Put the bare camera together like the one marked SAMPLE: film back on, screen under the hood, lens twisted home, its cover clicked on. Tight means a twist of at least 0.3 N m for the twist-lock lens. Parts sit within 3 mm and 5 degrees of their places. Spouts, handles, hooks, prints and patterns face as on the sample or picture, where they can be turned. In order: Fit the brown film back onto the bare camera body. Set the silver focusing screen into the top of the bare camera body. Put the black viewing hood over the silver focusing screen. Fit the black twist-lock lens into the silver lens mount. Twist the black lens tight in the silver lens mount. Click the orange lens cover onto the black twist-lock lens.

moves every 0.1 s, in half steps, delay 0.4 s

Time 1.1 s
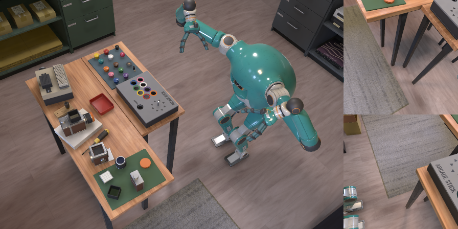C553 R547807595516568428405490470126t500425646i512574647m488574647e535826684 L607815476426567501490488599126t500575645i512426647m488426647e691837469

hold
R500496500 L500496500
R502486501e495494489 L502486501e498490499
R502474501e493486486 L502474501e497478501
R502462501499500502500e492476483 L502462501499500502500e499466502
R502454501e495466482 L502452501e501456503
R502450501e498462484 L502450501e503452502
R500454500e499462490 L500456500e503454502
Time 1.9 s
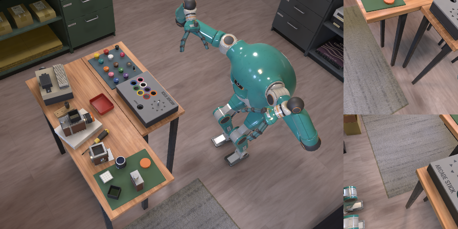C553 R547805596516568428405490470126t500425646i512574647m488574647e535826683 L607812476426567501490488599126t500575645i512426647m488426647e691836469

R500454500e502458494 L500454500e505454503
R500456500e503458495 L503454499e505454503
R502456501e504458498 L503454499e507454504
R502458501499500502500e506460499 L502458501499500502500e507458504
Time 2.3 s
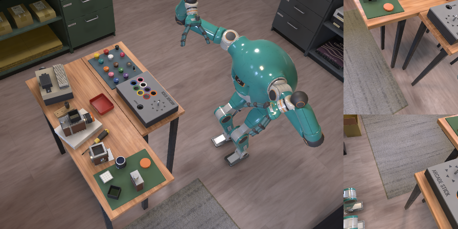C553 R547795596516567428405489470126t500425646i512574647m488574647e534819679 L607803477425567501490488599126t500575645i512426647m488426647e691827469

R502464501e506466499 L502464501e508464503
R502460501e506462499 L500460500e509456504
R502452501e509452501 L500452500e514446507
R502454501e511454502 L502454501e514446507
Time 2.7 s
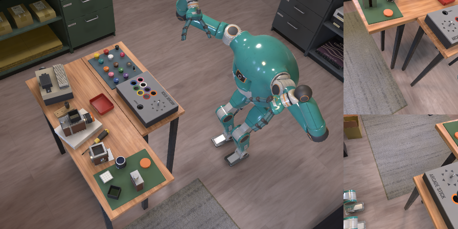C553 R547785596516567428405489470126t500425646i512574647m488574647e534810678 L608792476425566501490488599126t500575645i512426647m488426647e692817470

R502454501e512454503 L502456501e516446508
R500456500e514454504 L500456500e518446509
R498462499e515458503 L500462500e519448510
R497466498e517462504 L498466499e523448513
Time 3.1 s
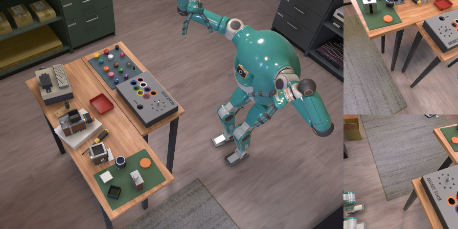C553 R548776596515567428405489470126t500425646i512574647m488574647e536801678 L608783477425566500491489599126t500575645i512426647m488426647e694807471

R497470498e520464506 L498472496e526448515
R495486497501500498500e519478508 L496488495501498498500e523458513
R493500496502500497500 L493500496502500497500
R493508496 L494508498
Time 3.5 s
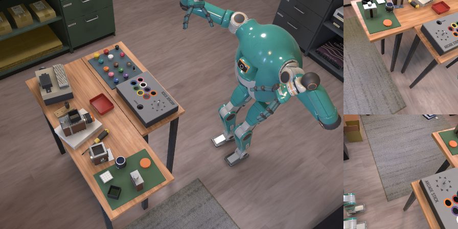C553 R548766596515567428405489470126t500425646i512574647m488574647e539791679 L608774477425566501491489599126t500575645i512426647m488426647e698795473

R495506497 L497504498
hold
hold
E500528
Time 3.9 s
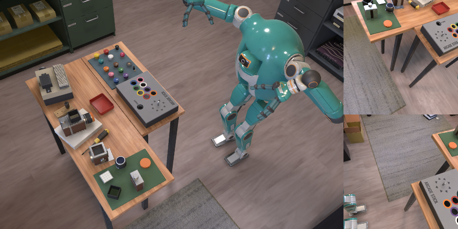C553 R547765596517568428405491469126t500425646i512574647m488574647e542786680 L607773476426568501491488599126t500575645i512426647m488426647e702786476

hold
hold
hold
hold
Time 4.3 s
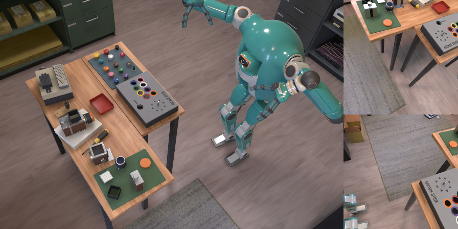C553 R547765595516568428405491470126t500425646i512574647m488574647e542787679 L607772476426567501491488599126t500575645i512426647m488426647e702786476

hold
E500501
E496514
E489542
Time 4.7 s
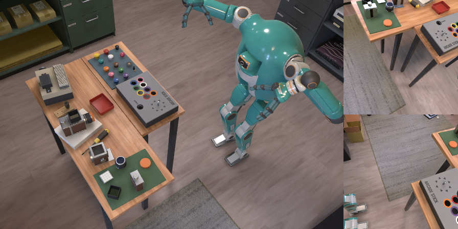C553 R546765595516568428405491470126t500425646i512574647m488574647e542787679 L607772476426567501491488599126t500575645i512426647m488426647e702786476

E481575
E474603
E471613
E473604
E480576
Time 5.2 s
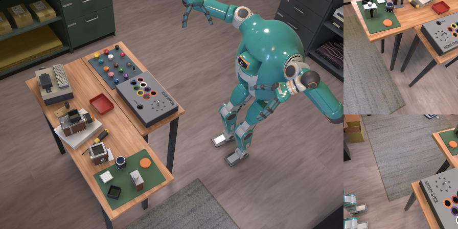C553 R546765595516568428405491470126t500425646i512574647m488574647e542787679 L607772476426567501491488599126t500575645i512426647m488426647e702786476

hold
hold
hold
hold
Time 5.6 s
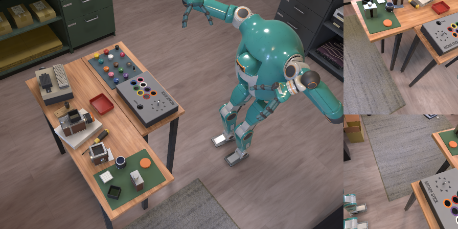C553 R547765595516568428405491470126t500425646i512574647m488574647e542787679 L607772476426567501491488599126t500575645i512426647m488426647e702786476

hold
hold
hold
hold
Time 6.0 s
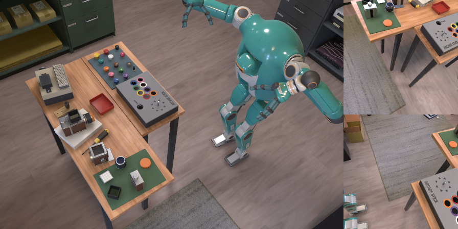C553 R547765595516568428405491470126t500425646i512574647m488574647e542787679 L607772476426567501491488599126t500575645i512426647m488426647e702786476

B500501499
B501502498
B501504498
B501505497
B502506496
B502507495
B502508494
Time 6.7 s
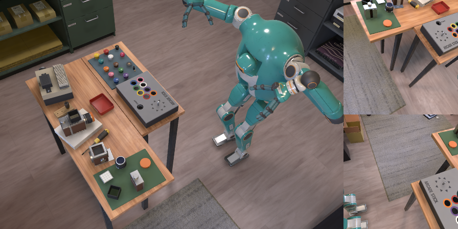C553 R547765595516568428405490470126t500425646i512574647m488574647e542787679 L606772476426567501491488599126t500575645i512426647m488426647e702786475

L500500500 B503510493
B503511493
B503512492
B504513491
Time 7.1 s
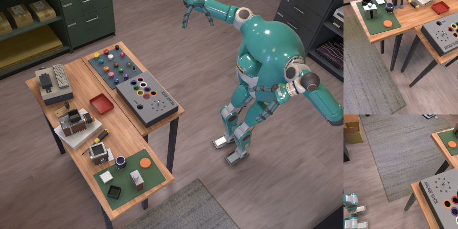C553 R547765594515568428405491471126t500425646i512574647m488574647e544787678 L605772474426567502492488599126t500575645i512426647m488426647e701786472

B505514490
B505515490
B505516489
B505517488
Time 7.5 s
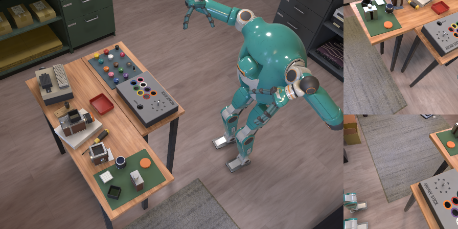C553 R548765592514568428404491473126t500425646i512574647m488574647e546787676 L604772470426567504494488599126t500575645i512426647m488426647e699786467

B505519487
B505520487
B506521486
B507522485
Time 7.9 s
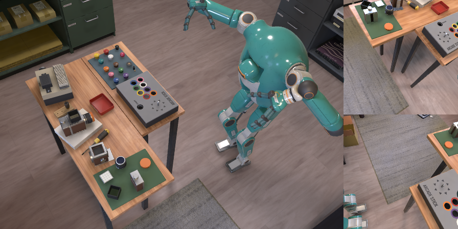C553 R549765588511568427403491476126t500425646i512574647m488574647e550787673 L600772465426567506498488599126t500575645i512426647m488426647e696786459

B507523484
B507523484
B507524483
B508526482
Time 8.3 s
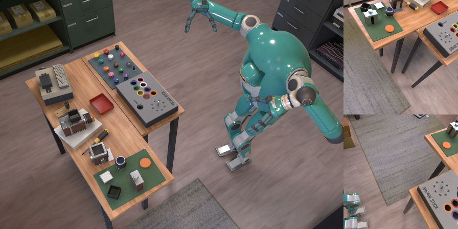C553 R550765584508568427402490480126t500425646i512574647m488574647e554787668 L597772458427567509502488599126t500575645i512426647m488426647e692786449

B508527481
B508528481
B508529481
B509529480
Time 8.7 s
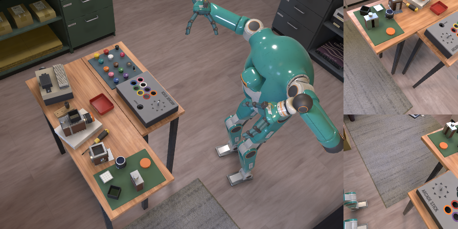C553 R551765579504568427402490485126t500425646i512574647m488574647e559787663 L591772451427567513507488599126t500575645i512426647m488426647e686786437

B509530479
B510531479
B510532478
B510532478
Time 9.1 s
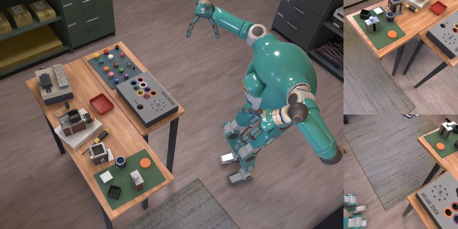C553 R552765572500568426401490491126t500425646i512574647m488574647e565787656 L585772443428567517512488598126t500575645i512426647m488426647e679786423

B510533477
B510534477
B511535476
B511536476
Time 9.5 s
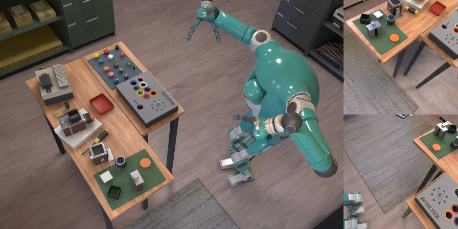C553 R553765565495568427400491497126t500425646i512574647m488574647e571787648 L577772434429567522519488597126t500575645i512426647m488426647e670786409

B511536475
B511537474
B511537474
B512538474
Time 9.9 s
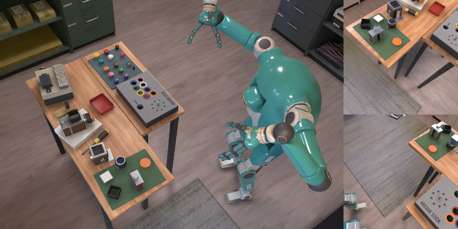C553 R553764558490568427401490504126t500425646i512574647m488574647e577787639 L568772425431567527525488596126t500575645i512426647m488426647e659786393

B512538474
B512539473
B512539473
B512540473
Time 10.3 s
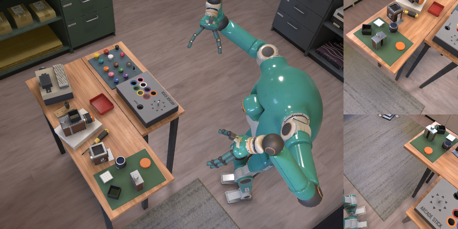C553 R553765550485568428401490512126t500425646i512574647m488574647e583787629 L557772416433567532533488594126t500575645i512426647m488426647e645786378

B512540473
B513540472
B513540472
B513541472
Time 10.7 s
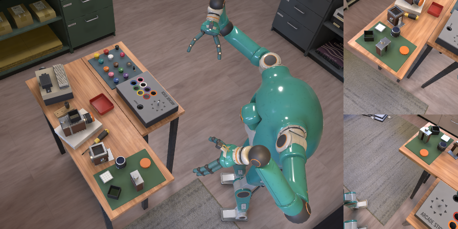C553 R551765541479568429402490520126t500425646i512574647m488574647e588787618 L545772407436567537540488591126t500575645i512426647m488426647e630786362

B512541472
B512541471
B513542471
B513542471
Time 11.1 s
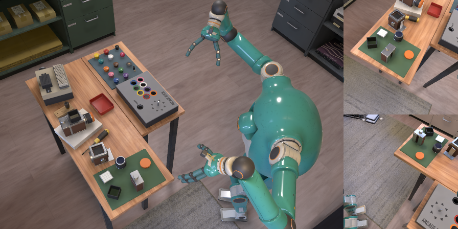C553 R549765532473568431404490528126t500425646i512574647m488574647e592787606 L532772400440567542548488587126t500575645i512426647m488426647e613786348

B513542472
B513541472
B513542471
B513542471
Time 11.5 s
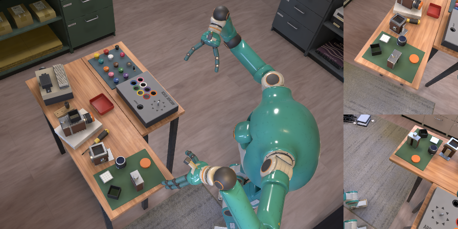C553 R547764523467568434407490536126t500425646i512574647m488574647e596787593 L519772393443567548555488583126t500575645i512426647m488426647e595786334

B513542471
B513542471
B513541471
B513541472
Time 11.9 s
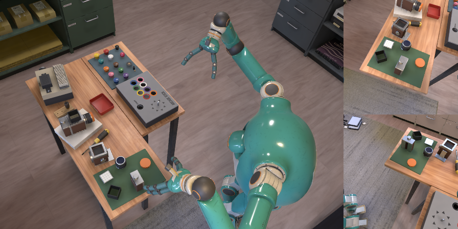C553 R544765516462568437410490543126t500425646i512574647m488574647e598787580 L506772388447567552561488578126t500575645i512426647m488426647e575786322

B513541472
B513541472
B512541472
B512541472
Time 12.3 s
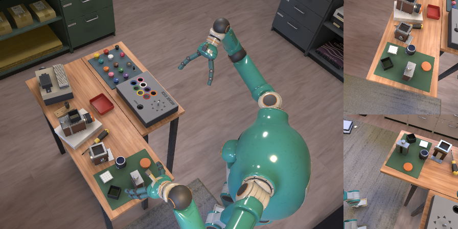C553 R539765506456568441415490552126t500425646i512574647m488574647e599787567 L489772383452567557568488572126t500575645i512426647m488426647e553786312

B513541472
B513540472
B512539473
B512539473
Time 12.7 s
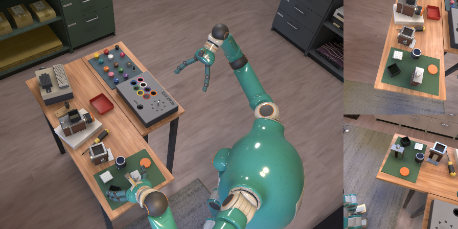C553 R534765498452568445419491559126t500425646i512574647m488574647e599787553 L473772379457567560574488566126t500575645i512426647m488426647e532786303

B512538474
B512538474
B511538474
B511537474
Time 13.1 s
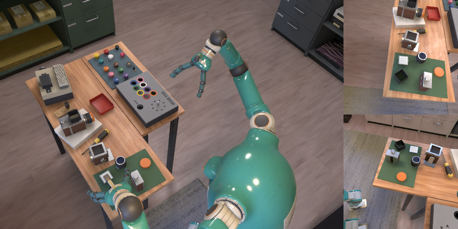C553 R529765491447568449425491565126t500425646i512574647m488574647e598787541 L458772378463567564579488560126t500575645i512426647m488426647e510786297

B511536475
B511536475
B511535476
B511535476
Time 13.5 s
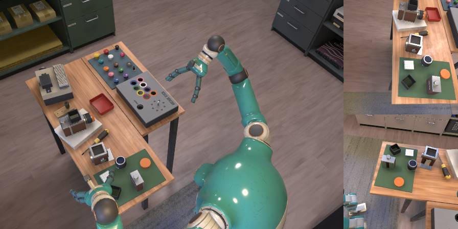C553 R523765485443568453430491571126t500425646i512574647m488574647e596787528 L444772377468567566584488553126t500575645i512426647m488426647e489786292

R500500500 B510534477
B510534477
B510533477
B510532478
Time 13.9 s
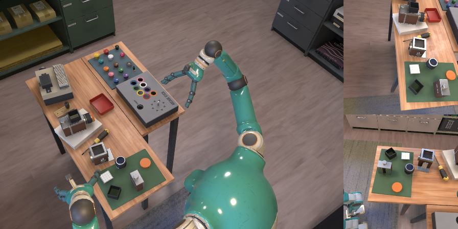C553 R518765479440568457435490576126t500425646i512574647m488574647e594787517 L431772378473567569588488547126t500575645i512426647m488426647e469786290

B509531479
B509530479
B509529479
B509528480
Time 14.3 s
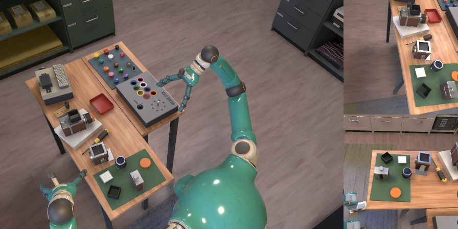C553 R512764474437568462441490580126t500425646i512574647m488574647e590787507 L418772379477567570591488541126t500575645i512426647m488426647e451786289

B508528482
B508527482
B508526482
B507525483
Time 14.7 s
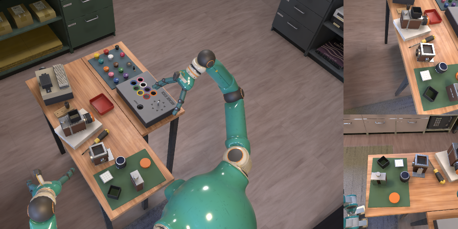C553 R507764470435568466446490584126t500425646i512574647m488574647e587787498 L407772381482567572593488535126t500575645i512426647m488426647e434786289

B507524484
B507523484
B507521485
B506520486
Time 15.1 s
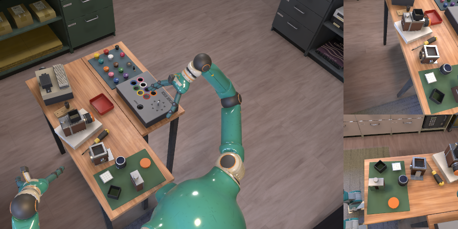C553 R502764467433568469451490586126t500425646i512574647m488574647e583787490 L397772383486567573595488530126t500575645i512426647m488426647e419786290

B506520487
B505519487
B505517488
B505516489
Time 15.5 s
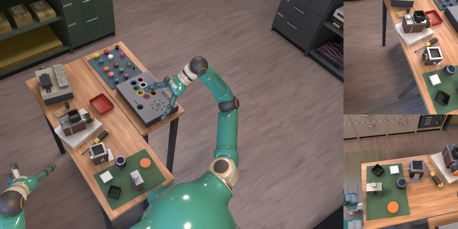C553 R498764465432568472454490588126t500425646i512574647m488574647e580787484 L390772386489567573596488526126t500575645i512426647m488426647e406786292

B504515490
B504514490
B504513491
B504512492
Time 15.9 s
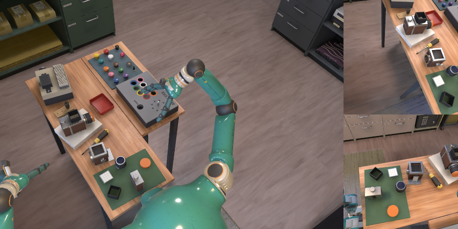C553 R494764463431568475458490590126t500425646i512574647m488574647e577787478 L383772388492567574597488522126t500575645i512426647m488426647e395786293

B503511493
B503510493
B502509494
B502507495
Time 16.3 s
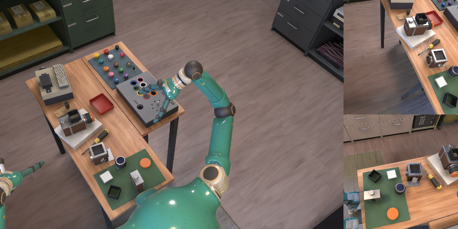C553 R491764461430568477461490591126t500425646i512574647m488574647e574787475 L378772390494567574597488519126t500575645i512426647m488426647e388786295

B502506496
B501504497
B501503498
B501502498
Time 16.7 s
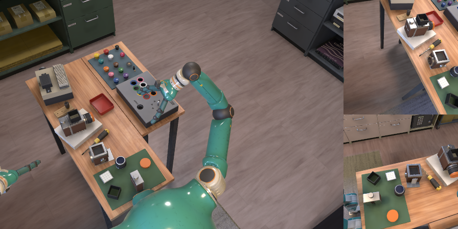C553 R489765461430568478462491592126t500425646i512574647m488574647e573787472 L375772391496567574598488517126t500575645i512426647m488426647e382786296

hold
hold
hold
R500506496496510498500t500501500i500499500m500499500 L505512503497500501500t500498500i500502500m500502500
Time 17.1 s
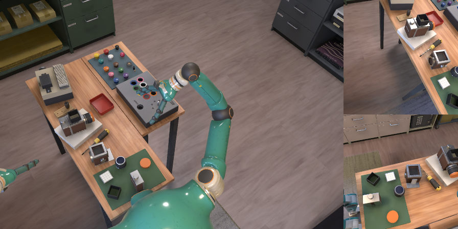C553 R488765460430568479463490592126t500425646i512574647m488574647e572787471 L373772392496567574598488516126t500575645i512426647m488426647e380786297

R497516492492524498500t500510500i500490500m500490500 L511526506493500501500t500490500i500510500m500510500
R497530485487546495500t500512500i500488500m500488500 L520548508488498501500t500488500i500512500m500512500
R496542478482562495500t500511499i500489499m500489499 L531568514485498503500t500489500i500511500m500511500
R494554472479572493500t500508499i500490499m500490499 L536580517485498503500t500492500i500511500m500511500
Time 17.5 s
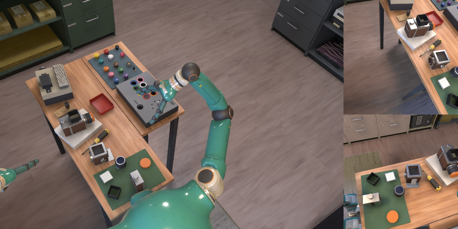C553 R488765460429568479464491593126t500425646i512574647m488574647e572787471 L373772392496567574598488516126t500575645i512426647m488426647e379786297

R491560470477576492500t500506500i500489500m500489500 L539584516483498502500t500494500i500511500m500511500
R488564467475580491500t500506500i500495500m500495500 L539590516483498502500t500495500i500511500m500511500
R486568466474580493500t500506500i500495500m500495500 L536590517486498501500t500494500i500511500m500511500
R486572466476580494500t500500501i500497500m500497500 L535588516486498501500t500493500i500509500m500509500
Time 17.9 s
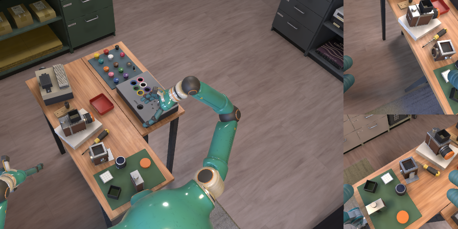C553 R487771458428569495493500600107t500437646i512562647m488562647e579786468 L377782394495573568598490518108t500563646i512438647m488438647e379787297

R487574464476580494500t500509501i500487500m500487500 L535586516486500501500t500492500i500504500m500504500
R486574463474580493500t500503500i500499500m500499500 L533588515486500501500t500492500i500503500m500503500
R484578462474580493500t500507499i500496500m500496500e393458505 L528588515486498501500t500501500i500502500m500502500
R483580464474578493500t500499499i500505500m500505500e404448490 L525584513488498501500t500490500i500512499m500512499
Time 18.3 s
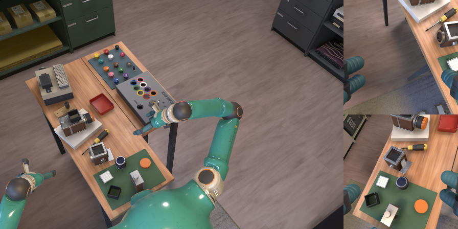C553 R485786450440575526555516582089t500445646i512552647m488552646e580779467 L387803398492581558598495521085t500555646i512453647m488453647e380785296

R485578465477580492500e408448486 L520572508493500501500t500497500i500501500m500501500
R487580464475580491500e412454478 L513550505496500500500t500496499
R486582466474580493500e414480482 L508532502
R486580470476580494500e421510490 L504514502
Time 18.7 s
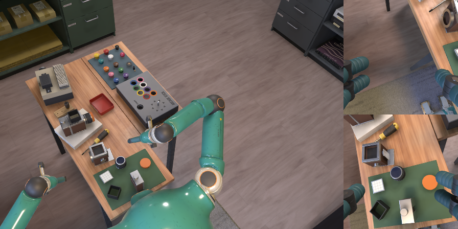C553 R483803443464584541591523534079t500451646i512547647m488547647e559771469 L393822401490587549598499522075t500549646i512457647m488457647e378786301

R487580473474578493500e431534498
R488574476476578494500
R490576477477576492500 L500500500
R491568479480562494500
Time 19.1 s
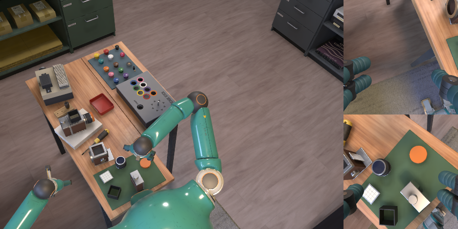C553 R481818436489591540596519482084t500449645i512550647m488550647e540762465 L396831402490588546598500522068t500544646i512458647m488458647e376793306

R493562483486546497500
R496548486492528498500
R497530492
R497514496
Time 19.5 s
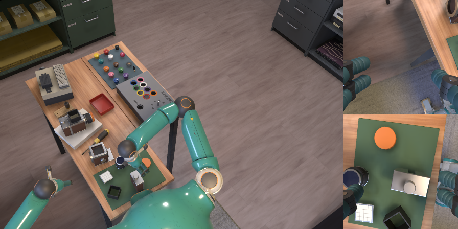C553 R478837430515597520567505426084t500449645i512550647m488550647e528771466 L396832402490588546598500522069t500544645i512458647m488458647e375793306

R500504500499500502500
hold
R500500500500500500500
hold
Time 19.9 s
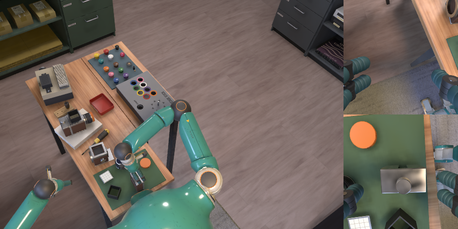C553 R478846427519597512553500415084t500449645i512550647m488550647e524778466 L396832402490588546598500522069t500544645i512458647m488458647e375793306

hold
R502508501500502500500
R503520499
R503532499500504500500
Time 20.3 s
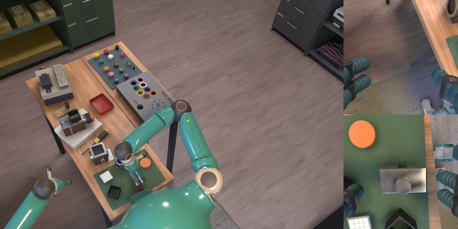C553 R478846427519598512553500415084t500449645i512550647m488550647e525778467 L396832402490588546598500522069t500544645i512458647m488458647e375793306

R501540498
R501544498
R501542498
R500536500
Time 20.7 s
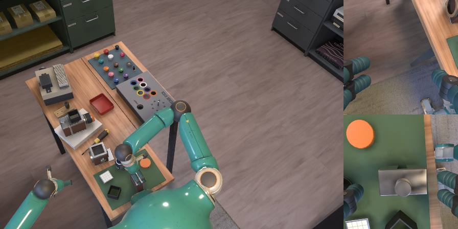C553 R478849427519597512552500414084t500449645i512550647m488550647e524780467 L396832402490588546598500522069t500544645i512458647m488458647e375793306

R500530500
R500522500
R500512500
R500504500
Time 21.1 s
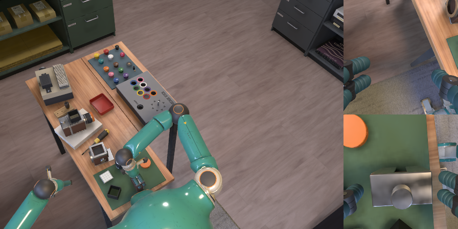C553 R478858427520597511551500414084t500449645i512550647m488550647e523785467 L396832402490588546598500522069t500544645i512458647m488458647e375793306

hold
hold
Rt500507500i500495500m500495500
hold
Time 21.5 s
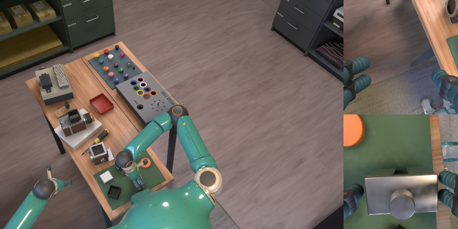C553 R478862427519597511551500414084t500449645i512550647m488550647e523788467 L396832402490588546598500522069t500544645i512458647m488458647e375793306

Ri500495500m500495500
Rt500501500i500495500m500495500
Ri500495500m500495500
Rt500501500i500495500m500495500
Rt500503500i500500499m500499500
Rt500505500i500496500m500496500
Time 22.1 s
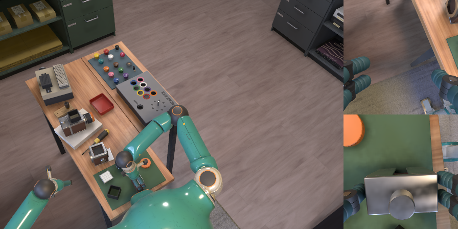C553 R478862427519597511551500414073t500455645i512545647m488545647e523788467 L396832402490588546598500522069t500544645i512458647m488458647e375793306

Rt500519498i500486499m500486499
Rt500531493i500475496m500476496
Rt500535491i500473495m500473495
Rt500536490i500471494m500471494
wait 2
R499492502500496500500
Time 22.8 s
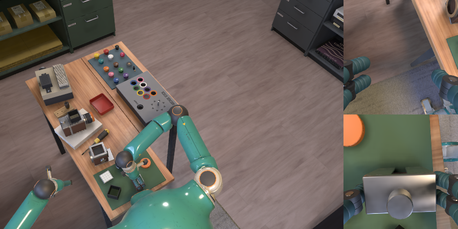C553 R478862427519597511551500414066t500458645i512541646m488541647e523788467 L396832402490588546598500522069t500544645i512458647m488458647e375793306

R496484503500490500500
R493472510500472500500
R487466516500452500500
R482462522500434500500
R478462529500422500500e513470500
R474464536500416500500e519472503
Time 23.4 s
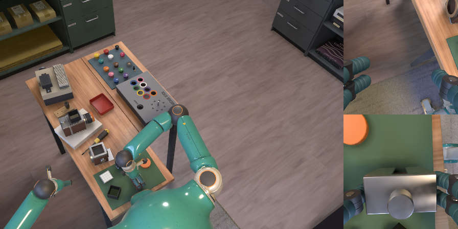C553 R478860427519597512556500417066t500458645i512541646m488541647e523787467 L396832402490588546598500522069t500544645i512458647m488458647e375793306

R472466540500416500500e525478504
R471468541500416500500e530486507
R468466544500416500500e532486508
R469472547500416500500e534494509
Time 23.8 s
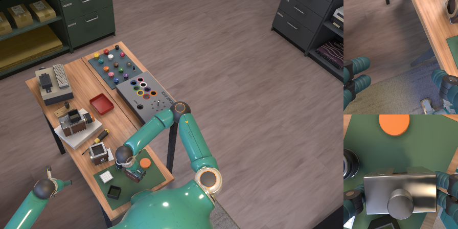C553 R473852433511597520589500455066t500458645i512541646m488541647e524782467 L396832402490588546598500522069t500544645i512458647m488458647e375793306

R466472548500416500500e534496509
R466474548500416500500e530498507
R466480548500416500500e528504508
R466482548501416503500e524506506
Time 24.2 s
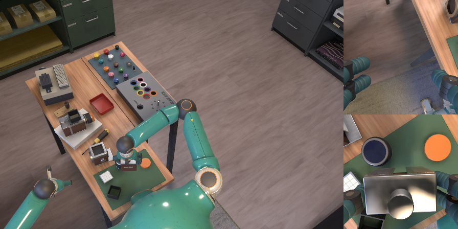C553 R467846442498598522599499515066t500458645i512541646m488541647e530779468 L396832402490588546598500522069t500544645i512458647m488458647e375793306

R465484545500416500500
R465488545500414500500
R464492542500414500500
R466498539502414501500
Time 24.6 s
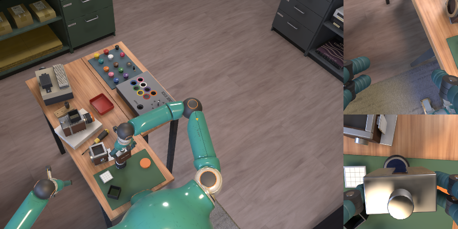C553 R459841453486598516572499569066t500458645i512541646m488541647e536779470 L396832402490588546598500522069t500544645i512458647m488458647e375793306

R467502537502416501500
R467510532502424501500
R467514528499434502500
R474514520499454502500
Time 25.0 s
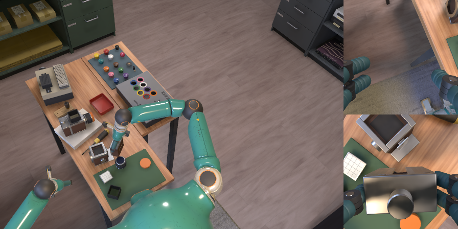C553 R451839462480598504518500598066t500458645i512541646m488541647e538782471 L396832402490588546598500522069t500544645i512458647m488458647e375793306

R484512514502474501500
R493504505
hold
hold
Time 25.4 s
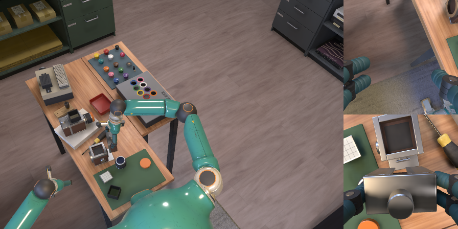C553 R444842468480598492466500594066t500458645i512541646m488541647e532787470 L396832402490588546598500522069t500544645i512458647m488458647e375793306

R496502498500498500500
R493506496
R490510493501496498500
R490512493
R494514495501498498500
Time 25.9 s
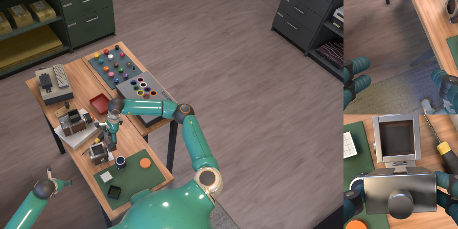C553 R443843469480598492460499591066t500458645i512541646m488541647e529789470 L396832402490588546598500522069t500544645i512458647m488458647e375793306

R498514499
R502514501
R502514501
R500512500
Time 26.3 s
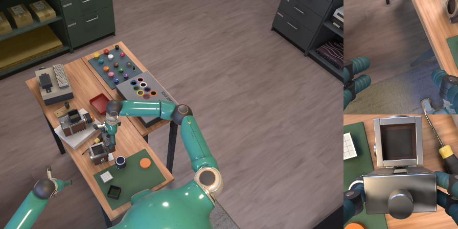C553 R441845468481598492457499590066t500458645i512541646m488541647e527790469 L396832402490588546598500522069t500544645i512458647m488458647e375793306

R500510500
hold
hold
hold
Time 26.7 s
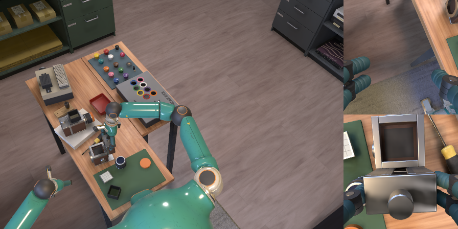C553 R441848468482598492457499590066t500458645i512541646m488541647e527791469 L396832402490588546598500522069t500544645i512458647m488458647e375793306

R500508500
R498518499
R498530499
R500538500
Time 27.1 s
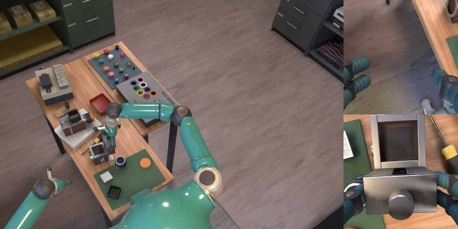C553 R441849468482598492457500590066t500458645i512541646m488541647e527792469 L396832402490588546598500522069t500544645i512458647m488458647e375793306

R500540500
R500540500
R499536502
R499530502
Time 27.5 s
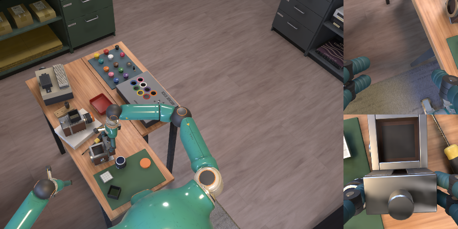C553 R441853468482598492457500590066t500458645i512541646m488541647e526793469 L396832402490588546598500522069t500544645i512458647m488458647e375793306

R499520502
R499514502
hold
hold
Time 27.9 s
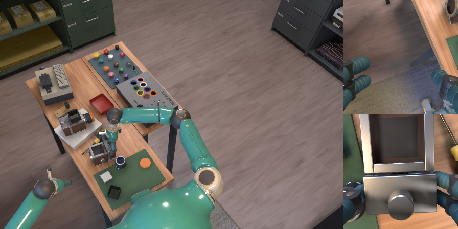C553 R441860468482598492457500590066t500458645i512541646m488541647e526797469 L396832402490588546598500522069t500544645i512458647m488458647e375793306

hold
hold
R500502500t500518497i500485498m500485498
Rt500499500i500499500m500499500
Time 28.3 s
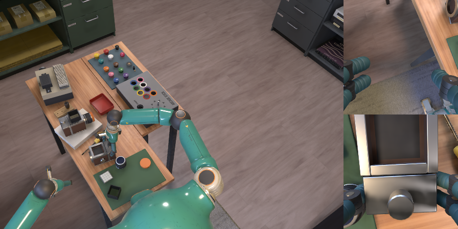C553 R441863468482598492457500590066t500458645i512541646m488541647e526799469 L396832402490588546598500522069t500544645i512458647m488458647e375793306

R500500500t500499500i500501500m500501500
Rt500498500i500503500m500503500
R500498500t500498500i500504500m500504500
R500494500t500493500i500508500m500508500
R500482500t500492500
R501470498500502500500
R500456491499514497500
R499452481498526495500
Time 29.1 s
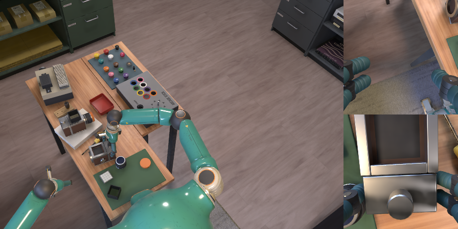C553 R441862468482598492457500590074t500454645i512545646m488545647e526799469 L396832402490588546598500522069t500544645i512458647m488458647e375793306

R498454470499540493500m500501500
R497464458497552492500e488462493
R497476449496558491500
R498486444497560489500
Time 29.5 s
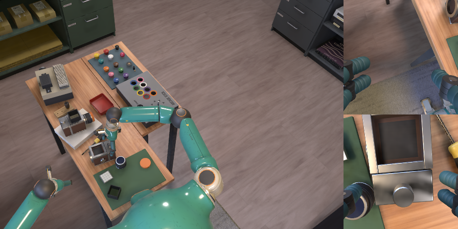C553 R441855467482598493463500593087t500447645i512551646m488551647e526796469 L396832402490588546598500522069t500544645i512458647m488458647e375793306

R497498442497560489500
R495506441498560490500
R497520442497560489500
R497530442497560489500
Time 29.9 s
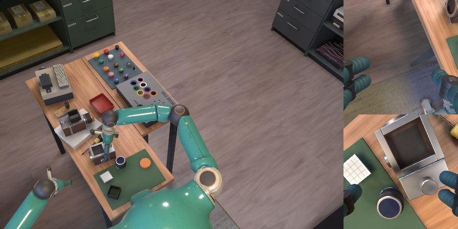C553 R440848458486599497501503600087t500447645i512551646m488551647e524788468 L396832402490588546598500522069t500544645i512458647m488458647e375793306

R497542446496560491500
R496550452497558492500
R498558461497548492500
R498556470498536495500
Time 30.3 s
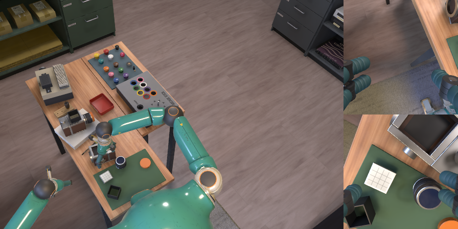C553 R440851445493600500544503590087t500447645i512551646m488551647e517786465 L396832402490588546598500522069t500544645i512458647m488458647e375793306

R499544481499522497500
R498528490
R500514496500502500500
hold
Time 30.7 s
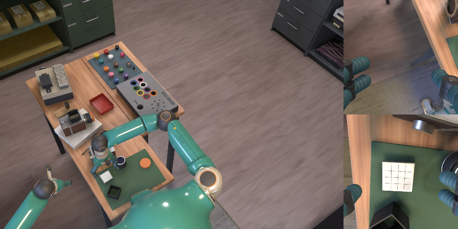C553 R439862436499600500575500567087t500447645i512551646m488551647e510790461 L396832402490588546598500522069t500544645i512458647m488458647e375793306

hold
hold
R501510503t500509500i500495500m500492500
R501522503t500511500m500490500
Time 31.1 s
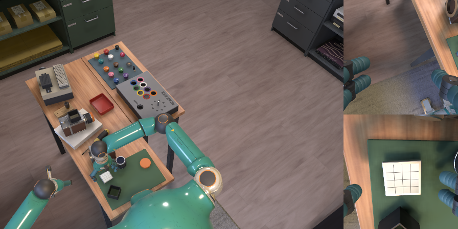C553 R439867433500600500579500561087t500447645i512551646m488551647e508794460 L396832402490588546598500522069t500544645i512458647m488458647e375793306

R502532501t500505500i500495500m500495500
R502532501i500495500m500495500
R500526500t500499500i500495500
R500514500t500501500i500496500
R500506500t500503500i500497500
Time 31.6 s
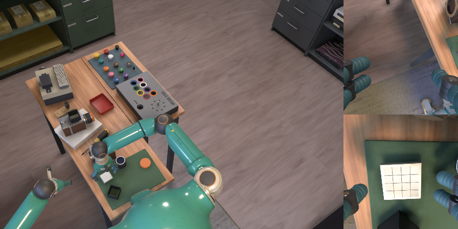C553 R439870434500600500579500561074t500455645i512547646m488544647e508795460 L396832402490588546598500522069t500544645i512458647m488458647e375793306

Rt500502500m500499500
Rt500507500i500494500m500494500
Rt500503500i500498500m500498500
Rt500503500i500496500m500497500
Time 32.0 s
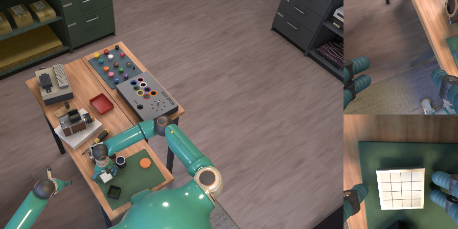C553 R440874434500600500579500562070t500454645i512542646m488541647e508798460 L396832402490588546598500522069t500544645i512458647m488458647e375793306

Rt500505500i500495500m500495500
hold
Rt500505500i500495500m500495500
Rt500505500i500495500m500495500
Rt500505500i500495500m500495500
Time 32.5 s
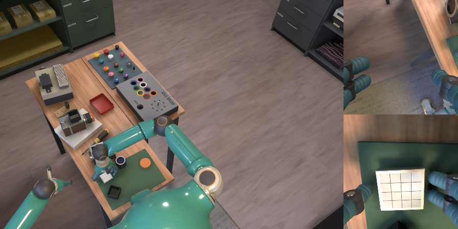C553 R440875434500600500579500561062t500459645i512539646m488538647e508799460 L396832402490588546598500522069t500544645i512458647m488458647e375793306

Rt500501500i500495500m500495500
Rt500503500i500498500m500498500
Rt500508499i500496499m500495499
Rt500513497i500493498m500492498
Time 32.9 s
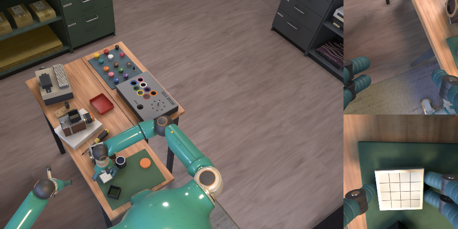C553 R440875434500600500579500561050t500465645i512533646m488533647e508799460 L396832402490588546598500522069t500544645i512458647m488458647e375793306

Rt500513497i500492498m500491498
Rt500513497i500490498m500489497
hold
hold
R500490500500498500500
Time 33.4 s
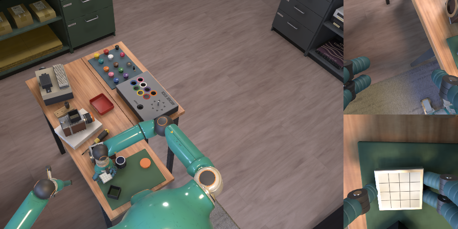C553 R440875434500600500579500561047t500467645i512531646m488531647e508799460 L396832402490588546598500522069t500544645i512458647m488458647e375793306

R498476504500492500500
R495454513500478500500
R491438522500462500500
R486428531500450500500
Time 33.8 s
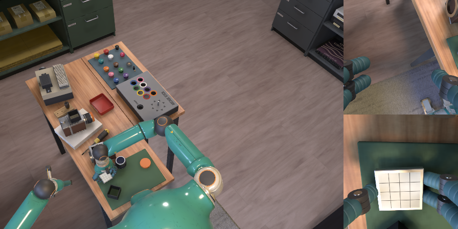C553 R440875434500600500579500562046t500467645i512531646m488531647e508799460 L396832402490588546598500522069t500544645i512458647m488458647e375793306

R483426541500442500500
R482432547500436500500
R480440551500436500500
R477452551500436500500
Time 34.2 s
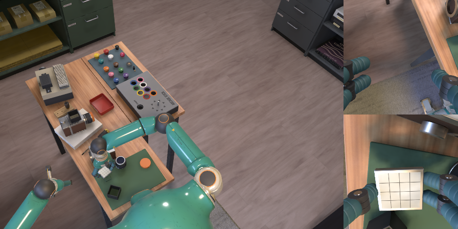C553 R438864437500600500565500576046t500467645i512531646m488531647e508794460 L396832402490588546598500522069t500544645i512458647m488458647e375793306

R477466549500436500500
R478482547502434501500
R480496546502436501500
R483514541500444500500
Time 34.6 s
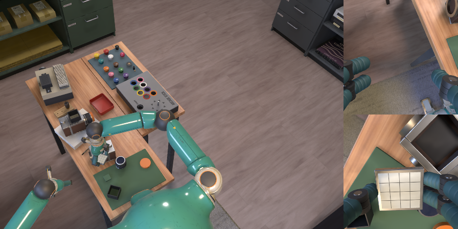C553 R434850448500600500524500597046t500467645i512531646m488531647e508787460 L396832402490588546598500522069t500544645i512458647m488458647e375793306

R486528535500452500500
R491530522502468501500
R495524513502482501500
R497512505
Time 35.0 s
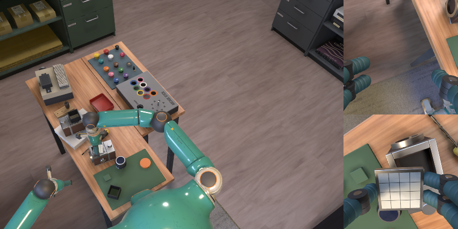C553 R430847458501600500478500598046t500467645i512531646m488531647e505787457 L396832402490588546598500522069t500544645i512458647m488458647e375793306

R499504502
hold
hold
R500502500500498500500
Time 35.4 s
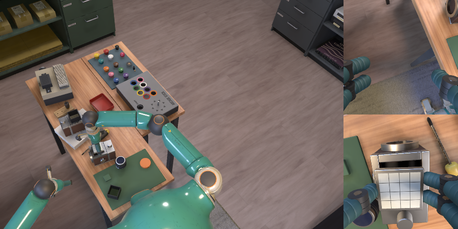C553 R428852462501600500458500591046t500467645i512531646m488531647e502791456 L396832402490588546598500522069t500544645i512458647m488458647e375793306

R499506502501496498500
R499510502503496499500
R498512499503496499500
R500508500
R500506500
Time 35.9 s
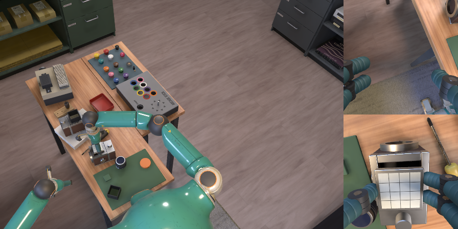C553 R428853462501600501457500590046t500467645i512531646m488531647e502791455 L396832402490588546598500522069t500544645i512458647m488458647e375793306

hold
hold
Rt500510498i500493499m500492499
R500500500t500503500i500497500m500497500
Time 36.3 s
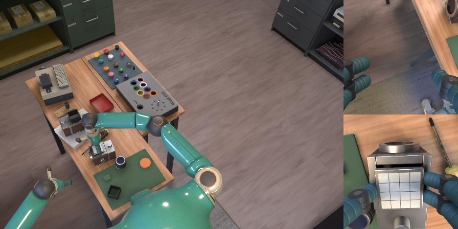C553 R428855462502600502455499589046t500467645i512531646m488531647e501792455 L396832402490588546598500522069t500544645i512458647m488458647e375793306

Rt500499500i500501500m500501500
Rt500498500i500502500m500502500
Rt500497500i500504500m500504500
Rt500496500i500505500m500505500
Rt500496500i500507500m500507500
Ri500506500m500507500
Rt500497500i500505500m500506500
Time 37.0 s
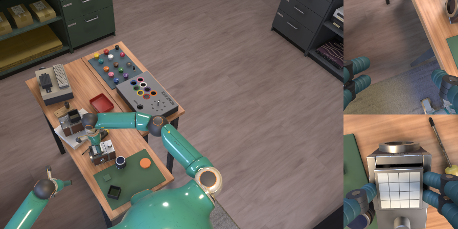C553 R428855462501600502455499589050t500465646i512532646m488532647e501792455 L396832402490588546598500522069t500544645i512458647m488458647e375793306

R503494495499502502500t500497500
R507488488501506503500
R517482473499516506500
R525482452497524510500
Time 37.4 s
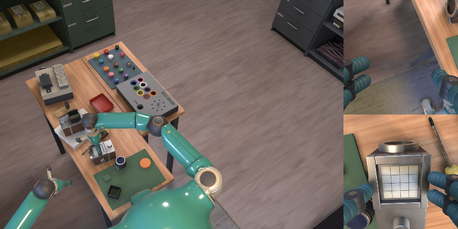C553 R428855462501600502455499589061t500461646i512539646m488539647e501792455 L396832402490588546598500522069t500544645i512458647m488458647e375793306

R534486435498530512500
R541494422497532514500
R544500417497532514500
R544506417496532512500e534490518
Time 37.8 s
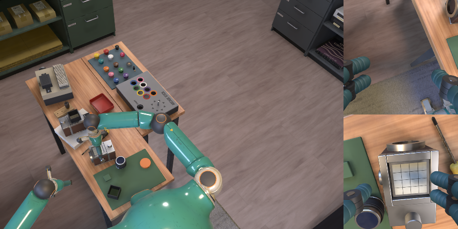C553 R430852458498600502463498593066t500458646i512541646m488542647e505790457 L396832402490588546598500522069t500544645i512458647m488458647e375793306

R542512416496530512500
R543518419498530512500
R541526422498532512500
R538532427496532512500
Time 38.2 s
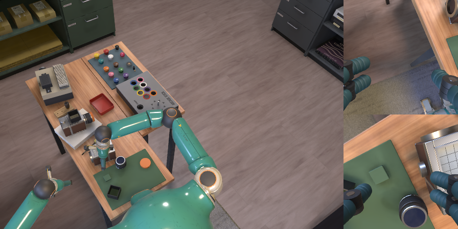C553 R438851441487599502485496599066t500458646i512541646m488542647e515789464 L396832402490588546598500522069t500544645i512458647m488458647e375793306

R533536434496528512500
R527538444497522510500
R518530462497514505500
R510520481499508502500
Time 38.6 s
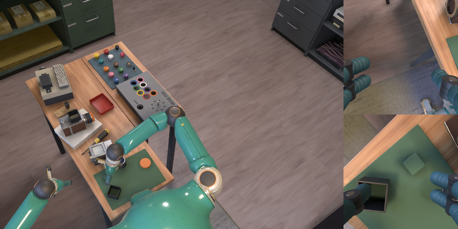C553 R447855424479598505508497600066t500458646i512541646m488542647e519788466 L396832402490588546598500522069t500544645i512458647m488458647e375793306

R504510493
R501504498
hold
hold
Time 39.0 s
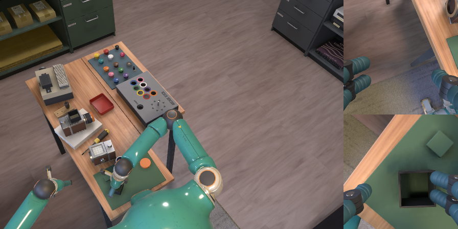C553 R451862414473596506521500598066t500458646i512541646m488542647e517793465 L396832402490588546598500522069t500544645i512458647m488458647e375793306

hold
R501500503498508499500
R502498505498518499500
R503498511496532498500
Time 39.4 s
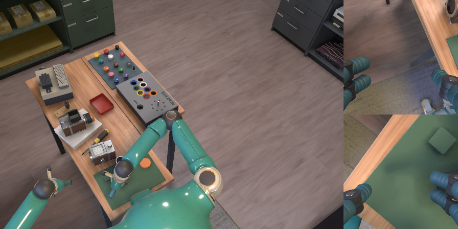C553 R452863414473596507523500597066t500458646i512541646m488542647e516794465 L396832402490588546598500522069t500544645i512458647m488458647e375793306

R504498514495544497500
R508496520495552497500
R508494523494556495500
R509494525494558495500
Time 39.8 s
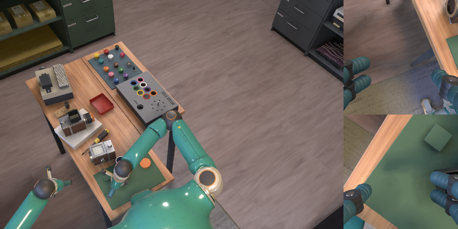C553 R452863414475596508532500595066t500458646i512541646m488542647e516795465 L396832402490588546598500522069t500544645i512458647m488458647e375793306

R509494525493558496500
R510494528495558497500
R510494528496558495500
R509494530494558495500
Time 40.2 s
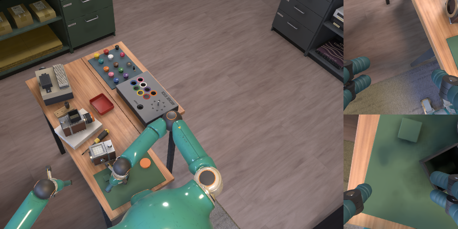C553 R454862418480597512561503579066t500458646i512541646m488542647e516795465 L396832402490588546598500522069t500544645i512458647m488458647e375793306

R507496529493556496500
R508500527495556497500e509498505
R508504524496556495500
R507508522494552495500
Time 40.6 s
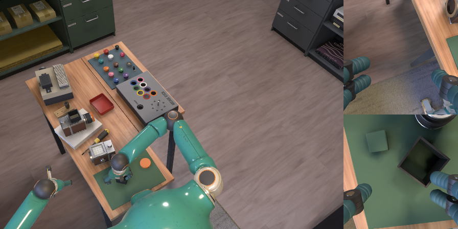C553 R456861425490598515591503541066t500458646i512541646m488542647e518796466 L396832402490588546598500522069t500544645i512458647m488458647e375793306

R506510519495546497500
R506510514496532498500
R504510509498518499500
hold
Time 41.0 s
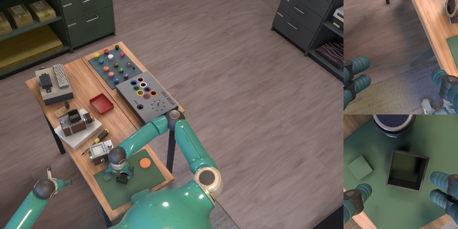C553 R458861430499599513600501500066t500458646i512541646m488542647e519796466 L396832402490588546598500522069t500544645i512458647m488458647e375793306

R499502502500502500500
hold
hold
R502510501
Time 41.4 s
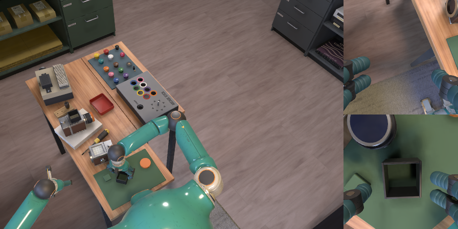C553 R459863433502599510598500479066t500458646i512541646m488542647e521798467 L396832402490588546598500522069t500544645i512458647m488458647e375793306

R504522502
R504532500
R503534499
R500526500
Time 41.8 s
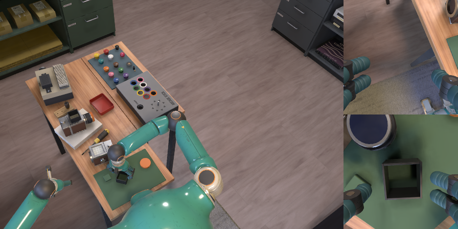C553 R459863433502599510598500479066t500458646i512541646m488542647e521799467 L396832402490588546598500522069t500544645i512458647m488458647e375793306

R500514500
hold
R500502500
hold
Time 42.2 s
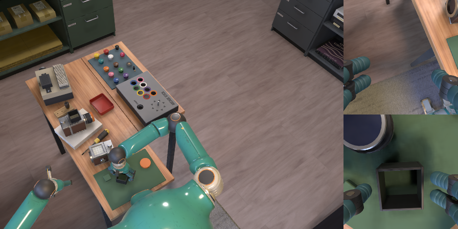C553 R460870433503599510598500479066t500458646i512541646m488542647e521802467 L396832402490588546598500522069t500544645i512458647m488458647e375793306

hold
Rt500505500i500495500m500495500
hold
Rt500505500i500495500m500495500
Rt500505500i500495500m500495500
Rt500505500i500495500m500495500
Rt500505500i500495500m500495500
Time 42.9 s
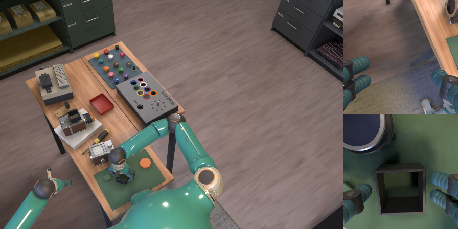C553 R460871433502599510598500479064t500459646i512540646m488541647e521803467 L396832402490588546598500522069t500544645i512458647m488458647e375793306

Rt500505500i500495500m500495500
Rt500500499i500501500m500499500
Rt500513497i500491498m500491498
Rt500525492i500481495m500481495
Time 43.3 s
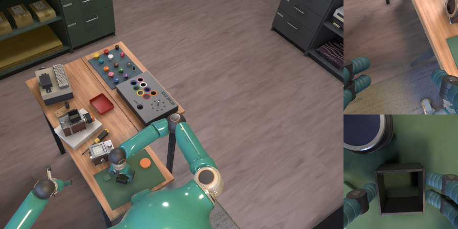C553 R460871433502599510598500479050t500466646i512533647m488534647e521803467 L396832402490588546598500522069t500544645i512458647m488458647e375793306

Rt500534487i500473492m500474492
Rm500474492
Rt500533487i500473492m500473492
hold
hold
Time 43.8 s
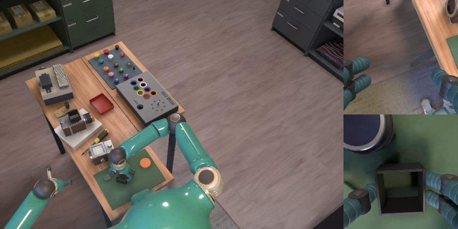C553 R460871433502599510598500479046t500468645i512532646m488532646e521803467 L396832402490588546598500522069t500544645i512458647m488458647e375793306

R500490500500498500500
R496476503500494500500
R486452509502484501500
R475434514500474500500
R461424527500468500500
R449426541500464500500
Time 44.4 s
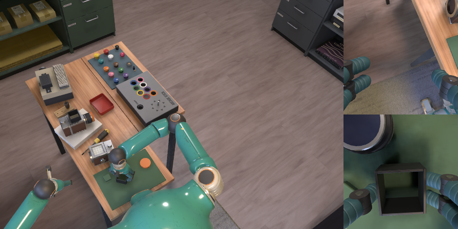C553 R460870433502599510598500479045t500469645i512532646m488532646e521803467 L396832402490588546598500522069t500544645i512458647m488458647e375793306

R439434552500464500500
R433446559500464500500
R427462566500462500500
R428476568500464500500
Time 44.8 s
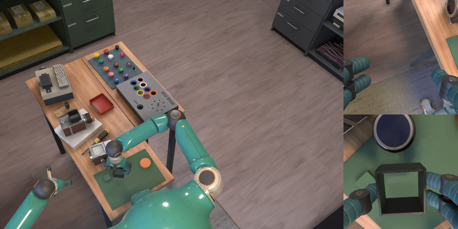C553 R455858437500599510600500496045t500469645i512532646m488532646e520795467 L396832402490588546598500522069t500544645i512458647m488458647e375793306

R437496564502468501500
R448510556502474501500
R463516539502484501500
R479512523
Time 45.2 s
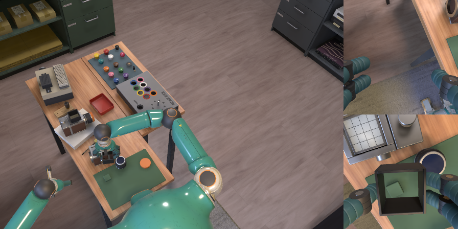C553 R441846449498600510597499523045t500469645i512532646m488532646e514789463 L396832402490588546598500522069t500544645i512458647m488458647e375793306

R491508509
R498504504
hold
hold
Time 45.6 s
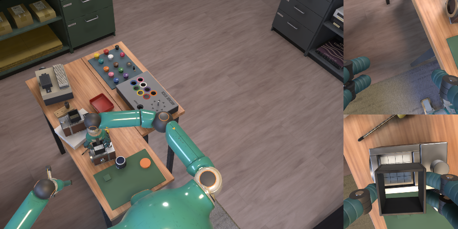C553 R429847461497600509591499540045t500469645i512532646m488532646e506790459 L396832402490588546598500522069t500544645i512458647m488458647e375793306

R498504499502498501500
R499510497502496501500
R499516497502496501500
R498516499502498501500
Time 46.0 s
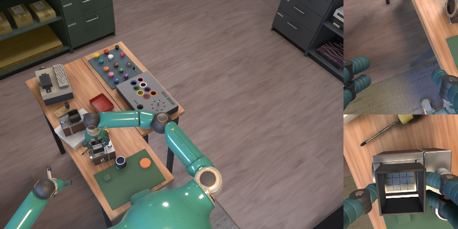C553 R428847462496599510591499541045t500469645i512532646m488532646e505791458 L396832402490588546598500522069t500544645i512458647m488458647e375793306

R498516499
R498514499
R500512500
R500510500
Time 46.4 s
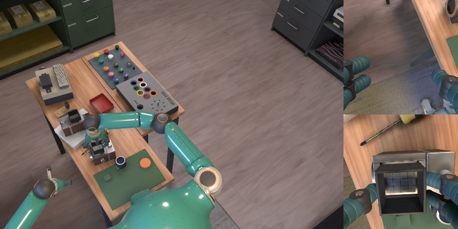C553 R428850462496599511590499543045t500469645i512532646m488532646e505792458 L396832402490588546598500522069t500544645i512458647m488458647e375793306

hold
hold
Rt500517495i500486497m500486497 L504502505499510506500
R501502498t500501500i500500501m500500501 L512506511497522514500
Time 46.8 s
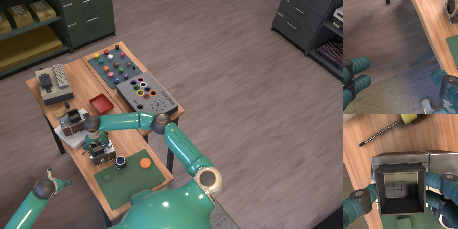C553 R428852462495599511590499543045t500469645i512532646m488532646e505793458 L396832402490588546598500522069t500544645i512458647m488458647e375793306

Rt500499500i500501500m500501500 L527510521493540526500
R500500500t500498500i500503500m500503500 L541514529490556536500
R500496500t500497500i500503500m500503500 L551516536488568541500
R500490500502498501500t500492500i500508500m500508500 L558518540487572543500
R502478501501492503500t500483500i500515500m500515500 L566520546487572543500
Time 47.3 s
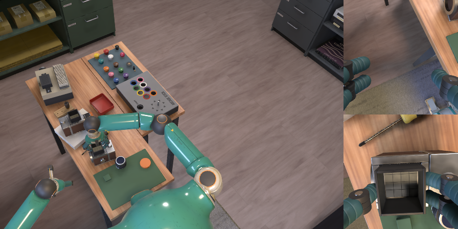C553 R428852462496599511590499543047t500468645i512532646m488532646e505793458 L397833403489588546599505514069t500544645i512458647m488458647e375795308

R505470503501486503500t500483500i500515500m500515500 L570522548487572543500
R509466505502472505500 L573524550485572542500
R513472505503456508500t500495500 L575524551485572542500
R519478508503446511500 L577526552484572543500
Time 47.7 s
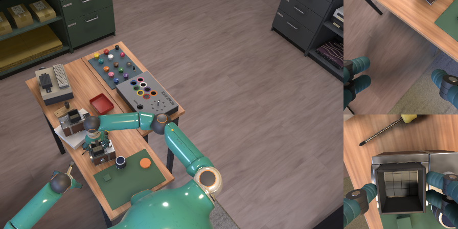C553 R428851462495599512590499544055t500464645i512537647m488537647e505793458 L408836410486588545589531467069t500544645i512458647m488458647e372802325

R522484509504444514500 L578526554482572543500
R524490510504442514500 L576528553480572542500
R525494513502442513500 L572528552481572540500
R525500513503442511500 L570530552481572540500
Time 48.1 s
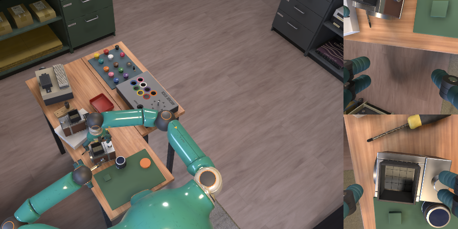C553 R429845462489599511579502561086t500448645i512551647m488551647e510789461 L423841420482588544546547425069t500544645i512458647m488458647e376806350

R525504513505442512500 L565532552480572542500
R523508512505442512500 L560534550479572541500
R523512512504442514500 L552534548480570539500
R519518510504442514500 L545534544482560534500
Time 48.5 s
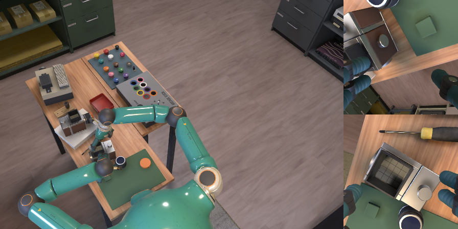C553 R433843464478597508551505586087t500447645i512551647m488551647e522791467 L437846430478588543493543410069t500544645i512458647m488458647e386805372

R518522509505442512500 L536534539484546526500e547472540
R513528509504448509500 L524526528490528515500e533476527
R510530507503454508500 L513516518496514507500e519490515
R507528504502468505500 L505510507
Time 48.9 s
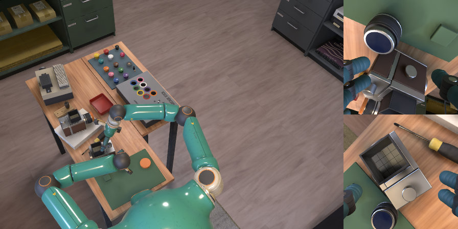C553 R439844467467594497505505600087t500447645i512551647m488551647e533795471 L452854443474587543432515428069t500544645i512458647m488458647e398801388

R504520502502484505500
R501510503501494503500
R502504501
hold
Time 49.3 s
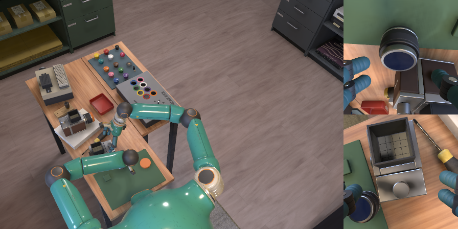C553 R442849468463592487470501595087t500447645i512551647m488551647e538801472 L458860449473587542416500445069t500544645i512458647m488458647e406797394

hold
R496508498500498500500 L505510494
R491518495501496498500 L507520490
R488532493 L502530496
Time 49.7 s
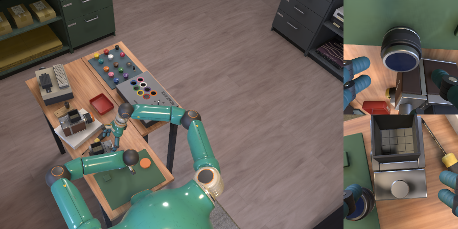C553 R442852469462591483459500591087t500447645i512551647m488551647e539803472 L458860449473587542416500446069t500544645i512458647m488458647e406797394

R482540491500498500500 L495536506
R482544491 L492538511
R482542491 L491534513
R486538493 L493522512
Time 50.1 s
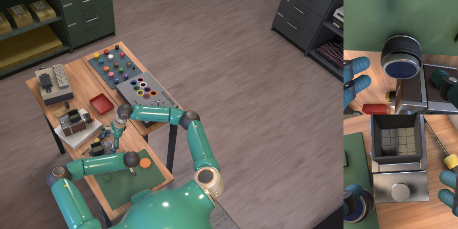C553 R441855468463592483457500591087t500447645i512551647m488551647e538804472 L459863448473587542416500446069t500544645i512458647m488458647e406798394

R486534493 L496512507
R490524497
R493516496 L500502500
R496508498
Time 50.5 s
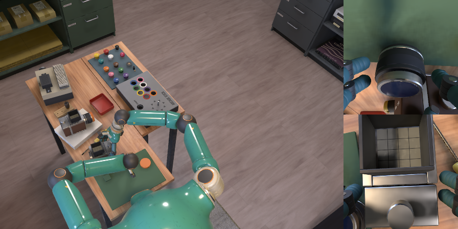C553 R437864466464591482457500590087t500447645i512551647m488551647e534808470 L457871450473587542416500446069t500544645i512458647m488458647e407803394

hold
hold
hold
Rt500509500i500495500m500495500 Lt500495500i500505500m500505500
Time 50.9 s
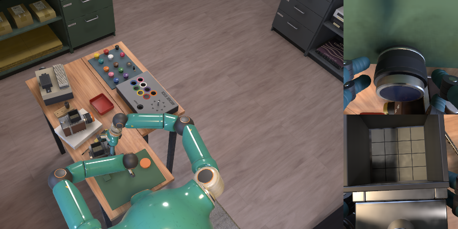C553 R436868465463591482457500590087t500447645i512551647m488551647e532811469 L457871451473587542416500446069t500544645i512458647m488458647e407803394

hold
Rt500506500i500495500m500495500 Lt500495500i500505500m500505500
Rt500501500i500495500m500495500 Lt500495500i500505500m500505500
Ri500495500m500495500 Lt500495500i500505500m500505500
Ri500495500m500495500 Lt500495500i500505500m500505500
Rt500502500i500495500m500495500 Lt500495500i500505500m500505500
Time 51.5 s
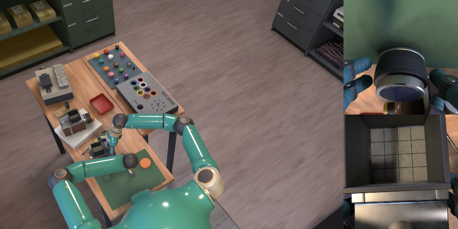C553 R436869465463591483457500590077t500453645i512548647m488548647e532812469 L457872451473587542416500446063t500541645i512461647m488461647e407803394

Rt500505500i500501500m500501500 Lt500501500i500501500m500506500
Rt500506500i500496500m500496500 Lt500501500m500502500
Rt500519497i500486498m500486498 Lt500487497i500510498m500509498
Rt500531494i500474496m500474496 Lt500473492i500520495m500518495
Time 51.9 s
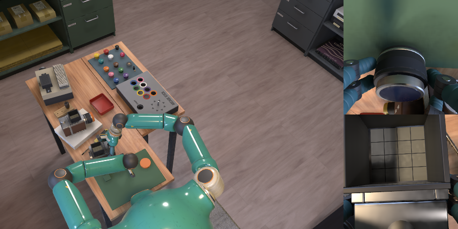C553 R436869465463591483457500590072t500454645i512543647m488544647e532811469 L457872451473587542416500446052t500535645i512466647m488466647e407803394

Rt500534491i500472494m500472494 Lt500465487i500527492m500525492
Rt500536490i500470494m500471494 Lm500525492
Li500528492m500526492
Lt500467488
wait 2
R501500498500496500500 L504494493
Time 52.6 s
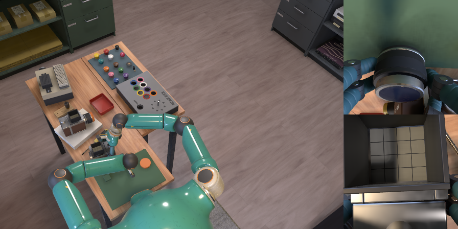C553 R435869465463591483457500590066t500458645i512541646m488541646e531812469 L457872451473587542416500446047t500532645i512468647m488469647e407803394

R502498496500490500500 L507486486502498496500
R503498495500482500500 L507476474507488483500
R504498493500476500500 L504468462509478471500
R505500491500472500500 L496468452512470456500
R505500491500474500500 L487472448514462444500e425534420
R504500493500480500500 L477478449510458438500
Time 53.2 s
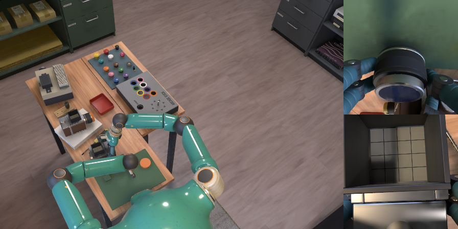C553 R436869465464591481452500588066t500458645i512541646m488541646e531812469 L458870449475587543417503445046t500532645i512468647m488469647e406803394

R503498495500486500500 L470480455507458436500
L462482460500458435500
L458486464496458435500
L451490472493458435500
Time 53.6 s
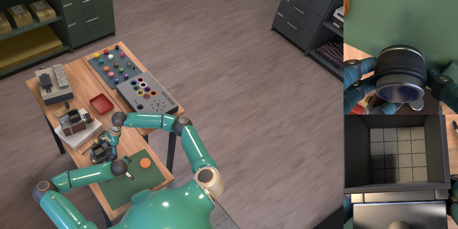C553 R437869463468591475437500578066t500458645i512541646m488541646e530812469 L457864439495588546439534428046t500532645i512468647m488470647e394807383

L446494478489460435500
L440498484484462435500
L438500490480464435500
L436504498475466435500
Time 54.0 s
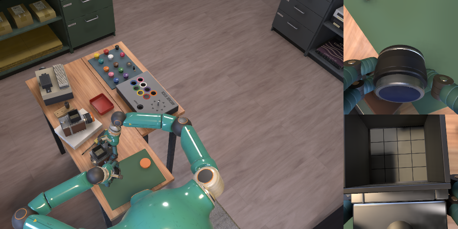C553 R437869463470591473434500575066t500458645i512541646m488541646e529812468 L449861431522585549487552416046t500532645i512468647m488470647e380813358

L436508505472468438500
L437514512467470438500
L440518520465472438500
L442522528462476439500
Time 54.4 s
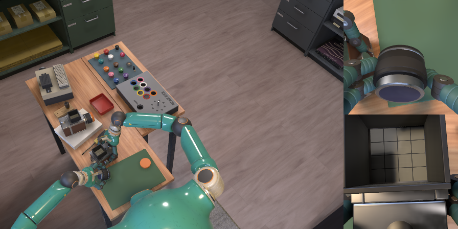C553 R437869463470591473434500575066t500458645i512541646m488541646e529812468 L437860428547574548534535413046t500532645i512468647m488470647e374814336

L446524535462480444500
L451524537469486456500
L459524539477490470500
L470518532488494485500
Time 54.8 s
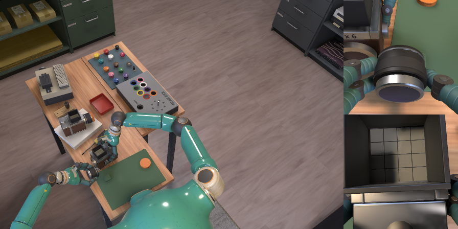C553 R437869463470591473434500575066t500458645i512541646m488541646e529812468 L425863431566561544558497418046t500532645i512468647m488470647e376820331

L483512520494498495500
hold
L499500502
hold
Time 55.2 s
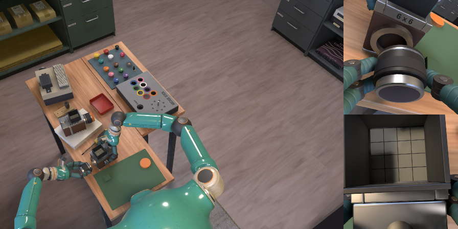C553 R437869463470591473434500575066t500458645i512541646m488541646e529812468 L414869440580545539558457431046t500532645i512468647m488469647e380829342

hold
hold
hold
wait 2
L504500502500498500500
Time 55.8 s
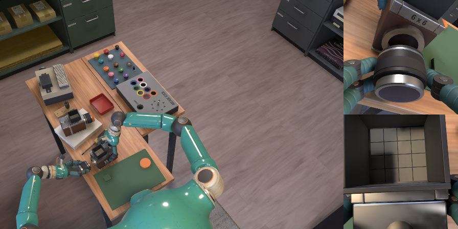C553 R437869463470591473434500575066t500458645i512541646m488541646e529812468 L413870441580546539558456431046t500532645i512468647m488469647e381830347

L509500505
L514500507498498499500
L519500508499498497500
L518498509
L513498509500498500500
L511498510
R499498497 L511500508
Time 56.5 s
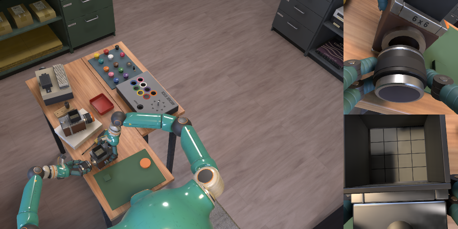C553 R437869463470591473434500575066t500458645i512541646m488541646e529812468 L414870442580546540559456432046t500532645i512468647m488469647e381830347

R497498496 L510498507
R494498495 L508498506
hold
hold
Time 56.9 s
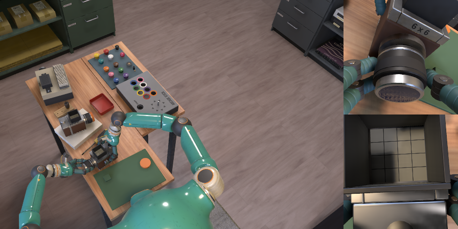C553 R437869463470591473434500575066t500458645i512541646m488541646e529812468 L417870444580545540559455433046t500532645i512468647m488469647e382831348

L505500503506500505500
L505498503514500512500
L506498501523500521500
L506498501531500527500
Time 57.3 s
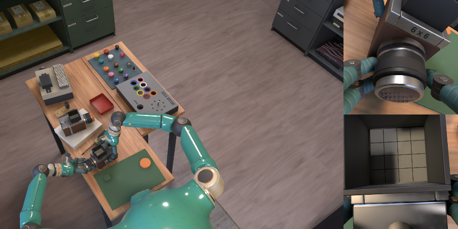C553 R437869463470592473434500575066t500458645i512541646m488541646e529812468 L418870445580545540559455433046t500532645i512468647m488469647e382831349

L506498501536500530500
L506498501536500530500
L506498501536500530500
L506498501536500530500
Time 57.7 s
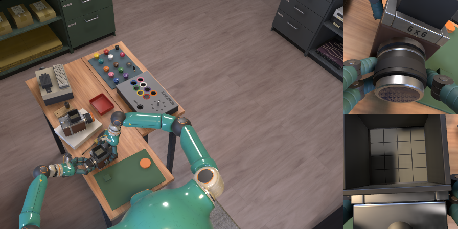C553 R437869463470592473434500575066t500458645i512541646m488541646e529812468 L418870445576548545563467430046t500532645i512468647m488469647e381831345

L506500501536500530500e496500469
L506500501534500529500
L506500501527500526500
L506498501518500516500
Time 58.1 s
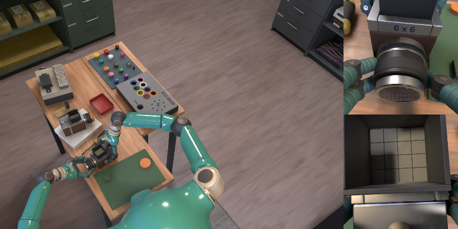C553 R437869463470592473434500575066t500458645i512541646m488541646e529812468 L418870445565550557566500425046t500532645i512468647m488469647e380832337

L506498501511500508500
hold
hold
R499498497 L504500502500500500500t500475492i500521494m500520494
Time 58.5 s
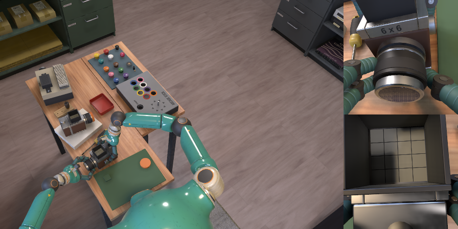C553 R437869463470592473434500575066t500458645i512541646m488541646e529812468 L418870445554548569563531429046t500532645i512468647m488469647e380832331

R501498498 L502500501t500491499i500507499m500507499
R503498499 Lt500501500i500499500m500499500
L500500500498500499500t500502500i500498500m500498500
L500500500488500489500t500503500i500497500m500497500
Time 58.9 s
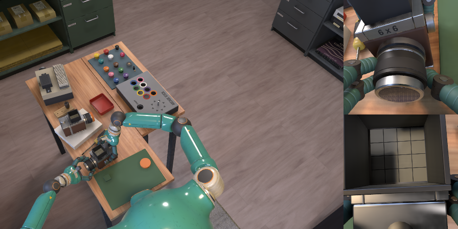C553 R437869463470592473434500575066t500458645i512541646m488541646e529812468 L418870445552547571562536431046t500532645i512468647m488469647e380832330

L499500502474500477500t500503500i500496500m500496500
L497502501460500465500t500508500i500493500m500491500
L496500503449500455500m500493500
L496500503444500452500t500504500
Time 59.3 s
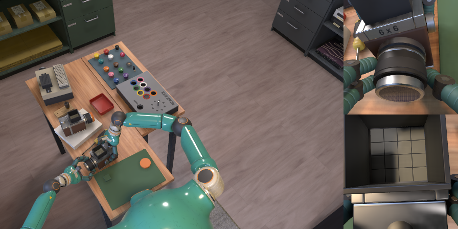C553 R437869463470591473434500575066t500458645i512541646m488541646e529812468 L418870445553547571562536430051t500535645i512466647m488468647e380832330

L499500502446500453500
L499500502457500462500
L499500502469500473500
L500498500484500487500
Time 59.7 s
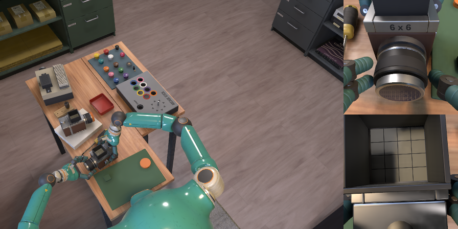C553 R437869463470591473434500575066t500458645i512541646m488541646e529812468 L418870445565550558567500425064t500542645i512460647m488460647e380831337

hold
L498500499500500500500
hold
L500500500
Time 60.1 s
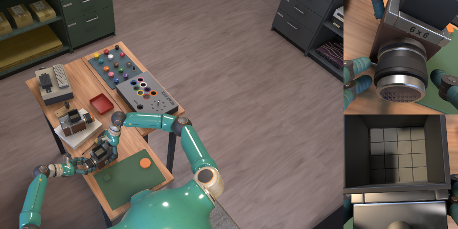C553 R437869463470591473434500575066t500458645i512541646m488541646e529812468 L418870445579546541560458432066t500543645i512459647m488459647e382831348

Lt500495501i500504500m500504500
Li500505500m500505500
Lt500495500i500505500m500505500
Lt500495500i500505500m500505500
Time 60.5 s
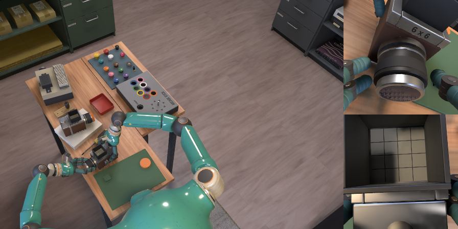C553 R437869463470591473434500575066t500458645i512541646m488541646e529812468 L418870445580545540559455433066t500543645i512459647m488459647e382831349

Lt500495500i500505500m500505500
Lt500495500i500505500m500505500
Lt500500499i500505500m500505500
Lt500501500i500501500m500501500
Lt500487497i500509498m500509498
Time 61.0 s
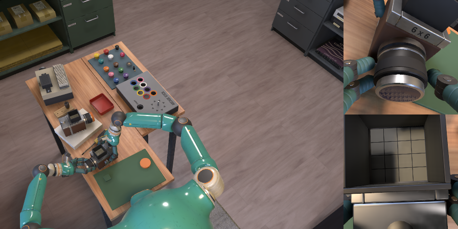C553 R437869463470591473434500575066t500458645i512541646m488541646e529812468 L418870445580545540559455433055t500537646i512464647m488464647e382831349

Lt500473492i500518495m500518495
Lt500464487i500526492m500525492
Lt500466487m500525492
Lt500466487i500527492m500526492
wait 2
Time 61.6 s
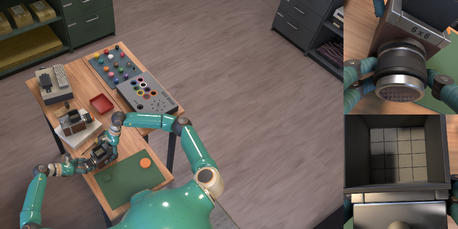C553 R437869463470591473434500575066t500458645i512541646m488541646e529812468 L418870445580545540559455433047t500533645i512468646m488469646e382831349

R498498499 L500500500509500509500
R497498496 L503498499518500516500
L504498500527500526500
L504498500535502532500
L505498498540502535500
L505498498542500536500e491498457
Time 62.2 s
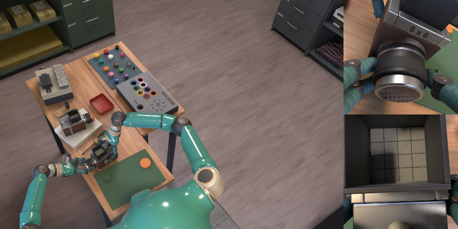C553 R437869463470591473434500575066t500458645i512541646m488541646e529812468 L418870445578547542561461431046t500532645i512468646m488469646e382831348

L505500498539500534500
L505500498536500530500
L504498500529500527500
L504498500525502522500
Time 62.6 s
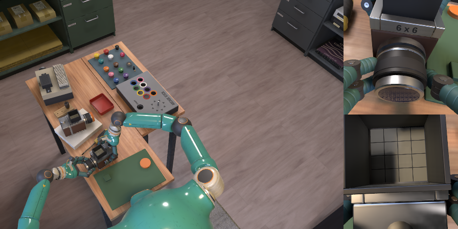C553 R437869463470592473434500575066t500458645i512541646m488541646e529812468 L419870445568551553566489426046t500532645i512468646m488469646e380831340

L504498500518502516500
L504498500512500511500
R498498499 L504498502508500506500
hold
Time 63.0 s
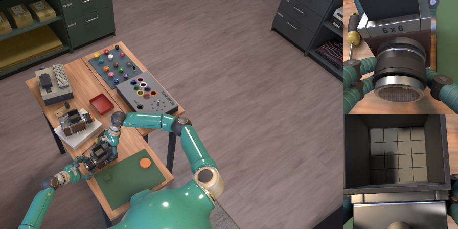C553 R437869463470592473434500575066t500458645i512541646m488541646e529812468 L419870445555549567564526428046t500532645i512468646m488469646e379831332

hold
hold
Rt500519497i500485498m500485498 L502500501502502501500t500483496i500515497m500514497
R500498500t500499500i500499500m500499500 L502500501498500499500t500499500i500501500m500501500
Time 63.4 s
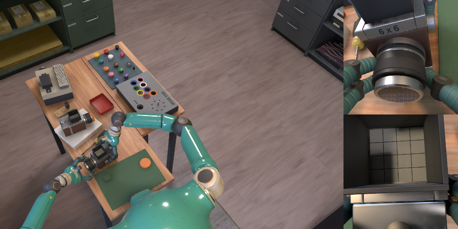C553 R437869463469592474434499575066t500458645i512541646m488541646e529812468 L419870445552547571563535431046t500532645i512467646m488469646e380832330

Rt500499500i500501500m500501500 L502500501498500499500t500501500i500499500m500499500
Rt500498500i500503500m500503500 L503500499498500499500t500503500i500498500m500498500
R503498499t500498500i500504500m500504500 Lt500503500i500497500m500497500
R504496502t500493500i500508500m500508500 L501498498t500508500i500493500m500492500
R508484506t500492500m500508500 L496492495t500509501i500491500m500489500
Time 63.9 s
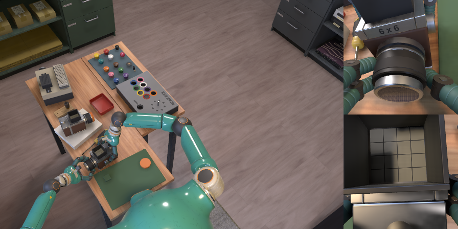C553 R437869463469591474434499575068t500457645i512542646m488541646e529812469 L419870445553548571564533430048t500532645i512466647m488468647e380832330

R511470510i500505500 L491480491499500502500i500494500m500492500
R516454513 L496460486493500505500
R520444517t500499500 L508438489485500510500m500499500
R530440525 L530422495481500515500
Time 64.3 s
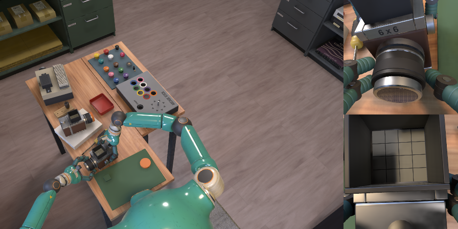C553 R437868463470591473434500575076t500453645i512547647m488546647e529812468 L419870445553548570564532430057t500537645i512462647m488464647e380832330

R541446529 L550416504477500517500
R555450538 L563420508474500520500
R565456543 L571428510471498521500
R574464548500502500500 L581440513471498521500
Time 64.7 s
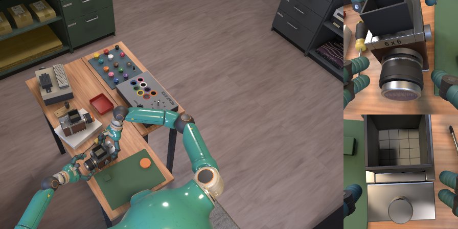C553 R440859466469591473434500575087t500447645i512551647m488551647e532807470 L419862443551553568562531428070t500544646i512457647m488456647e376823330

R577470547e567476506 L589450515471498521500e529440617
R579480551501502498500 L597462517468498522500
R578490550 L601474519468498522500
R573506545500502500500 L604492521470498523500
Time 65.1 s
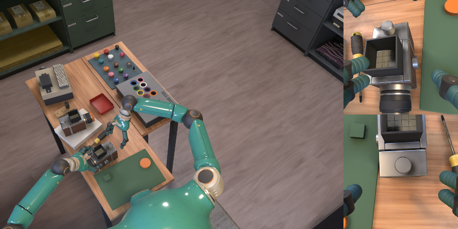C553 R452848473469591473434500575087t500447645i512551647m488551647e542802473 L431846443541572556558526423070t500544646i512457647m488456647e374807343

R563516540 L603506523470498523500
R542520527 L600522521470498523500
R524516515 L592538519471498521500
L581552518474500520500
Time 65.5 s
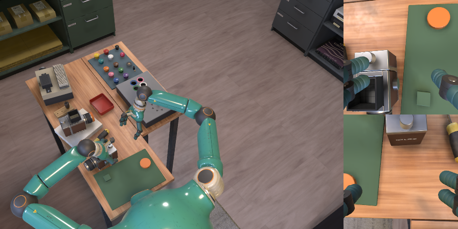C553 R468844484469592474435500576087t500447645i512551647m488551647e556798473 L451838447528588538555518419070t500544646i512457647m488456647e384795370

R502502501 L573562516474500520500
L561570512477500517500
L551574511484498514500
L537568508488498510500
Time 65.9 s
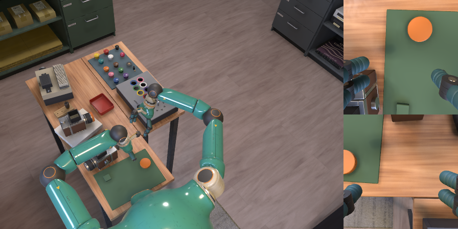C553 R478847490469591474436500577087t500447645i512551647m488551647e564799473 L471843450511598517554509416070t500544646i512457647m488456647e406790394

L527560505493500505500
L516546504
L508530502
L504514500
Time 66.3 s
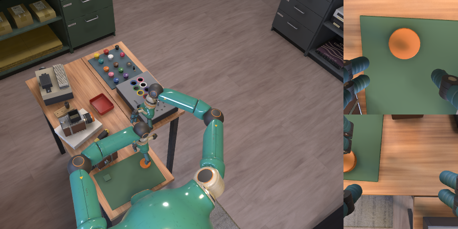C553 R479848490469592474436500576087t500447645i512551647m488551647e564800473 L485857453498600500554501416070t500544646i512457647m488456647e427794405

hold
hold
hold
hold
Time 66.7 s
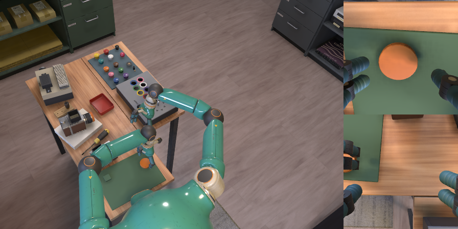C553 R479847490469592474436500577087t500447645i512551647m488551647e564800473 L489867453496600497554500416070t500544646i512457647m488456647e434800407

hold
hold
R500502500
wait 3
L496510503
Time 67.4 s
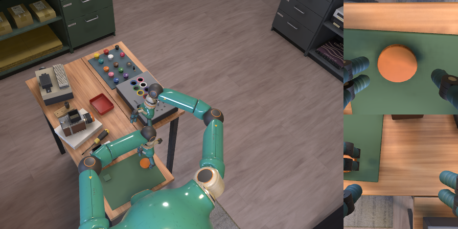C553 R479847490469592474436500577087t500447645i512551647m488551647e564800473 L489868453496600497554500416070t500544646i512457647m488456647e434800407

L494522503
L494532503
L495534502
L496526500
L498516499
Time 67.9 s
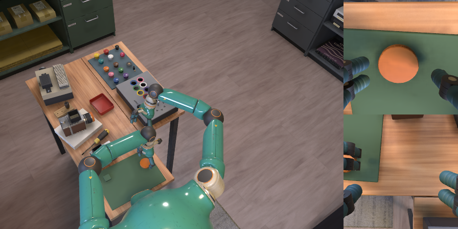C553 R479848490469592474436500577087t500447645i512551647m488551647e564800473 L489869454496600497554500416070t500544646i512457647m488456647e434800407

hold
R499500502
Lt500501500
hold
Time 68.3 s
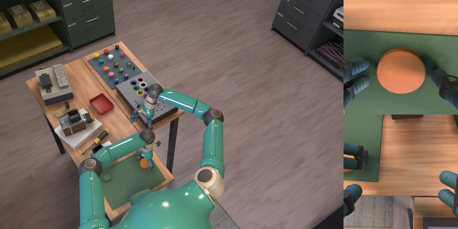C553 R479848490469592474436500576087t500447645i512551647m488551647e564800473 L488875454496600497554500416070t500544646i512457647m488456647e434804407

Lt500496500i500504501m500504500
Lt500495500i500505500
L500500500m500505500
R500500500 Lt500495500m500505500
L500498500t500495500i500505500m500505500
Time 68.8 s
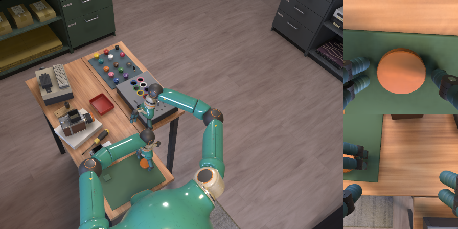C553 R478848490469592474436500576087t500447645i512551647m488551647e564800473 L488875454496600498554500416070t500544646i512457646m488456647e434804407

Lt500495500i500505500m500505500
Lt500495500i500505500m500505500
Lt500495500i500505500m500506500
Lt500495500i500505500m500506500
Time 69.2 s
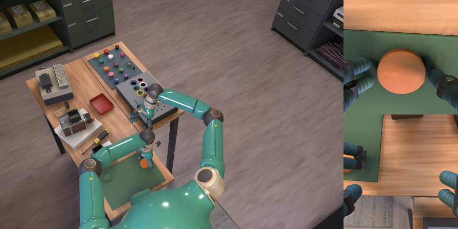C553 R478848490469592474436500576087t500447645i512551647m488551647e564800473 L487875454496600497554500416062t500540646i512460646m488462647e434804407

Lt500499500i500505500m500501500
Lt500499499i500501500m500502499
Lt500486496i500509498m500511497
Lt500473492i500518496m500520495
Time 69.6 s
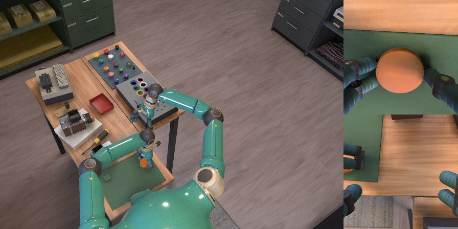C553 R478848490469592474436500577087t500447645i512551647m488551647e564800473 L488875454496600497554500416051t500534646i512465647m488467647e434804407

Lt500465487i500525493m500527492
L498492499i500525493
L494480499504498497500i500526492m500528491
L477458497508496493500
L460442495512496486500
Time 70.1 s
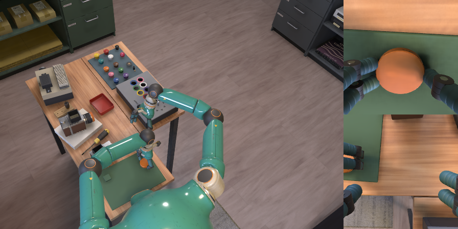C553 R478848490469592474436500577087t500447645i512551647m488551647e564800473 L488875454496600497554500416047t500532645i512468646m488469646e434804407

L442432490516494479500
R498500499 L428430487519492476500
R489500494 L422432486521492473500
R480500487 L421436483520492470500
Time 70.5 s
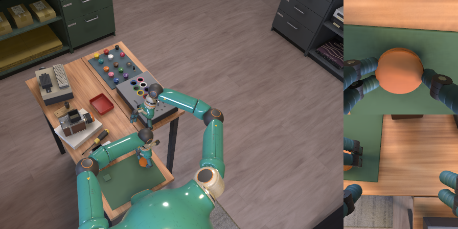C553 R479848490469591474436500577087t500447645i512551647m488551647e564800473 L486870454498600500555501417046t500531645i512468646m488469646e430802406

R458498473 L416444479520492470500
R439494461500498500500 L412450478520492470500
R426494452 L410456478520490470500
R422498450 L408464477519490467500
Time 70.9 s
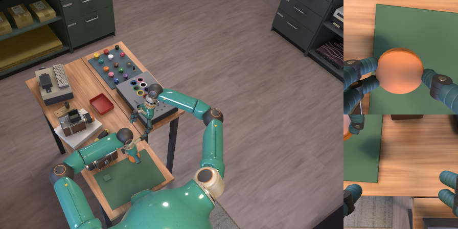C553 R478848490469591474436500577087t500447645i512551647m488551647e563800473 L472855452515598515560503420046t500531645i512468646m488469646e406797394

R419502448500498500500 L406474473521492464500
R421508449 L404482472522492462500
R428518453 L402494471523492460500
R438526458 L404508472524492458500
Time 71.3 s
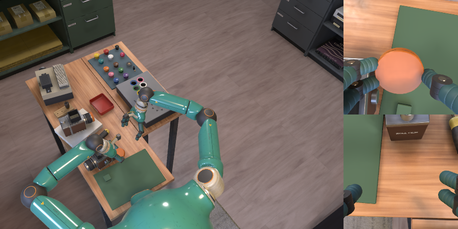C553 R468847484469591474435500576087t500447645i512551647m488551647e554800473 L456845448532590529565501424046t500531645i512468646m488469646e385799372

R457524470 L408526472524494454500
R475518482 L414538475525494452500
L425558479526494450500
R498504499 L440574482525496452500
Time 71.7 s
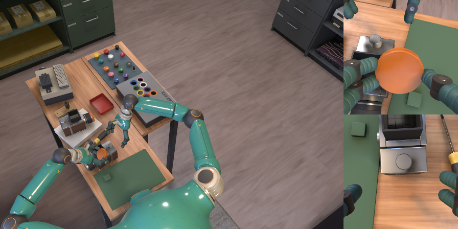C553 R449849471470592474434500575087t500447645i512551647m488551647e540802472 L434839442554569547570494429046t500531645i512468646m488469646e375807345

L455584487523498456500
L471586494520498463500
L488580498513498475500e560588520
L497570501507500486500e555572524
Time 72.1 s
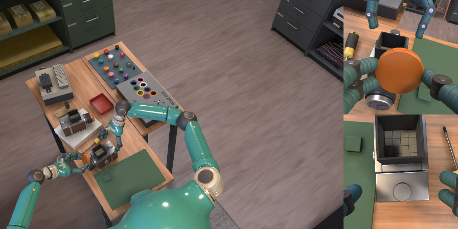C553 R443853467470592474434500575087t500447645i512551647m488551647e534804471 L415846437571537560569482430046t500531645i512468646m488469646e377825327

L504550502504500493500e536544521
L504534502
hold
L500506500
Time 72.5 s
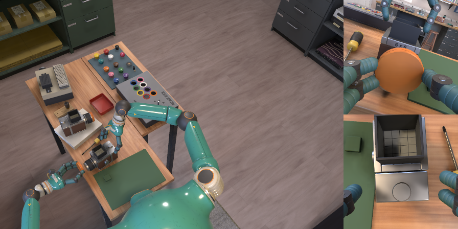C553 R443853467469592474434500575087t500447645i512551647m488551647e534804471 L408863435575508565565474428046t500531645i512468646m488469646e389848328

hold
hold
R496508498
R493518496
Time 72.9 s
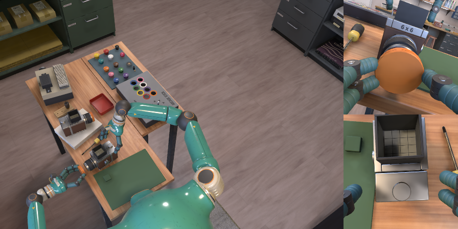C553 R443853467469592474434500575087t500447645i512551647m488551647e534804471 L408870436576504565564473428046t500531645i512468646m488469646e394854330

R489530494
R487538491
R486544488
R486542488
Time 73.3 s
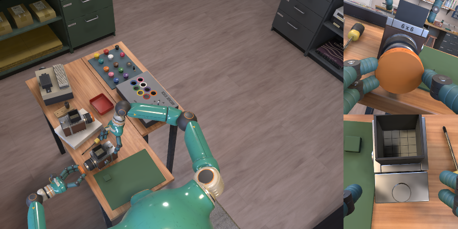C553 R442854467469592474434500575087t500447645i512551647m488551647e534804471 L408871436576505565564473428046t500531645i512468646m488469646e394853331

R488538489
R489530492
R492522494
R496514495
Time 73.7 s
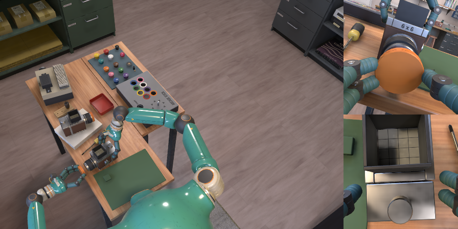C553 R440862465470592474434500575087t500447645i512551647m488551647e532808470 L408871436576505565564473428046t500531645i512468646m488469646e394853331

R498508499
hold
hold
hold
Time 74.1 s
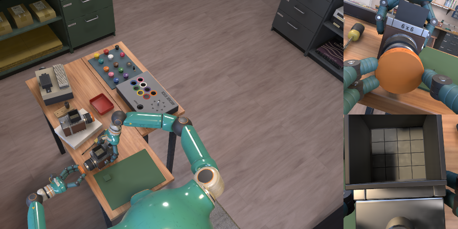C553 R437868463470592474434500575087t500447645i512551647m488551647e530812468 L408870436576505565564473428046t500531645i512468646m488469646e394853331

Rt500506500i500495500m500495500
hold
Ri500495500m500495500
Ri500495500m500495500
Rt500501500i500495500m500495500
Rt500502500i500495500m500495500
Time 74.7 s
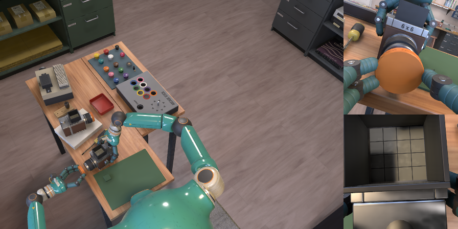C553 R437869463469592474434500575085t500448645i512550647m488551646e529812468 L408870436576505565564473428046t500531645i512468646m488469646e394853331

Rt500503500i500495500m500495500
Rt500504500i500499500m500495500
Rt500505500m500499500
R501500498t500507500i500495500m500495500
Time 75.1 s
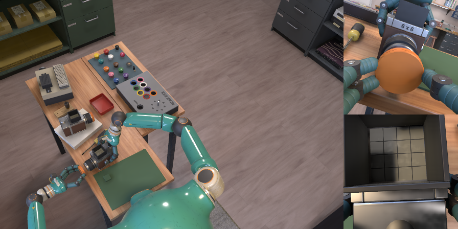C553 R437869463469592474434500575075t500452645i512545647m488545646e529812468 L408871436576505565564473428046t500531645i512468646m488469646e394853331

Rt500520498i500484498m500485498
Rt500532493i500473495m500474495
Rt500534491i500471494m500472494
Rt500536491i500470494m500470494
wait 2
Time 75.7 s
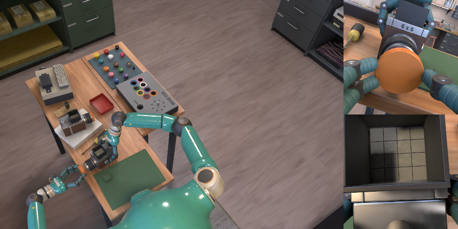C553 R437869463469592474434500575067t500457645i512542647m488541646e529812468 L408871436576505565564473428046t500531645i512468646m488469646e394853331

L503500504499502497500
L507500508
L510500512502502496500
L511498513502502496500
L511498513
L512500511501500498500
R496500498 L511502510
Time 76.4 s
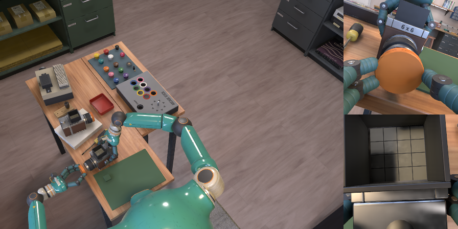C553 R437869463469592474434500575066t500458645i512541646m488541646e529812468 L409870437576504565563472427046t500531645i512468646m488469646e394854332

R494500495 L511500510
R488500489 L511500510
R483500484 L515500510
R481500481 L517500511
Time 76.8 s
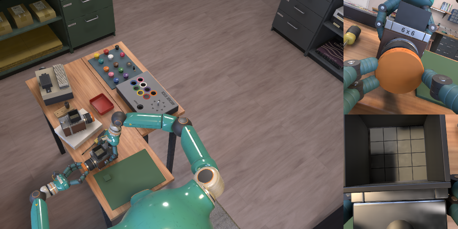C553 R437869463469592474434500575066t500458645i512541646m488540646e529812468 L412870439577501564562472427046t500531645i512468646m488469646e395854334

R479498480 L519500512
R479500480
hold
hold
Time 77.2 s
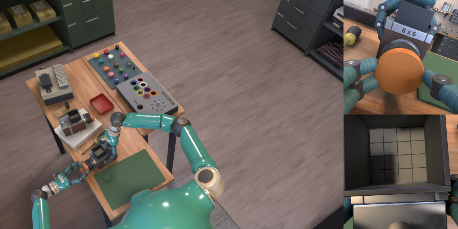C553 R437869463470592475435500576066t500458645i512541646m488540646e528812468 L413870441576502565562472427046t500531645i512468646m488469646e396855335

R484498483 L518500509
R488498485 L514500507
R496500491 L510498503
R502500496 L505498498
R504500500 L502500496
R505500503 L500500496
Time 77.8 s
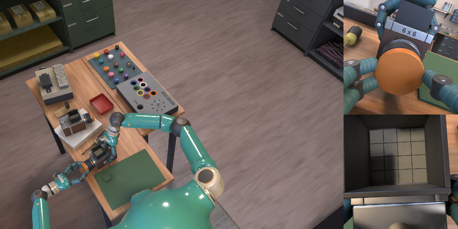C553 R436869462471592475435500576066t500458645i512541646m488540646e528812468 L412870441576502565563472427046t500531645i512468646m488469646e396855335

L497500496
R504500505
hold
hold
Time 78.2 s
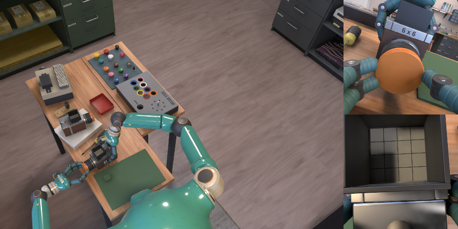C553 R437869462469592474434500575066t500458645i512541646m488540646e529812468 L412870440577502564562472427046t500531645i512468646m488469646e396855335

R503500504t500519497i500485498m500485498 L498500499t500482495i500513497m500514497
R502500501t500501500i500500501m500500501 Lt500501500i500501500m500501500
R500500500t500499500i500501500m500501500 L500500500t500501500i500499500m500499500
Rt500498500i500502500m500502500 Lt500502500i500498500m500498500
R500500500t500497500i500503500m500503500 L501500498t500502500i500497500m500497500
R502496501t500493500i500508500m500508500 L497498496t500508500i500492500m500492500
R504482505t500491500i500508500m500509500 L490490485496500503500t500510500i500489500m500489500
R511468510t500494500e511476508 L484480476495500506500i500493500m500492500
R518454514t500498500m500503500 L480462460488500514500t500504500m500496500
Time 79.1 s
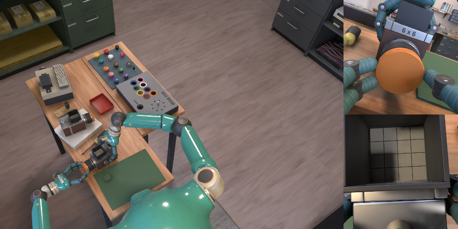C553 R437869462469592474434499575071t500455645i512543647m488543647e529812468 L412870440577501564562472427051t500534645i512466646m488467646e396855335

R524444515 L482446448482500522500
R533434515 L485436442477500526500
R542434515 L490440445477500526500
R546436515 L495452459483500520500
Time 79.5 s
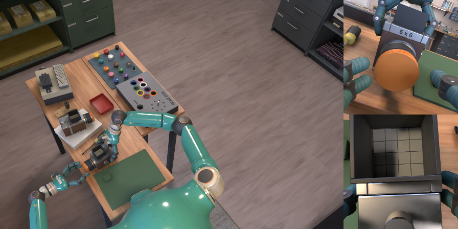C553 R438865464469592474434499575087t500447645i512551647m488551647e530810469 L410868437577504564562472427069t500543645i512457646m488457646e394853332

R544440514 L496468473489500512500
R535456511 L498486487495500506500
R523470508 L497494496
R510486503
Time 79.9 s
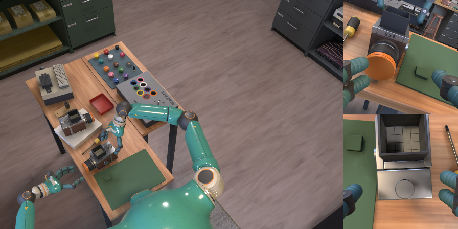C553 R445852467469592474434499575087t500447645i512552647m488552647e537803472 L407857426574528562568472432070t500544645i512456646m488457646e383838317

hold
R500500500
hold
hold
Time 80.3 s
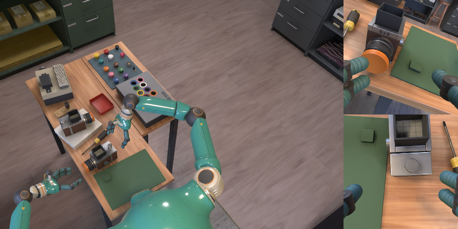C553 R452842469469591474434500575087t500447645i512552647m488552647e544798473 L407853422571536560570473433070t500544645i512456646m488457646e381832314

hold
hold
hold
hold
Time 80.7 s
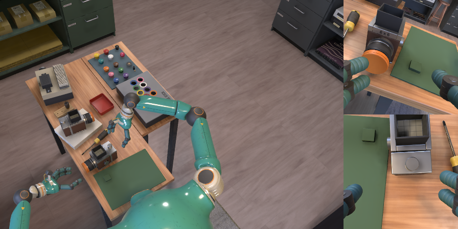C553 R453841469469591474434500575087t500447645i512552647m488552647e544798473 L406852422571536560570473433070t500544645i512456646m488457646e381832314

hold
hold
hold
hold
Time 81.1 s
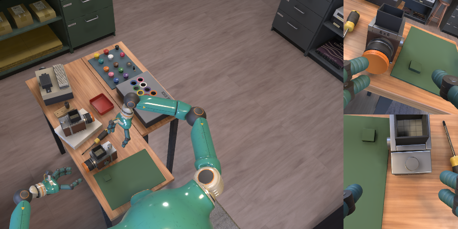C553 R453841469469591474434500575087t500447645i512552647m488552647e544798473 L406852422572535560569473433070t500544645i512456646m488457646e381832314

done
